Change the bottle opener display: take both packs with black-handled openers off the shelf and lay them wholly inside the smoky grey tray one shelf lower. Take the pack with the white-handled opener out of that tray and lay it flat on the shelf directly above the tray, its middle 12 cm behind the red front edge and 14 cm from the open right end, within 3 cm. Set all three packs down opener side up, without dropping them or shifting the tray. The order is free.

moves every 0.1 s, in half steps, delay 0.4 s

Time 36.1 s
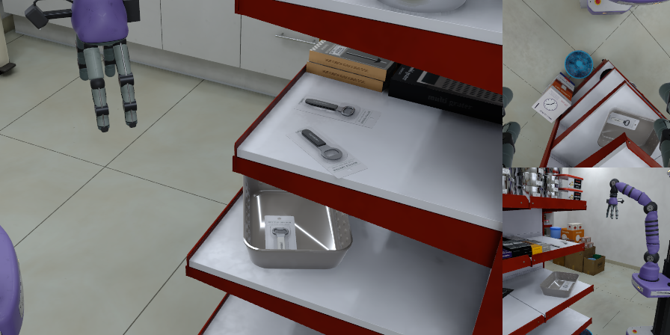C534 R454618470500600500466500594126t518426647i518574647m482574647r482426647e384598486

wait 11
R505502502501502497500
R513506508501506496500
R522512515502510493500
R529516522505514490500
R537520527505520485500
R543524534509524482500
R549526542512528481500
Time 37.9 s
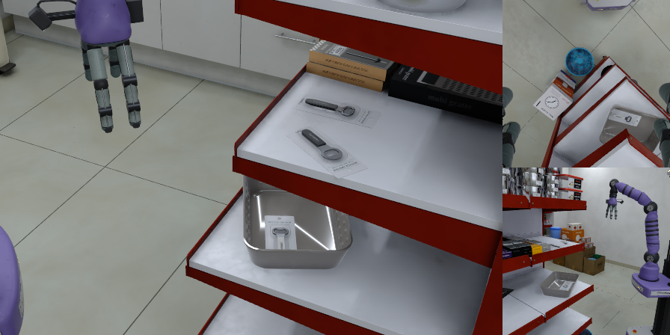C534 R456619472502600500469500595126t518426647i518574647m482574647r482426647e384598486

R553526549516532480500
R556528557521536480500
R557528565524540479500
R557528571531544479500
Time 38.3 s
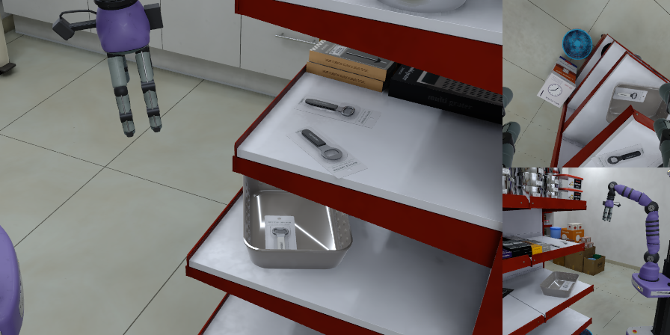C534 R466625480516599506487496599126t518426647i518574647m482574647r482426647e382598487

R556526576537548479500
R553526579542552481500
R547524579547554484500
R542522578554556485500
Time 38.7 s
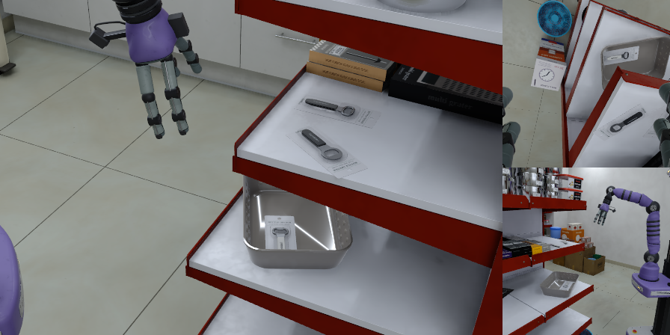C534 R479631494533593516516478596126t518426647i518574647m482574647r482426647e379597489

R536520574558558490500
R528518569561558493500e480500496
R522516562566558494500
R518516557571560496500
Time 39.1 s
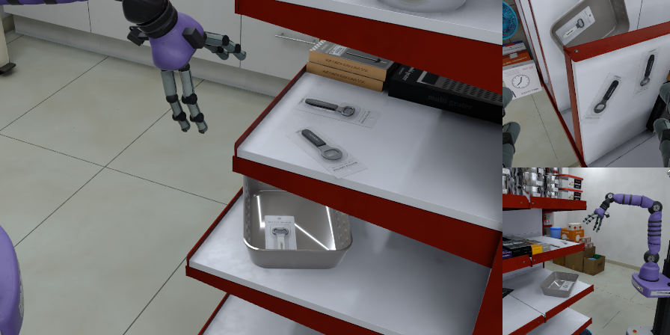C534 R491637512553580529546444569126t518426647i518574647m482574647r482426647e375597490

R511518543570558499500
R504518530568554500500e479498495
R498516520568552500500e482500490
R493518511566548500500e482500491
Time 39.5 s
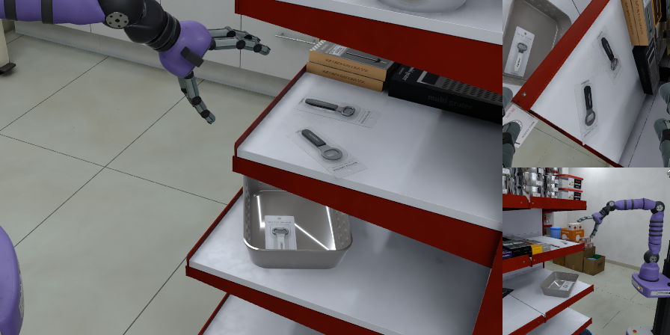C534 R497640526570562536563423510126t518426647i518574647m482574647r482426647e371597490

R490520501564546501500
R485518495559544500500
R483520489555540500500e487502494
R481518483550534497500e486502496
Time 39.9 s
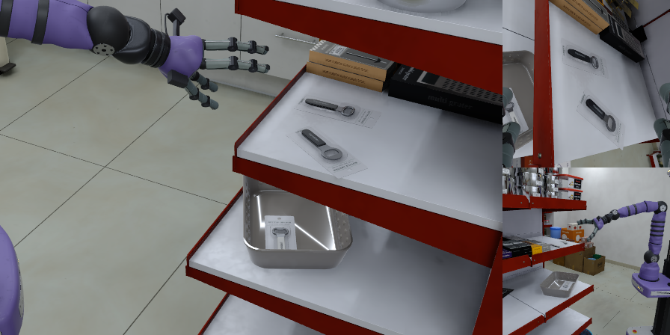C534 R497644531584544532555435448126t518426647i518574647m482574647r482426647e367597489

R480516479545532497500e488500496
R480514479539528497500
R483514481535524496500
R483512481528520496500
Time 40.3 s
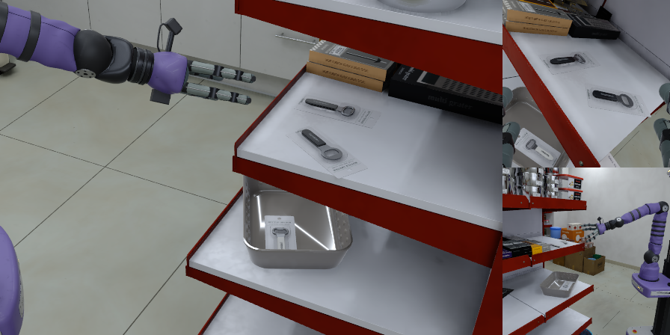C534 R494648528592532521532466412126t518426647i518574647m482574647r482426647e364597487

R486508484522516497500
R487506488518512496500
R493504492512508498500
R496502495
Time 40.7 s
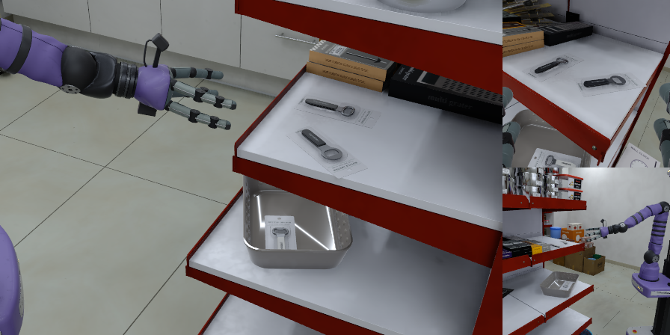C534 R490651524596525511514491401126t518426647i518574647m482574647r482426647e362597486

hold
hold
R515500499499508503500t500502500i500499500m500499500r500501500
R531502498500516506500t500507500i500493500m500493500r500507500
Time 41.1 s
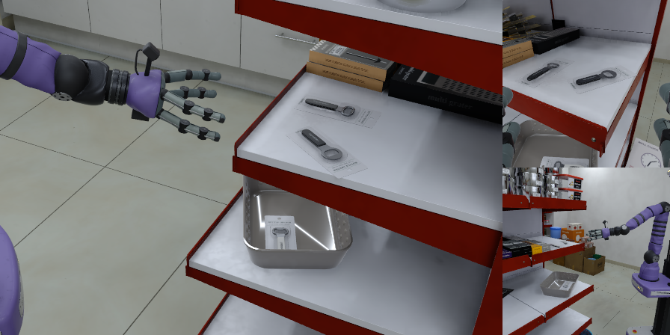C534 R488652522597522508508500400126t518426647i518574647m482574647r482426647e361597485

R537504498501518508500t500512500i500488500m500488500r500512500
R535502498501518508500t500511500i500489500m500489500r500511500
R535502498501518508500t500509500i500489500m500489500r500511500
R537504498501518508500t500506500i500489500m500489500r500511500
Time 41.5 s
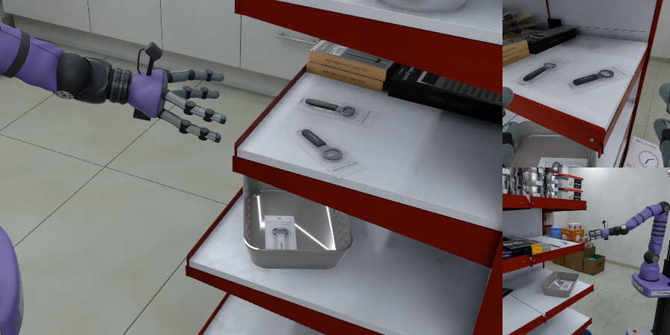C534 R491652521597525502502500400126t518429647i518571647m482571647r482429647e365597488

R537502496501518508500t500504500i500489500m500489500r500511500
R535502498501518508500t500505500i500489500m500489500r500511500
R535502498501518508500t500507500i500489497m500489497r500511497
R537504498501518508500t500508500i500489493m500489493r500511493
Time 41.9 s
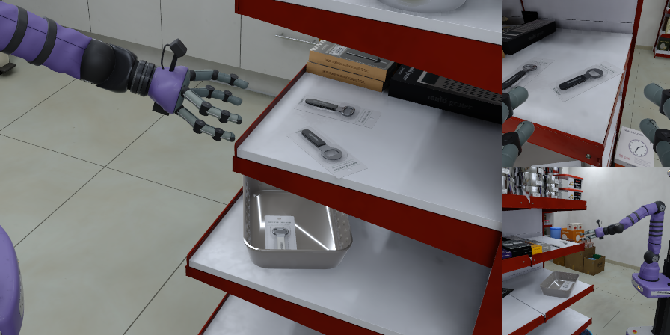C534 R499653520594531489488500401098t518442647i518556647m482556647r482444647e374597492

R537502496503518508500t500508500i500488487m500488487r500512487
R537502496503518508500t500509496i500489486m500489486r500511486
R537502496503518508500t500509492i500497493m500497493r500503493
R537504498503518508500t500509490i500497496m500497496r500503496
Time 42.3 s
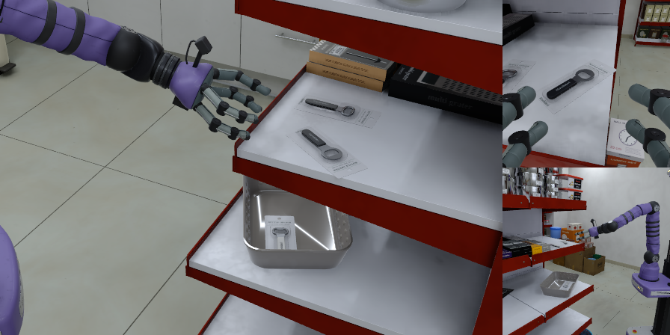C534 R507654519590537476474500403075t518450647i518542644m482542644r482458644e385598496

R537502496503518508500t500511487
R537502496505518507500t500511496i500492497m500492497r500508497
R537502496505518507500t500498501i500499499m500499499r500501499
R537504498505520507500t500498499
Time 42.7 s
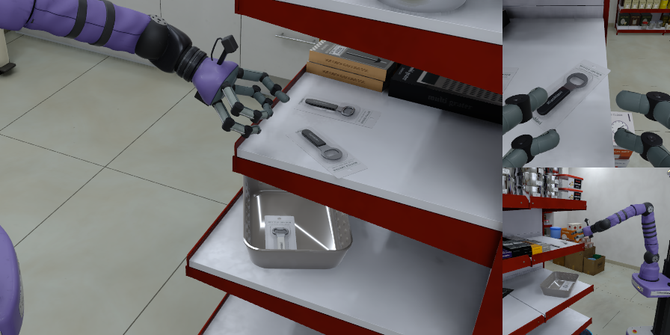C534 R516655518583543465461500408054t518462640i518532632m482532632r482468632e395601501

R537504496505520507500t500500496
R537504496505518507500t500504497i500496499m500496499r500504499
R537502496505518507500t500509498i500486495m500486495r500514495
R537502498505518507500t500499499i500499500m500499500r500501500
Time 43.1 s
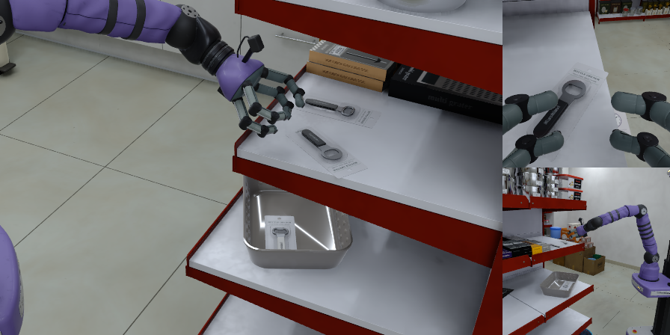C534 R523656517574550455448500415046t518467635i518529630m482529630r482471630e406606505

R537504498504518505500t500499499i500505502m500505502r500495502
R537504496504518505500
R537502496506520506500
R533502497506518504500
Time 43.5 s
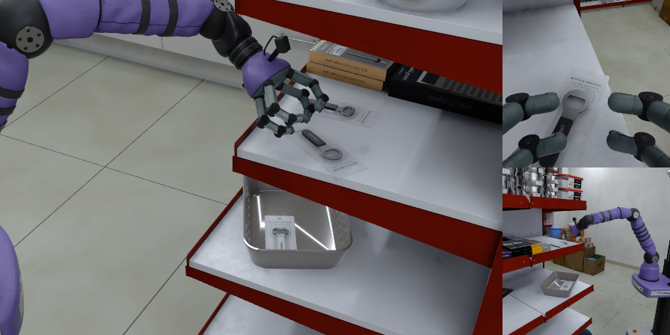C534 R530657516565555448438500422033t518473632i518522628m482522628r482478628e415611509

R520502497503510503500
hold
hold
hold
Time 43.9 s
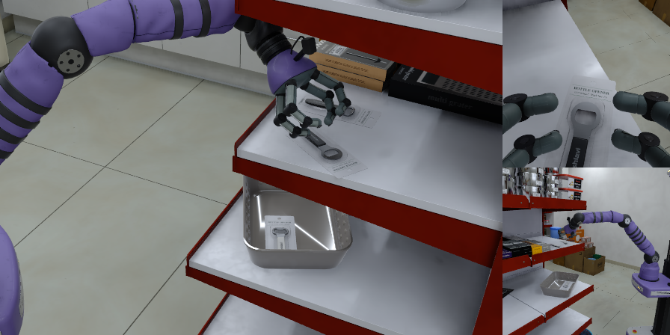C534 R539658515553561441426500433043t518471631i518529631m482529631r482471631e431625515

R500514500503500503500
R500526500508500506500
R499532498509500507500
R499530498506500506500
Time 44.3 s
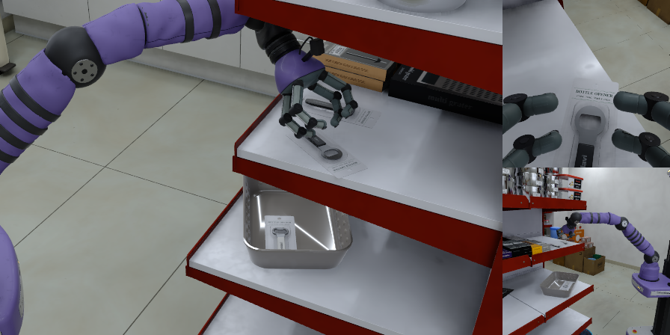C534 R540658515552561441425500434043t518471631i518530631m482530631r482470631e433627515

R500526500506500504500
R500522500506500504500
R499512498
hold
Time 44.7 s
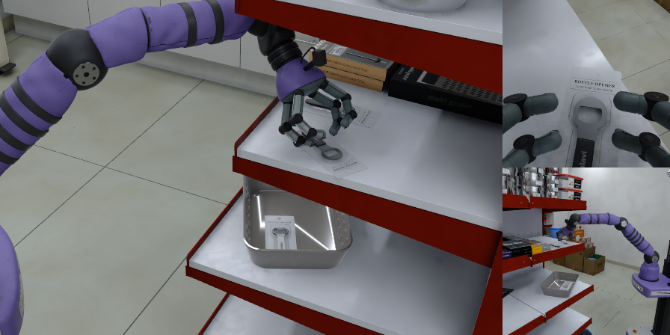C534 R540664515549567444425500434043t518471631i518530631m482530631r482470631e434628514

hold
R500506500t500508500i500494500m500495501r500505501
R500504500i500489500m500489501r500511501
Rr500511500
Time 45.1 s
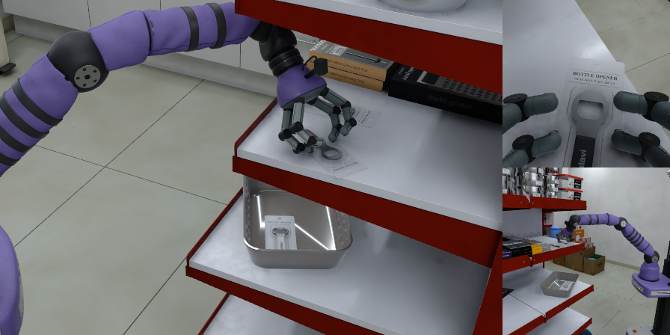C534 R540666515548569446425500434043t518471631i518530631m482529630r482470630e435628513

Ri500495500m500495500r500505500
Ri500497500r500500499
hold
Rt500502500i500499500
Rt500500499i500497499m500496499r500504499
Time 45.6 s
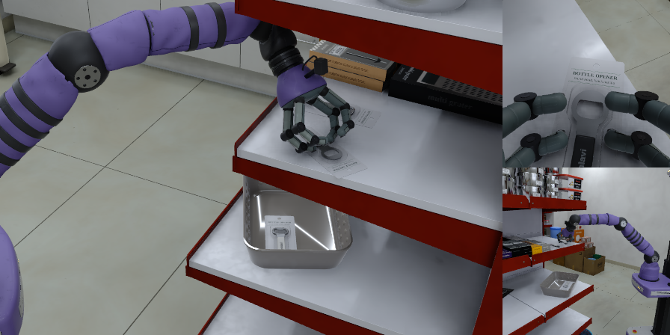C534 R540666515548569446425500434027t518478631i518521631m482521631r482477631e435628513

Rt500505496i500489494m500489495r500512495
Rt500510494i500482490m500481490r500520491
Rt500511494i500483490m500479489r500522489
R500500500t500506498i500492496m500481490r500519491
R500486500497500497500t500493505i500515508m500498501r500503501
R500470500494500494500r500504502
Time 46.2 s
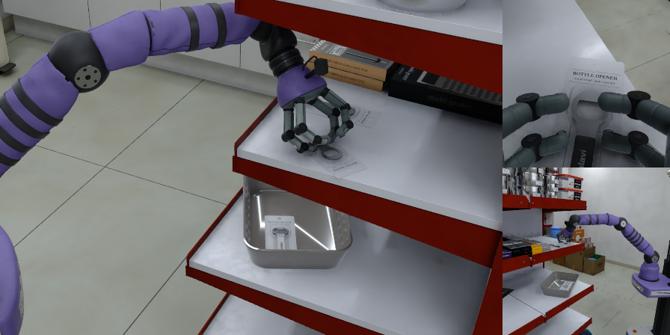C534 R540667515548569446425500434014t518482628i518512627m482520630r482478630e435628513

R500458500490498491500t500494504
R500460500488498489500m500496499r500505500
R498474501491500493500
Rm500495498r500506498
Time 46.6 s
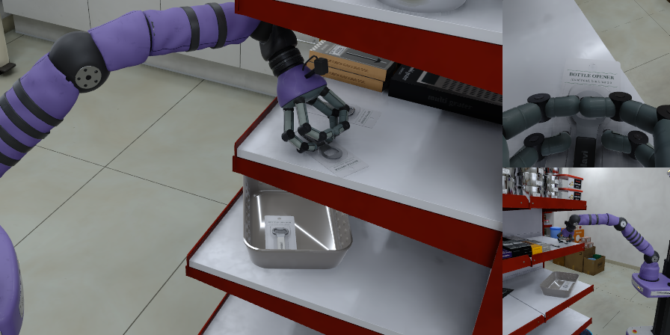C534 R540665515548568445425500434007t518485628i518509626m482521631r482479630e434628514

Rr500506497
R500500500m500494497
R497498503m500493497r500507497
R484492516499496498500r500507497
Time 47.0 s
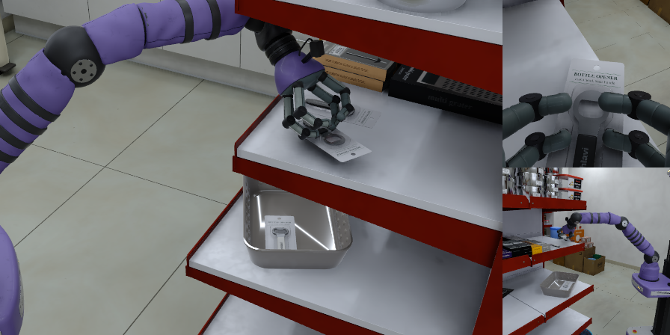C534 R540658515553561441425500434020t518482630i518518630m482522632r482479633e433626515

R465486533497490499500m500492496
R444480553497484497500r500508496
R432478566495482493500m500491496
R424486573493480492500r500508496
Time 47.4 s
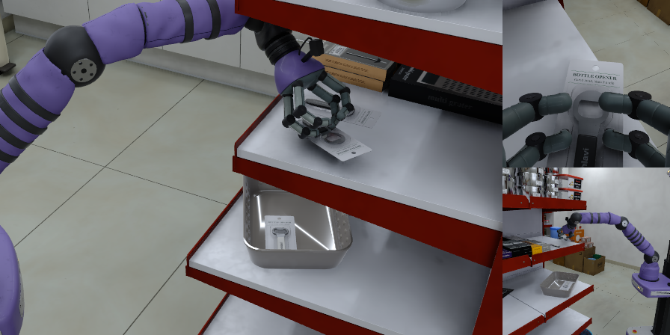C534 R539658515553561441425500433020t518482631i518518630m482521632r482479632e431625515

R423496576491480493500m500490496r500508496e427460511
R423506576492480490500m500490495
R423512576491480486500m500489495r500509496
R426518573491480486500
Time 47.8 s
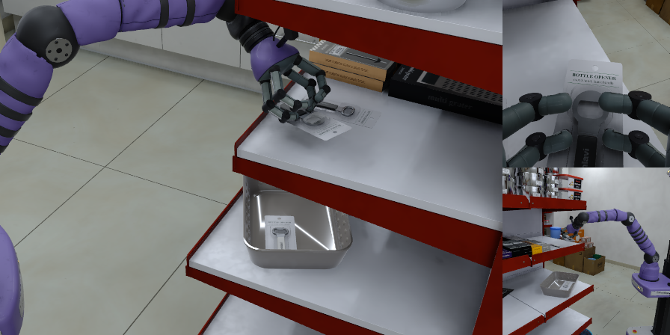C534 R527654528562556446434500425020t518482631i518518630m482521632r482480631e417614515

R428526574491480486500m500488495
R430532573493480487500
R434542572494478489500m500488494r500510496
R447556567495478493500m500487494
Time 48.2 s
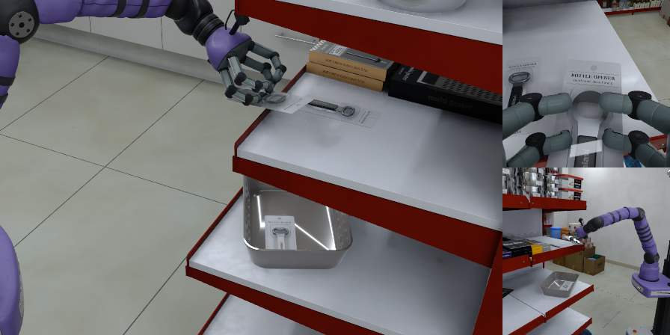C534 R510655545575546453447500415020t518482631i518518630m482521631r482480631e404608517

R464570561499478496500
R492586549501478504500r500511495
R511594538503478509500m500486493
R531594529505480513500
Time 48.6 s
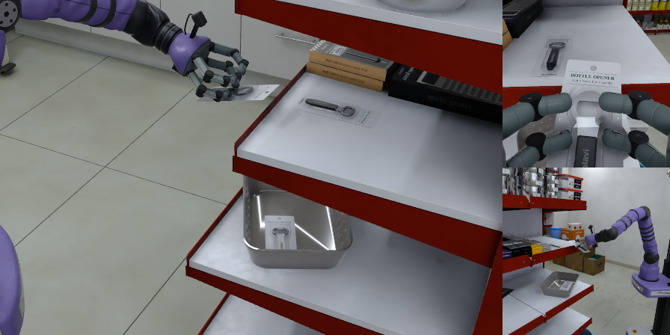C534 R496663561586537464462500408020t518482631i518518630m482521631r482480631e399608521

R545590520503480516500r500512495
R559584511503480516500m500485492
R566580507503480514500
R569578503501480515500
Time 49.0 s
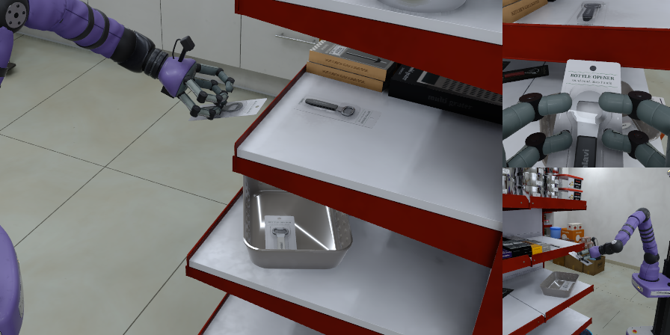C534 R495683572589540479477500403020t518482631i518518630m482521631r482480631e404612527

R571576498502480516500m500484492r500513495
R576574494502478518500
R576574493501478521500
R567568487498478526500r500514495
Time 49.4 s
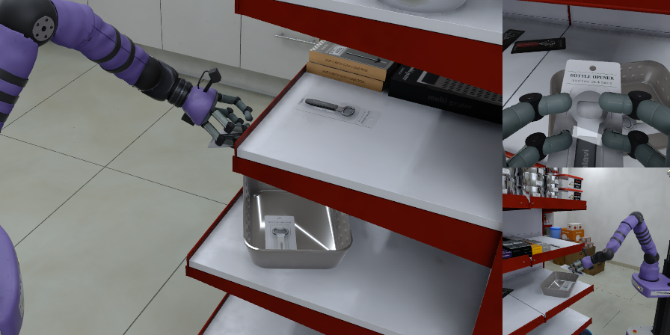C534 R508702576586550493492499400020t518482631i518518630m482521631r482480631e416619529

R555558483497478527500m500484491
R536544483499482522500m500483491r500514494
R517532488500486517500r500515494
R504516492
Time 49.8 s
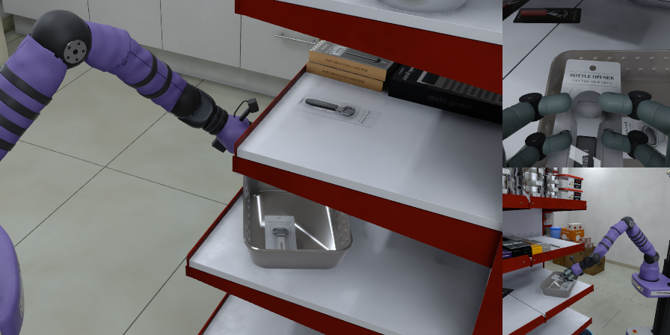C534 R523720575578563505507499400020t518482631i518518630m482520631r482480631e430629526

R497500497
R498498501m500482490r500516493
R503500497
hold
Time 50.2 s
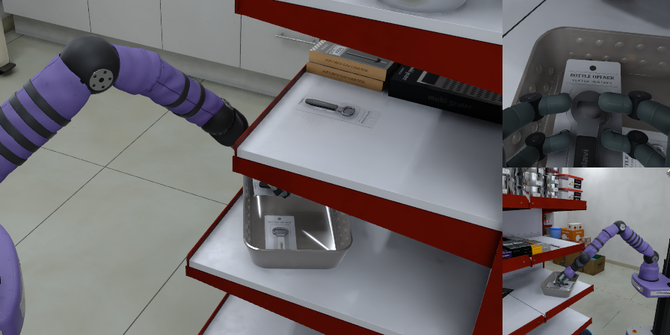C534 R530729573566574512519500402020t518482631i518518630m482520631r482479631e437634520

R501498497
Rm500481490r500517493
hold
R498500501m500481489r500517492
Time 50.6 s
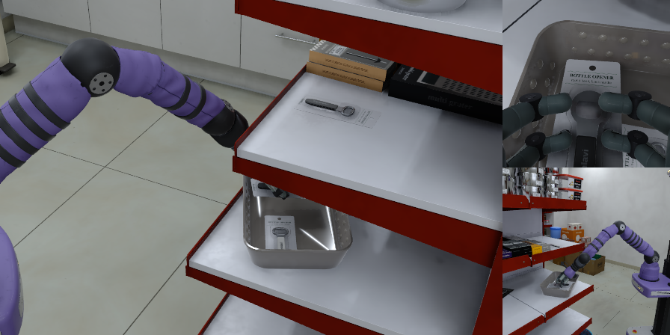C534 R529729572566574513520500402020t518482631i518518630m482520631r482479631e437634520

R500506500
R504524499500504500500m500480489
R506540500500506500500r500518492
R508550499500506500500
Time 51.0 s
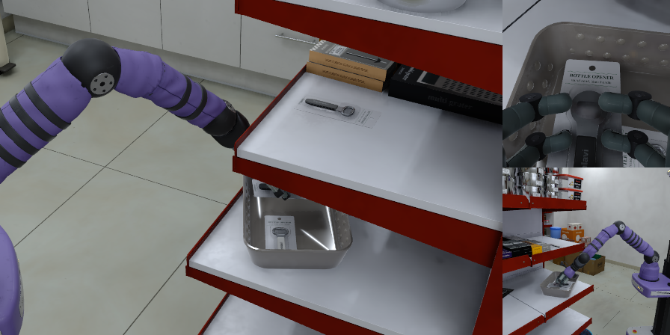C534 R530729572566574513520500402020t518482631i518518630m482520631r482480631e437634520

R508548499500506500500m500480488
R506540498m500479488
R499524498r500518491
R500510500r500519491
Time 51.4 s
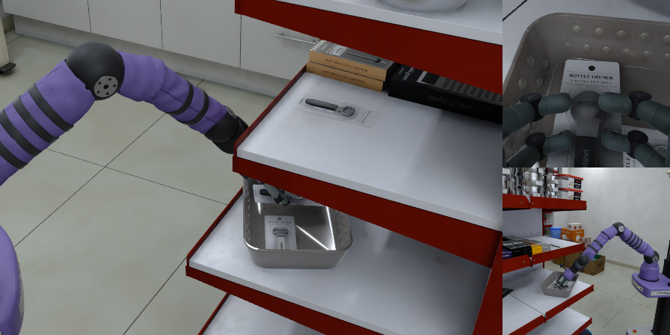C534 R531736572566574511517500401020t518482631i518518630m482520631r482480631e440639523

R499504503m500479488
hold
hold
R499502503t500495500i500506500m500483489r500515492
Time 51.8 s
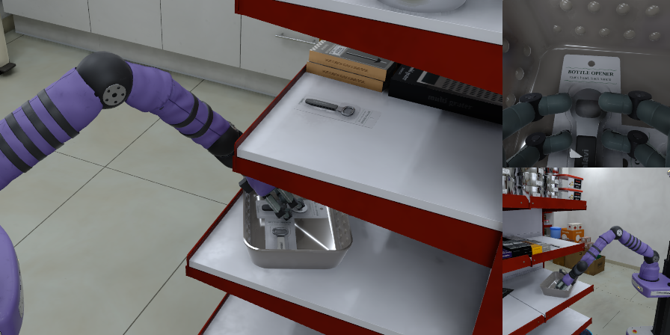C534 R532743571566574510514500401020t518482631i518518630m482520631r482480631e441643525

Rt500492500i500508501m500486490r500511493
R500500500i500507500m500488490r500510493
Ri500504500m500489491r500509494
Rm500490492r500508495
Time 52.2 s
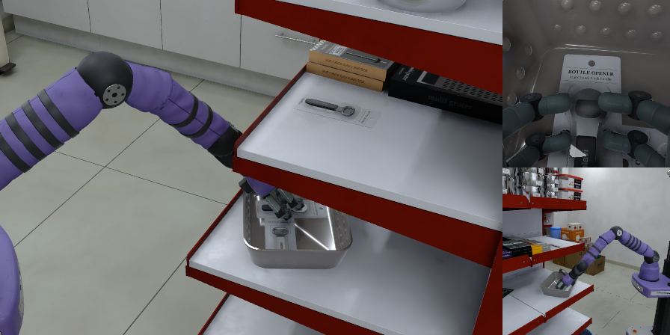C534 R532743572566574510515500401020t518482631i518518630m482520631r482480631e441643526

R501498497m500491493
Rm500491494r500507497
Rm500492496r500506498
Rm500493497r500505499
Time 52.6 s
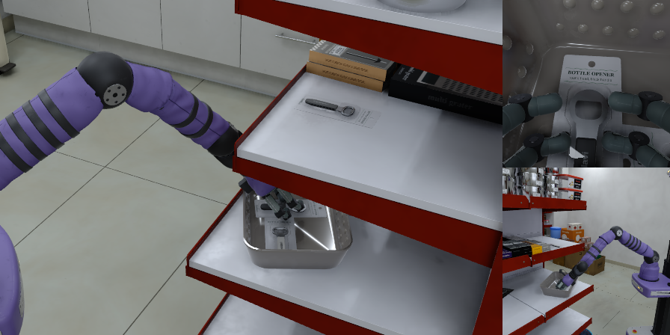C534 R532743572566574510515500401036t518474631i518526630m482520628r482479628e441643526

Rm500494497r500504499
Rm500495498r500503500
R500500500m500496499r500502500
R501500497m500497499r500502500
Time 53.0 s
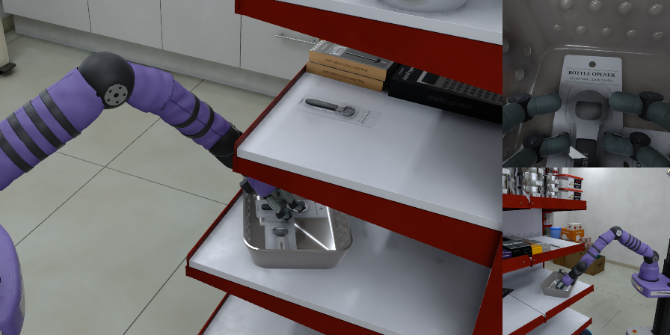C534 R532743572566574510515500401036t518474631i518526630m482521627r482479628e441643526

R503498497m500498500r500501500
Rm500499501r500501501
Rm500500501r500500501
Rm500500501r500500501
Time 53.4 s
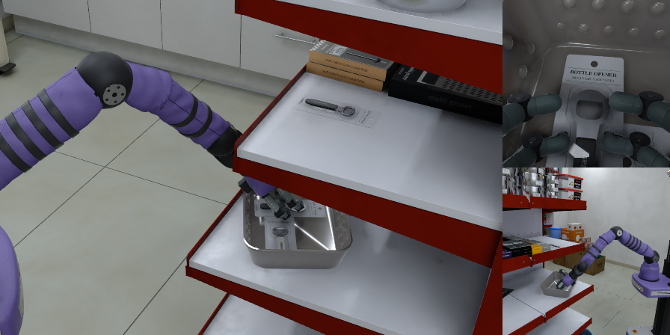C534 R532743572566574510515500401036t518474631i518526630m482521628r482478629e441643526

Rm500501500r500499500
R494500502m500502500r500499500
Rm500502501r500498500
R495498504m500503501
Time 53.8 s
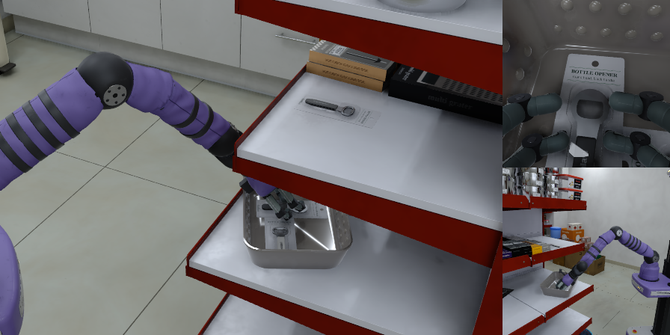C534 R532743571566574510515500401036t518474631i518526630m482522629r482477630e441643525

R497498499m500503501r500498501
R500500500m500503501
R500500500
R499498503t500499500i500502500m500502500r500498500
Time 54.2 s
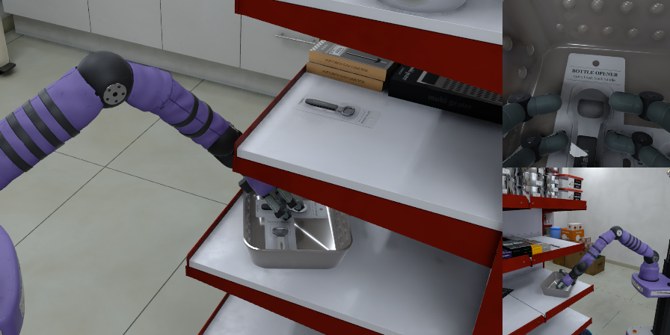C534 R532743572566574510514500401036t518474631i518526630m482524630r482476630e441642526

R499480503m500503500r500497500
R498460501m500502500
R499456492500510500500t500499500
R500470483500522500500
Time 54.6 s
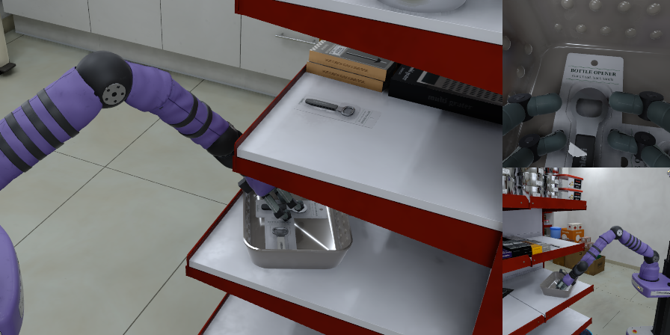C534 R531743571566574510515500401036t518474631i518526630m482526630r482475631e441642525

R502486476499530498500
R503492471499534498500
R503498471499536498500
R502500470499536498500
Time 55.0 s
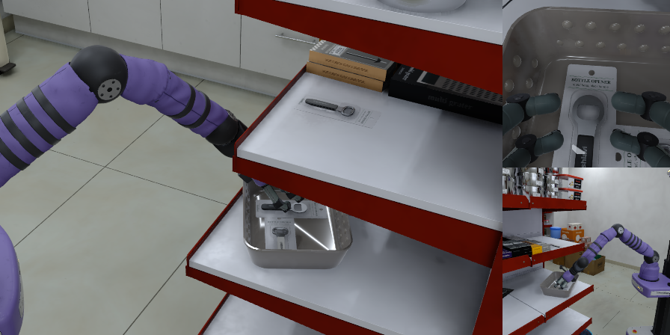C534 R531736571567574506509500400039t518472631i518528631m482528630r482472631e439639524

R501498472499536496500
R497496473499536496500
R497498473499536498500
R502502470499536498500
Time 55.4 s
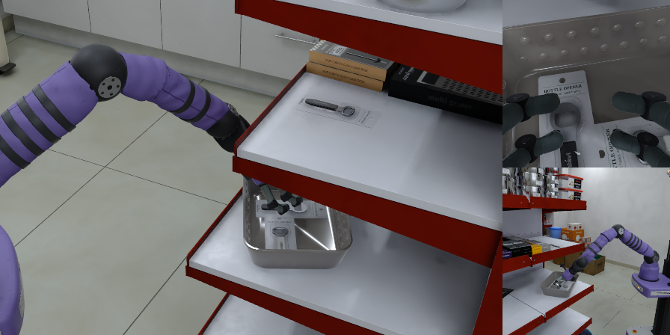C534 R533735563567573487480500402040t518472631i518528631m482528630r482472631e439640527

R501500468497536499500
R500498470497536499500
R499498473499536496500
R497500473497536497500
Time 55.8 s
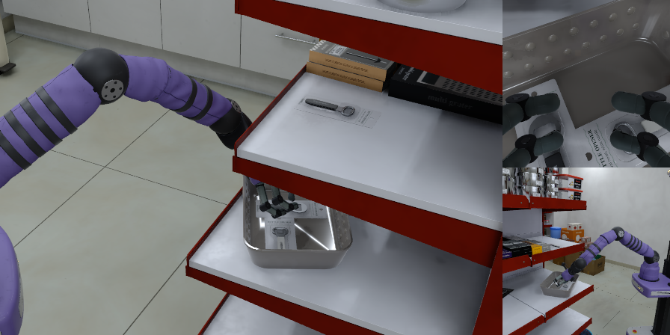C534 R532734558563572471458500409040t518472631i518528631m482528630r482472631e439643530

R495500474497534499500
R495500474497534499500
R495498474497536499500
R492500477497536499500
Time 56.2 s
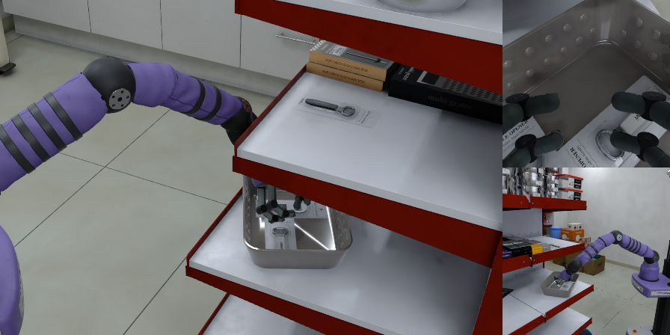C534 R531734550552570452432500427040t518472631i518528631m482528630r482472631e442651534

R489500474497536499500
R488500472497534499500
R490502476497534499500
R486502479497534499500
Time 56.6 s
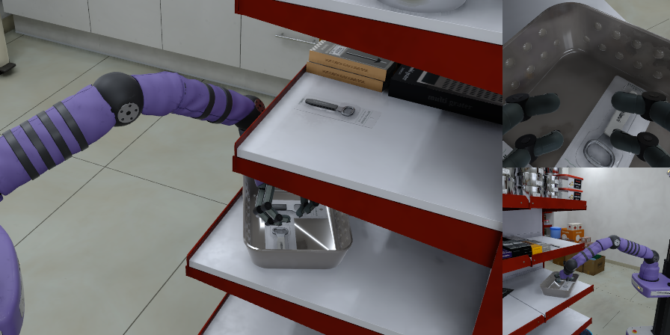C534 R530734544538569438415500448040t518472631i518528631m482528630r482472631e444660536

R486502484496528499500
R489502487497520499500
R493500492498512501500
hold
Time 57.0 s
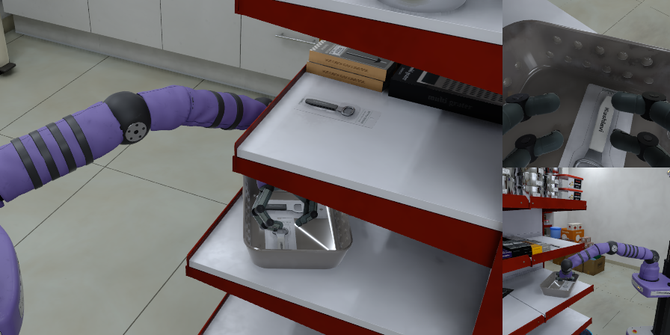C534 R527734538521568430404500472040t518472631i518528631m482528630r482472631e447671536

hold
hold
R501500496
hold
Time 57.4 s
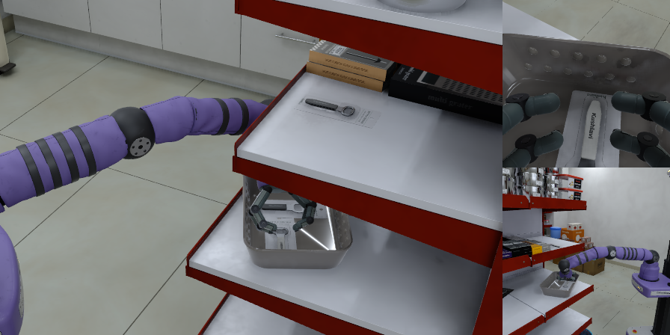C534 R525735536513567427402500482040t518472631i518528631m482528630r482472631e448676537

R500508500504500501500
R499528503511500500500
R498538501515500501500
R499538498513500502500
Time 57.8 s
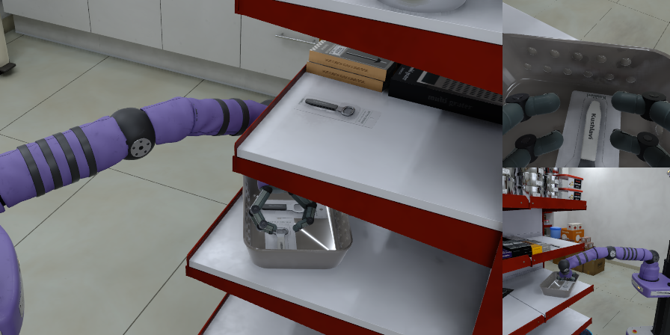C534 R525735536513567427402500482040t518472631i518528631m482528630r482472631e448677537

R499526498509500501500
R498514501
hold
hold
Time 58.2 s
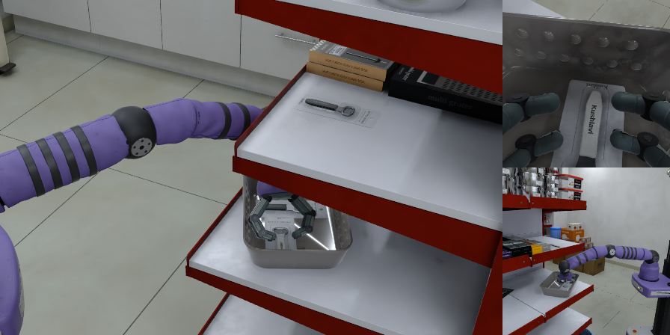C534 R525742536513573433402500482040t518472631i518528631m482528630r482472631e450675534

R499504498
R501504497t500506500i500495500m500496500r500505500
hold
Ri500495500
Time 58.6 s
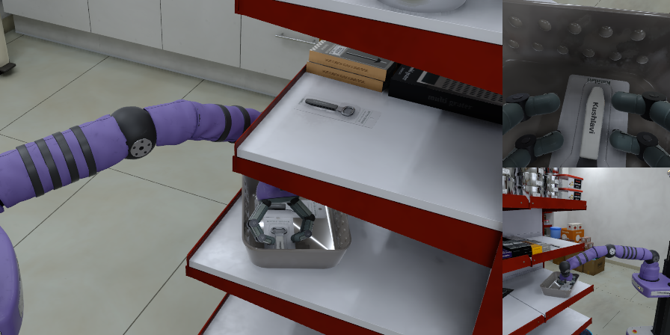C534 R524743536513574434402501482040t518472631i518528631m482528630r482472630e450674534

Ri500495500m500501501r500505501
Rt500501500i500495500r500504501
Rt500502500r500504501
Rt500502500r500503500
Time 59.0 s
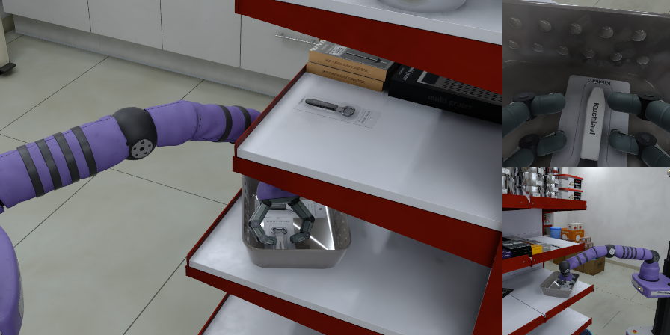C534 R525743536512575434402500482030t518478630i518524631m482526630r482476630e450674533

R498504501t500499499i500498499m500498500
Rt500504498i500491496m500490497r500509496
Rt500510494i500482490m500481491r500518490
Rt500515491i500478485m500475486r500524484
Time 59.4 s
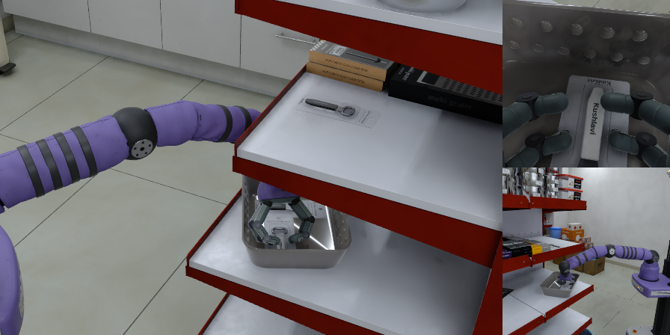C534 R525743536512575435402501482024t518479631i518519630m482527630r482480630e450674533

Rt500509495i500486492m500478489r500521487
R500498500t500493505i500515509m500494502r500499502
R499488498m500493502
R498482494500500500500t500493505m500492502r500498502
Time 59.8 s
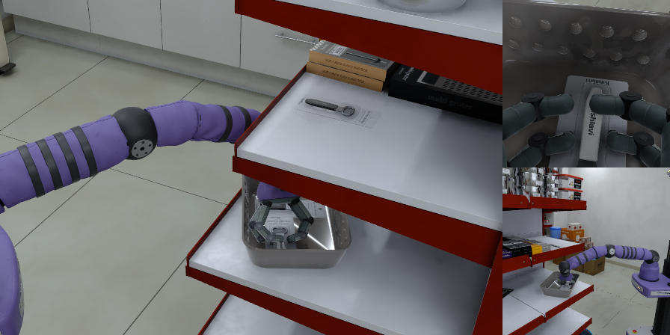C534 R525743536512574434402500482000t518489625i518503622m482524629r482483629e450674533

R496484489500504500500m500492500
R496488489m500493499r500503499
R497492491500504500500m500493497r500504498
R497488492497504499500i500501500r500505498
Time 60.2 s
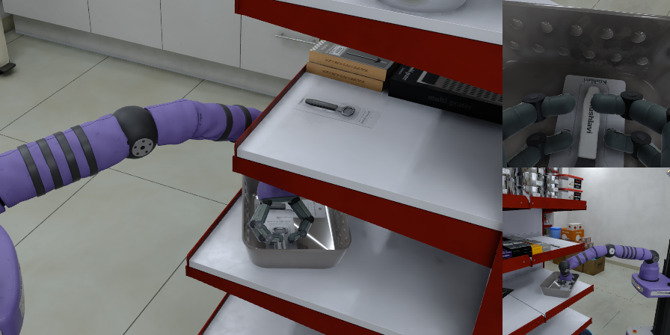C534 R525742536512574434402500482015t518483629i518514629m482522632r482479632e450674533

R499482498491502499500r500506497
R498476501487500498500m500494496r500507497
R498478501487500498500r500508497
R499484498489500500500m500493496r500508497
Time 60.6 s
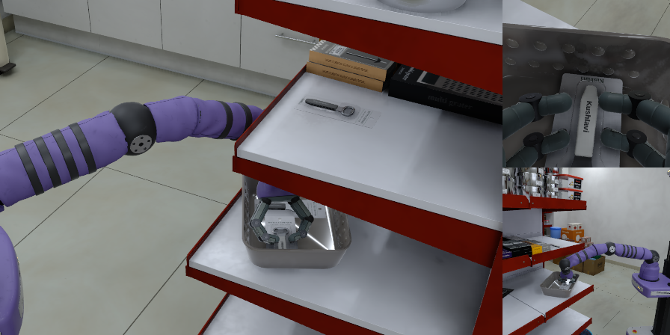C534 R524739533510574434401500485020t518482630i518518630m482520632r482477632e450671532

Rr500509496
Rr500509496
R499498498m500492496r500510496
hold
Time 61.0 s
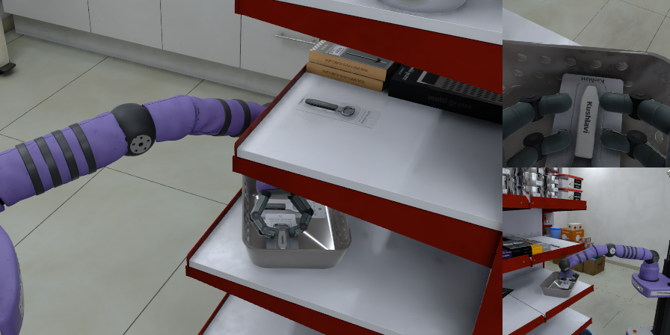C534 R524735533511568428401500485021t518482630i518519631m482520632r482478632e449673534

R499494509500498500500m500491495r500510496
R495482529500492500500r500511496
R487468553504490501500
R473454575513490502500m500490495r500511496
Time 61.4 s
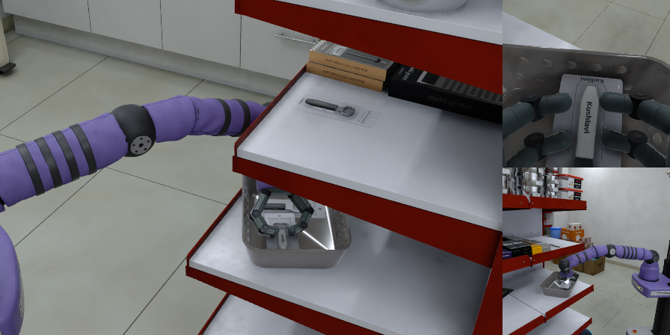C534 R524735533511567427401500485021t518482630i518519631m482520632r482479631e449674535

R463452583518492502500r500511495
R451456577516496503500m500489494r500512495e467450522
R440452565510494503500
R434436548501488502500m500488494
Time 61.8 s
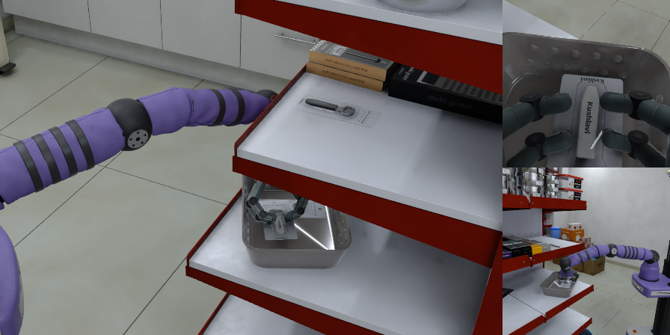C534 R521730542515569429402500480021t518482630i518519631m482521631r482479631e447672537

R439418532493482498500
R452406519490480497500m500487493r500512495
R460400512488478496500r500513495
R465396504488478496500
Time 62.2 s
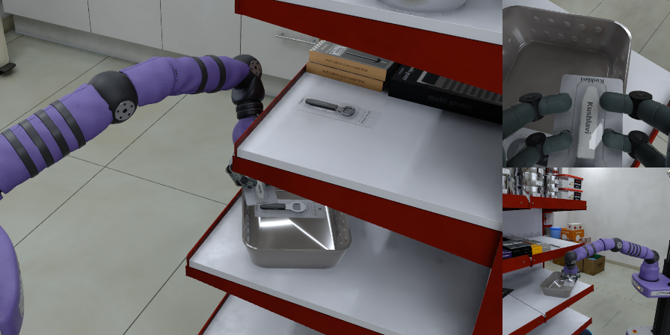C534 R510719558517575437403500474021t518482630i518519631m482521631r482480631e440660542

R468392499488478496500m500486493
R474394498489476493500
R478394499489474493500
R485392493489472493500m500485492r500514495
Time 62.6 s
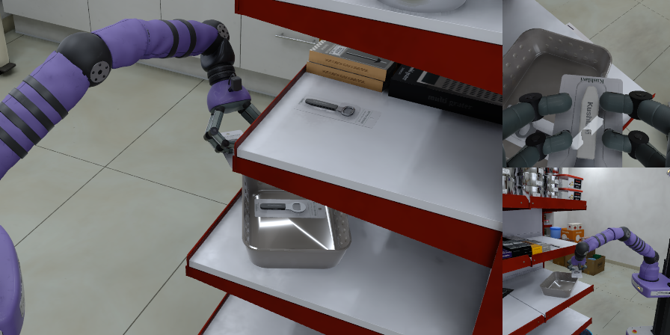C534 R499695562531569435410500457021t518482630i518519631m482521631r482480631e427637540

R505400479492472494500
R532412465497470497500
R558428452500468500500m500484492r500514494
R574448446501468504500m500484491
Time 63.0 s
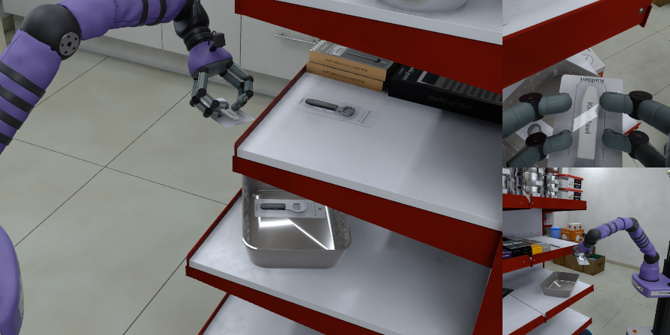C534 R495674561545563437419500442021t518482630i518519631m482521631r482480631e418626536

R584464443504470505500m500483491r500515494
R590474441506472506500
R591480439505472507500
R591488440503470503500m500482490r500515493
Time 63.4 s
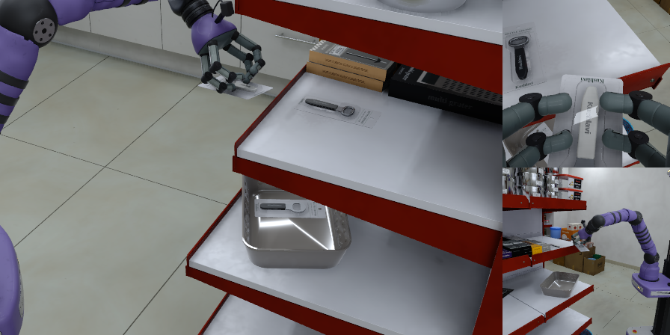C534 R505656553560561448434500424021t518482630i518519631m482521631r482480631e412615525

R590502441503470501500
R586520442501470497500r500516493
R575540455501476496500m500481490
R556556472
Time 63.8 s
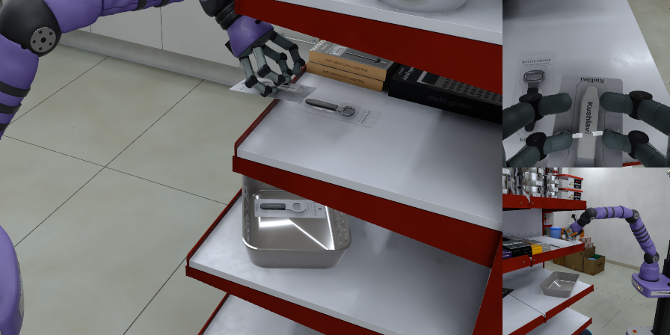C534 R527651539567565466455499411021t518482630i518519631m482521631r482480631e418614512

R534560488
R516552497m500481489e512510509
R503532497r500517492
R496510501m500480489
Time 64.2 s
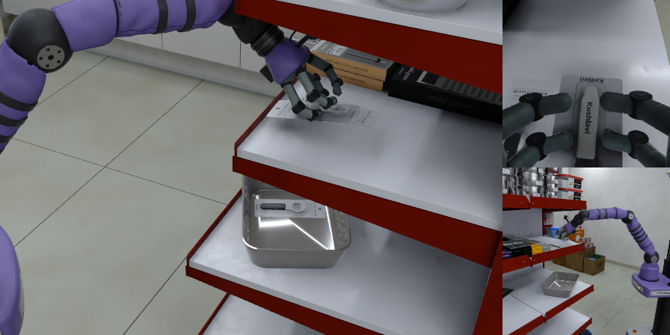C534 R544659530573564477470500405021t518482630i518519631m482521631r482480631e425617505

R499504498
hold
hold
R503502497t500494500i500506500m500485490r500512493
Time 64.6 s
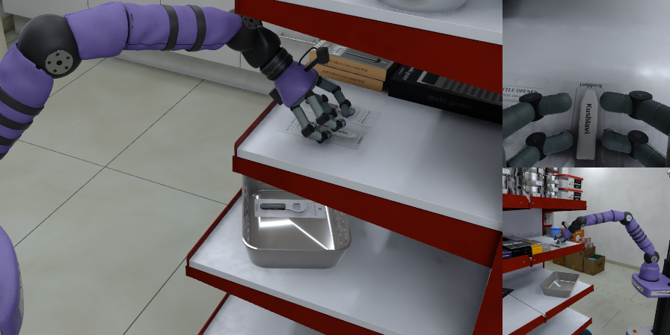C534 R545666530573564477470500405021t518482631i518519631m482520631r482480631e426618506

Rt500489500i500510500m500491491r500506494
R502500499m500492491r500504494
Ri500506500m500494493r500503496
R498498501m500496495r500502498
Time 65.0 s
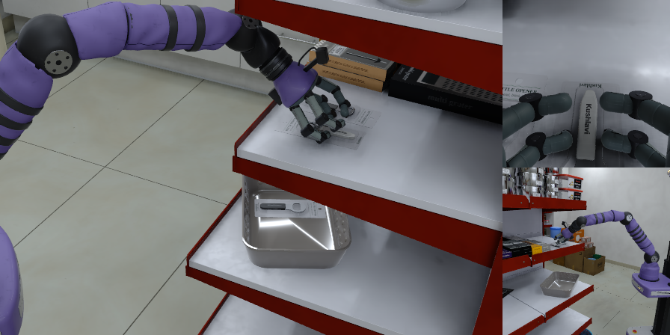C534 R546666529573564477470500405021t518481631i518519631m482520631r482480631e426618506

R497498503m500497497r500501499
R499498503m500499499r500501500
Rm500500501r500500501
R499500498m500502502r500499502
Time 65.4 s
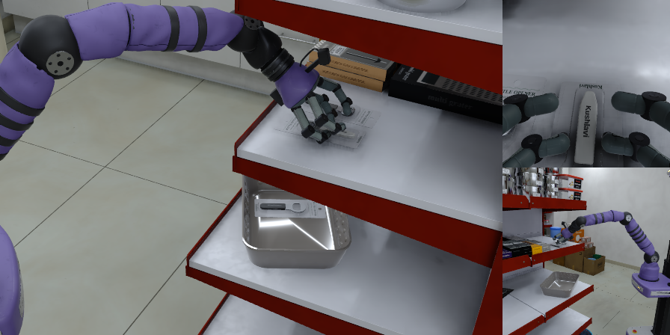C534 R546666529573564477470500405042t518471630i518529631m482520626r482477627e427618506

Rm500503502r500498502
Rm500504502r500497501
Rm500506503r500496501
Rm500505503r500496502
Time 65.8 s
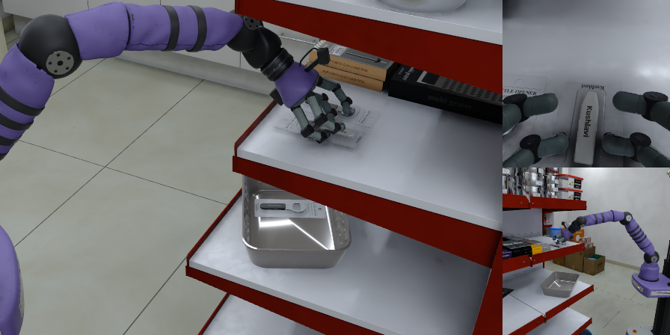C534 R546666529573564477470500405042t518471630i518529631m482521627r482476628e426618506

Rm500504502r500497501
hold
hold
Rm500502500
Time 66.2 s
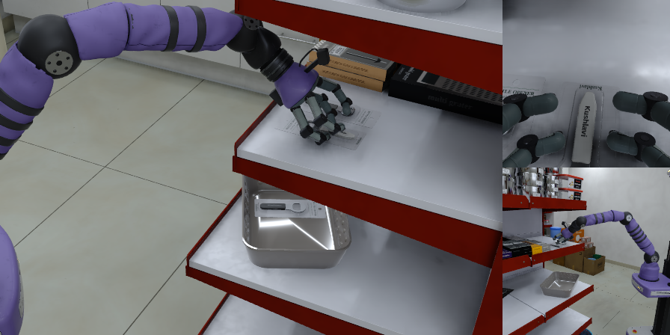C534 R546666529573564477470500405042t518471630i518529631m482527630r482472630e426618505

hold
R502502506m500502501
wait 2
R502502499
R501502497500500500500
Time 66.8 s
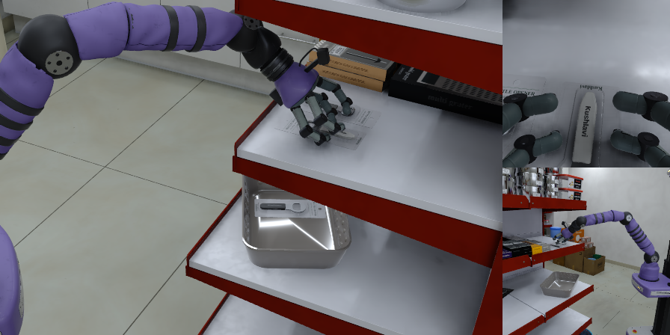C534 R546666529573564477470500405042t518471630i518529631m482529630r482471630e427618506

R501500497i500501500m500501500r500499500
R502482499m500501501
R501464504
R498458530499504498500
R498462562499510498500m500499499
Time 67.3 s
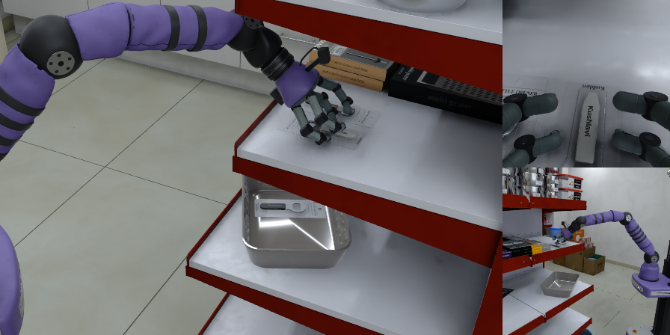C534 R546666530573564477470500405042t518471630i518529631m482530631r482471630e427618506

R496470584499514498500m500499499
R500478585499514498500
R502486567499512498500
R501490546499508498500
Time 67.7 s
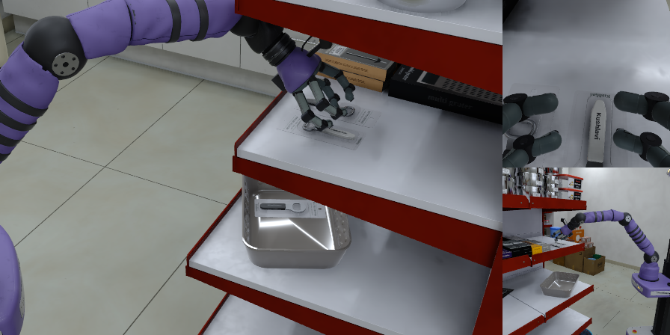C534 R546658537573564475467500406043t518471630i518530631m482531631r482470630e429622511

R499492522499504498500
hold
R498498501
R498500505
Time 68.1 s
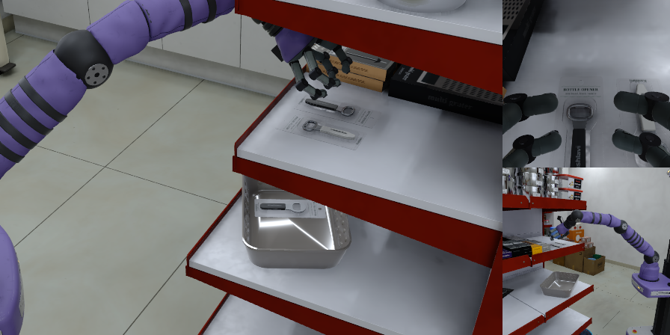C534 R546655552571563468459500409043t518471631i518530631m482530630r482470630e435635526

R499498503500500500500
R501498502
R501500502
hold
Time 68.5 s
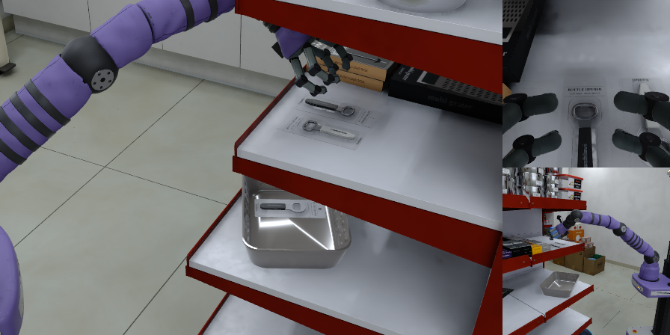C534 R546654552571563468458500409043t518471631i518530631m482530630r482470630e435636526

hold
R499500498
R503508497
R511522494499500498500
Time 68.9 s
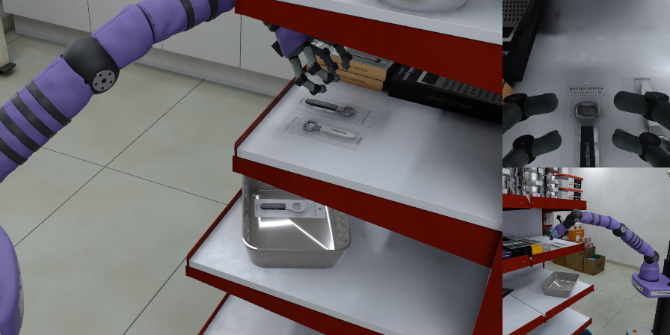C534 R546654553571563468458500409043t518471631i518530631m482530630r482470630e436637527

R516538492497502497500
R516544492
R511544494499500498500
R505534496
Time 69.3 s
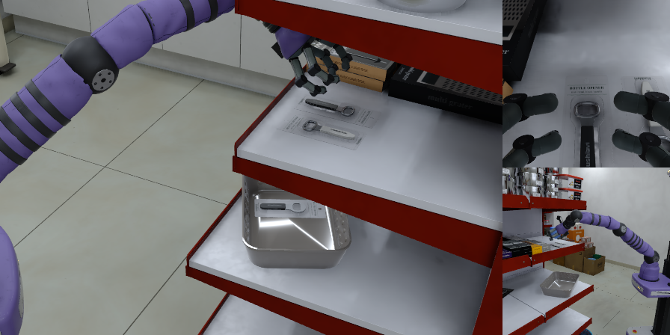C534 R546656553571563468458500409043t518471631i518530631m482530630r482470630e436636527

R500520500
hold
R500506500
Rr500500501
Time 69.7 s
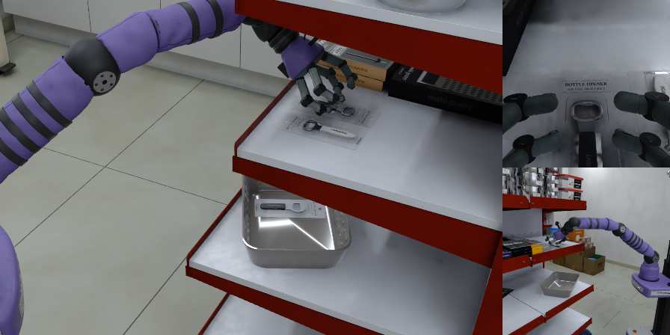C534 R549665551572561466458500409043t518471631i518530631m482530630r482470630e436636525

hold
Rt500506500i500494500m500495501r500505501
Rt500511500i500489500m500489501r500511501
Rt500502499i500497499m500497499r500503499
Rt500506497i500489495m500489495r500512495
Rt500511493i500481489m500481489r500520489
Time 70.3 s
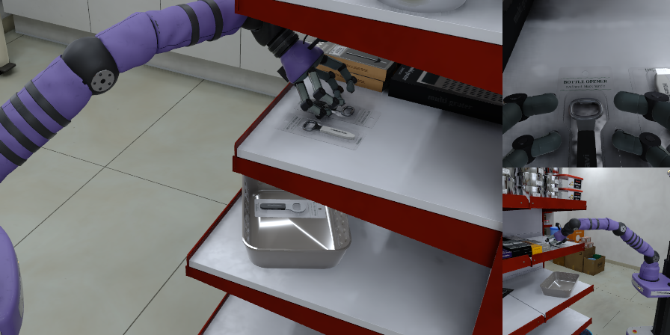C534 R549666551572561467458500409043t518471631i518530631m482530630r482470630e436636525

Rt500517492i500476486m500476487r500524487
Rt500511495i500484492
Rt500504499i500495499m500479489r500521489
Rt500499502i500501503m500482492r500518492
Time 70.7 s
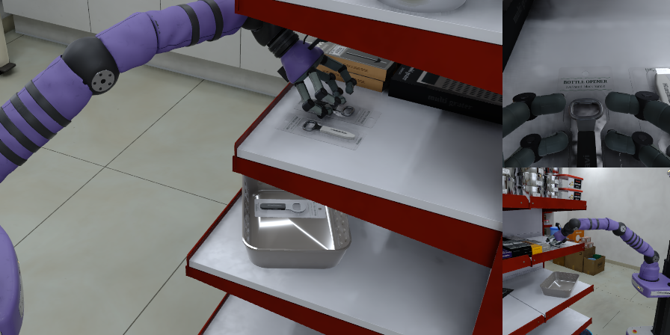C534 R549666551572561467458500409024t518479629i518519628m482521628r482479628e436636525

Rt500491506i500514509m500498503r500502503
R498490501t500491506i500514509m500498504
R497470503r500503503
R491450505m500496501
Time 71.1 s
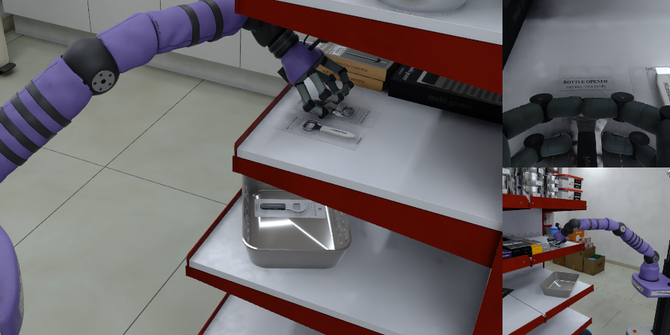C534 R549667551572561466458500409000t518490625i518504622m482520628r482479628e436636525

R482444508r500505500
R484456508m500495498
R491480503r500506498
Rm500494497
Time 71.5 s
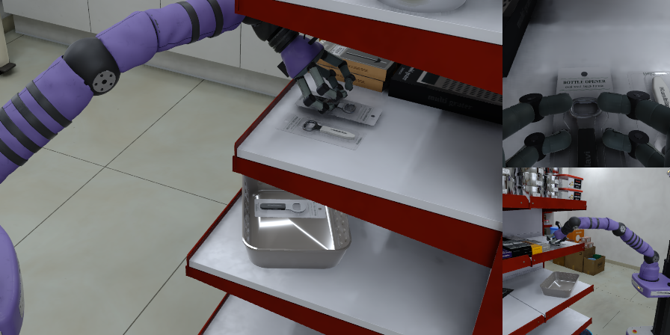C534 R549661551572561467458500409020t518481630i518518630m482521633r482479632e436636526

Rm500494497r500506497
R500498500m500493496r500507496
hold
Rm500493496r500507496
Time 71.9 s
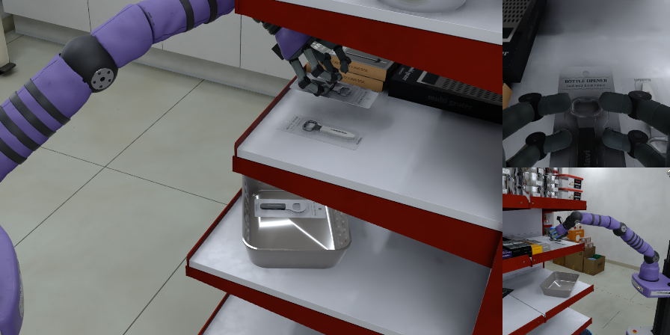C534 R546655552572561467458500409021t518481631i518518631m482521633r482479633e435636526

Rm500492496r500508496
hold
R501498496r500508496
Rm500491496
Rr500509496
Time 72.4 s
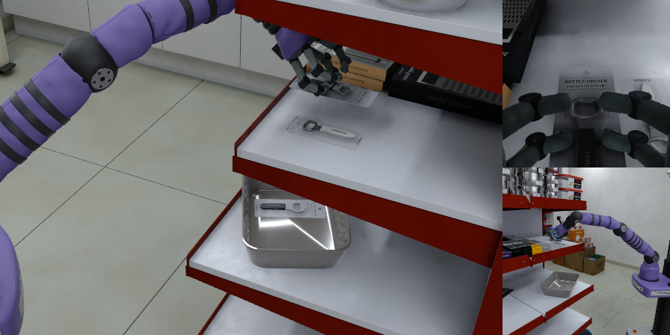C534 R546655553572561466458500409021t518481631i518518631m482521631r482479632e435636527

Rr500509495
hold
R498498501m500490495r500510495
R480498509499500496500
R457498517497498492500m500489495
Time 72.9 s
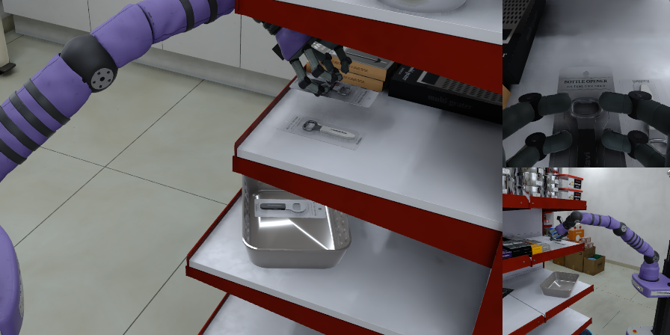C534 R546655552572561466458500409021t518481631i518518631m482521631r482479631e435635526

R431496526494498489500
R414498534493498487500m500489495r500511496e422432502
R404504540493498486500e419440505
R401506539493498486500r500511495e427454504
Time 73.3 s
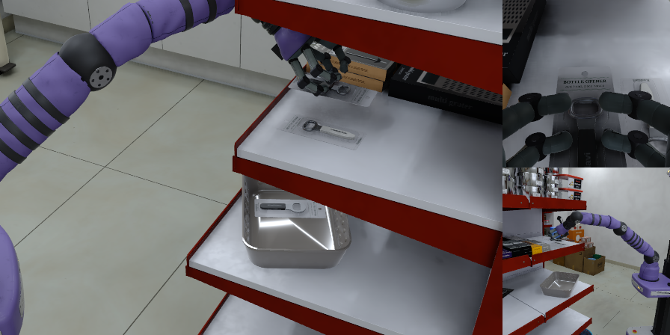C534 R544655553573559466458500409021t518481631i518518631m482520631r482480631e430629525

R405512537493498486500m500488494r500512495
R406518539493498486500
R408526539495496485500
R413536535495496487500m500487494r500513495
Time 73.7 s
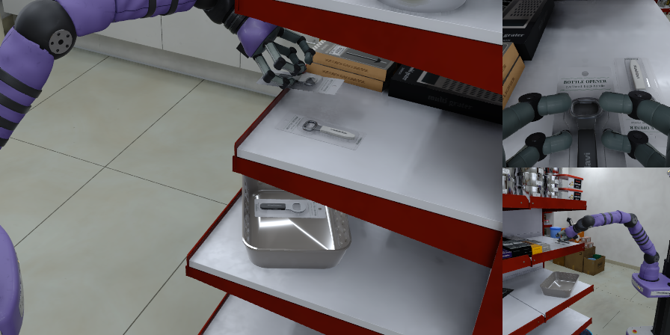C534 R527655560579551465460500408021t518481631i518518631m482520631r482480631e417618525

R426556526496494495500
R446576517498492501500
R476590504503492508500
R501598496504490511500r500514494
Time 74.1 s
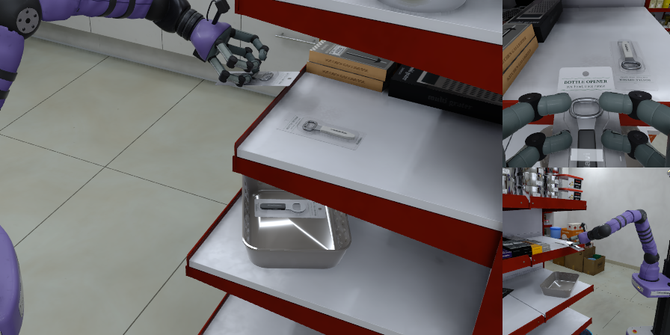C534 R504659569586538466463501407021t518481631i518518631m482520631r482480631e402611527

R518598485505490513500m500486494
R531594479503488516500
R538588476503488516500
R545586472505488515500r500515493
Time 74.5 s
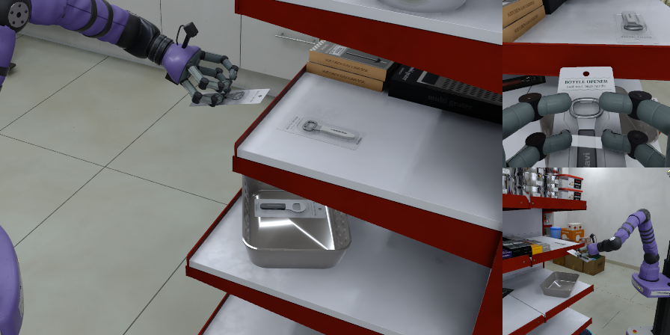C534 R495677572587539471469500405021t518481631i518518631m482520631r482480631e402612529

R549584470505488515500m500485494
R553582469503488516500
R556576468503486516500
R563570461504486518500
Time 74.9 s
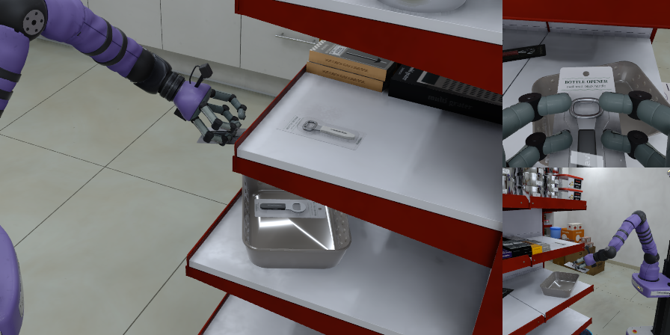C534 R501695569585548479476499403021t518481631i518518631m482520631r482480631e408615529

R568556453503486522500r500516493
R572544445502486523500m500484493
R566542439502486516500r500516492
R553548435501486510500
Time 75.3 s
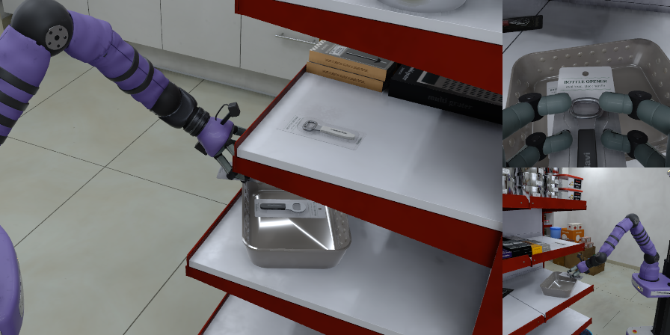C534 R514716561580559489486500401021t518481631i518518631m482520631r482480631e422622526

R534548446501490504500m500484492
R517540462500494500500r500517492
R506522481500496500500m500483492
R501508491
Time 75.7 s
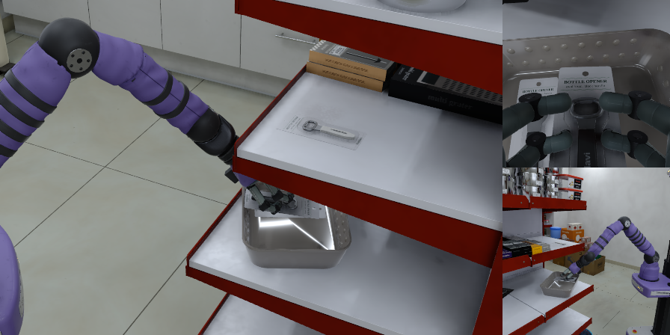C534 R529728549571570497496500400021t518481631i518518631m482520631r482480631e433628518

hold
Rm500483491r500517491
hold
R500506500501500502500m500482491r500518491
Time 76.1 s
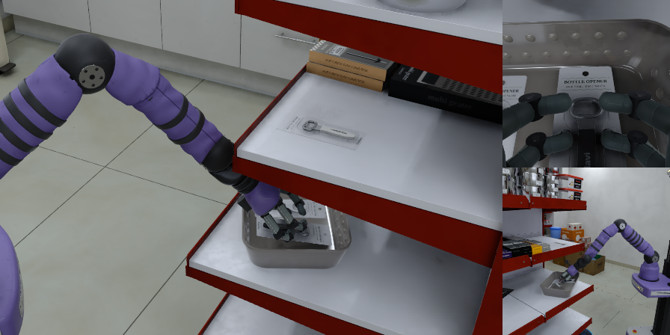C534 R533735542570571500501500400021t518481631i518518631m482520631r482480631e436631516

R501522502500500511500
R501536504499500515500
R500536506
R500528500
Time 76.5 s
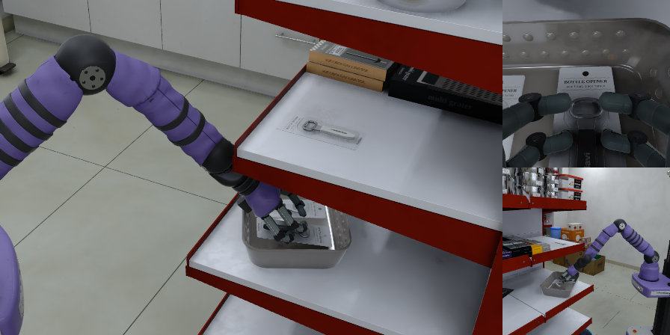C534 R532736542570571501501500400021t518481631i518518631m482520631r482480631e436631516

R497514499m500482490r500518490
Rr500519490
R500502500501500502500m500481490
hold
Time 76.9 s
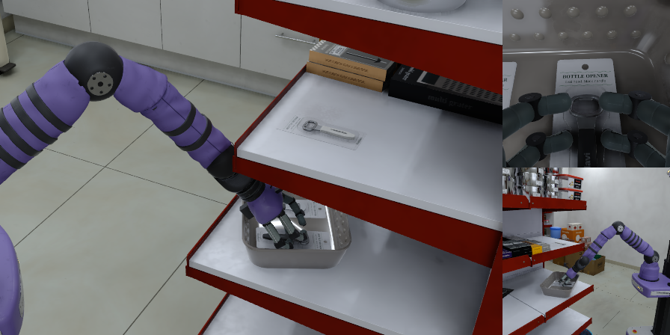C534 R533743543565576500501500400021t518481631i518518631m482520631r482480631e439635519

hold
hold
Rt500495500i500505500m500486491r500514491
R500500500t500489501i500511500m500492492r500508492
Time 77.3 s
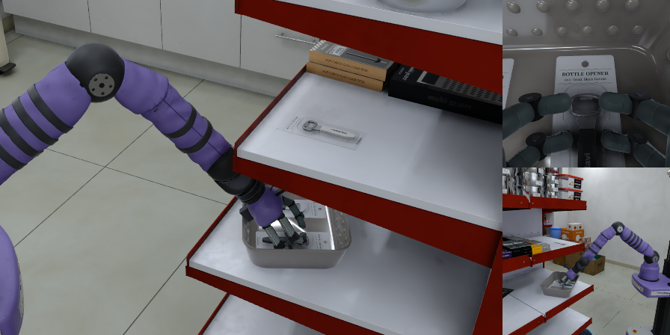C534 R532743543565576501501500400021t518481631i518518631m482520631r482480631e439636519

Rm500494493r500506493
Rm500495494r500505494
Rt500499500m500496497r500503497
Rt500500499m500498498r500502498
Rm500499500r500501500
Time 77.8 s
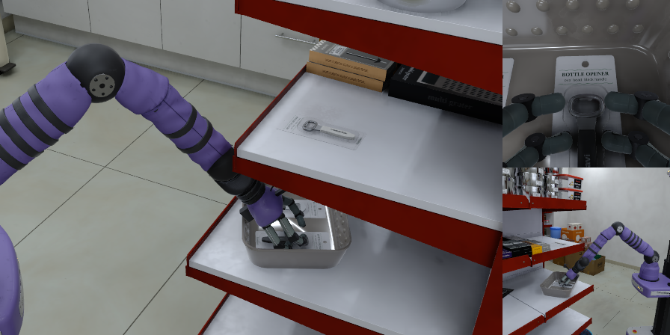C534 R533743543565576501501500400038t518472631i518526631m482521628r482480628e439636519

Rm500501501r500500501
Rm500502502r500498502
Rm500503502r500497502
Rm500504502r500496502
Rm500505502r500495502
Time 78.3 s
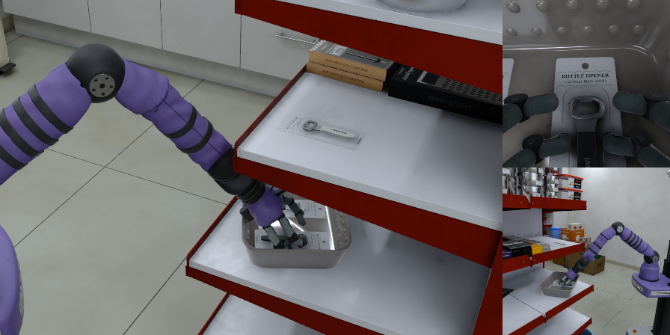C534 R533743543565576501501500400042t518471631i518529631m482522627r482478627e439636519

Rm500505502r500496502
Rm500503501r500497501
Rm500502501r500498501
Rr500498501
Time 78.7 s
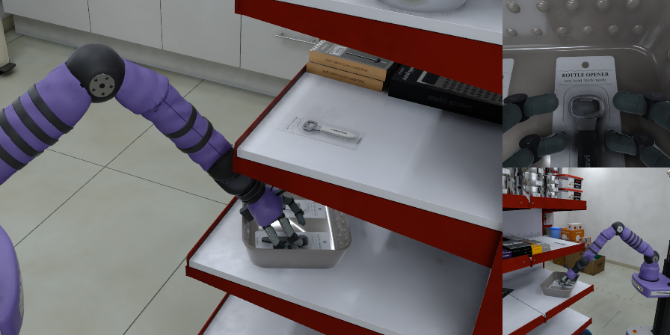C534 R533743543565576501501500400042t518471631i518529631m482526629r482474629e439636518

R500496500m500502501
R498478501r500498500
R494456500499500498500m500501500r500499500
R470442498500500494500
R445438500500500489500m500499500
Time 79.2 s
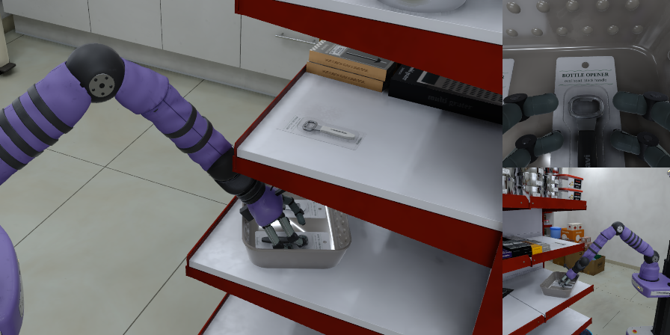C534 R532743543565576501501500400042t518471631i518529631m482528630r482472630e439636518

R424440501499500485500
R413444501500500483500
R411444501500500483500
R413442499500502483500
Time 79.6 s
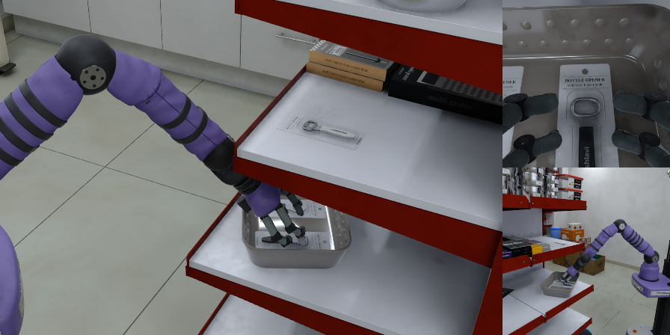C534 R528733543567574501501500400042t518471631i518529631m482530631r482471631e431626518

R415442500500502483500
R421442498499500485500
R436452499499500490500
R454464497500502494500
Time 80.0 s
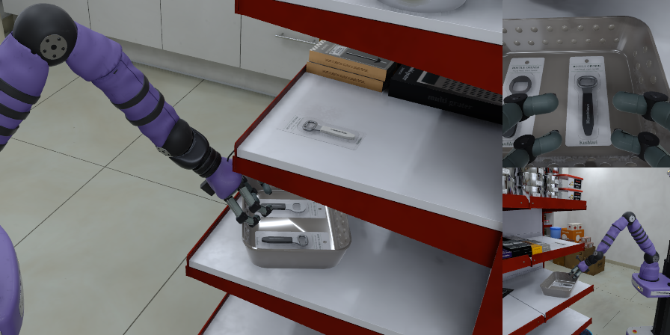C534 R512722543575566501501500400042t518471631i518529631m482529631r482471631e420616514

R477482500499500496500
R493494498499500498500
R500500500
hold
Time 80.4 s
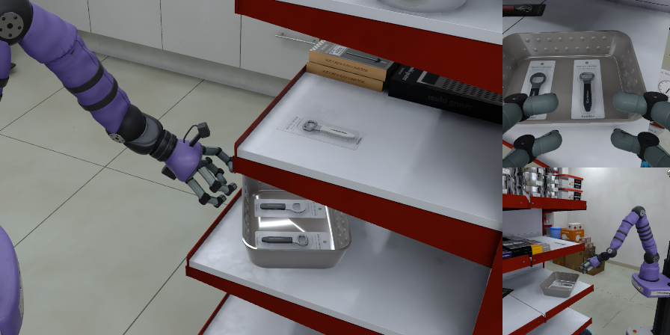C534 R494708542582557501501500400042t518471631i518529631m482529631r482471631e403606510

hold
hold
hold
hold
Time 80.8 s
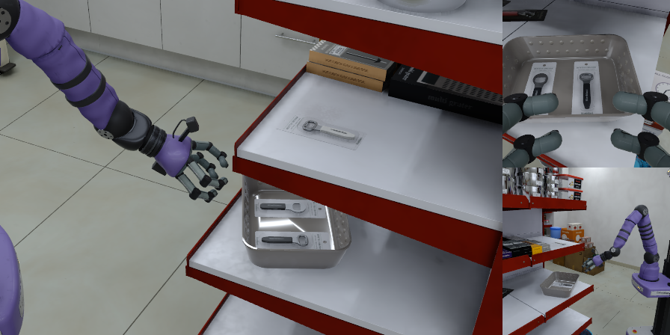C534 R492707542583556501501500400042t518471631i518529631m482529631r482471631e402605509

hold
hold
hold
hold
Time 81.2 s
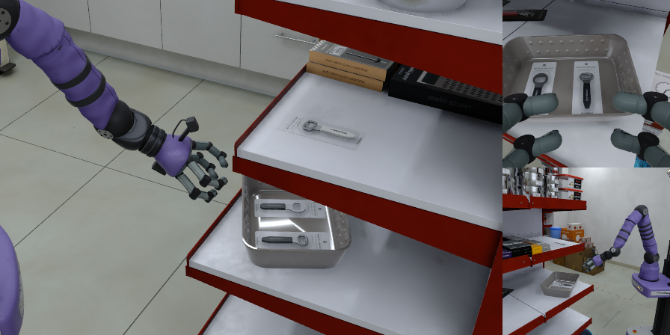C534 R492707542583556501501500400042t518471631i518529631m482529631r482471631e402605509

hold
hold
hold
hold
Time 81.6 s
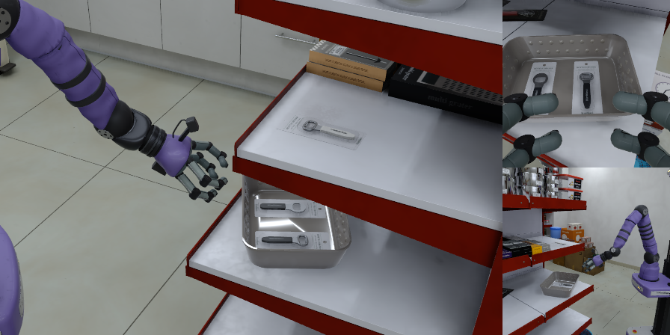C534 R492707542583556501501500400042t518471631i518529631m482529631r482471631e402605509

done
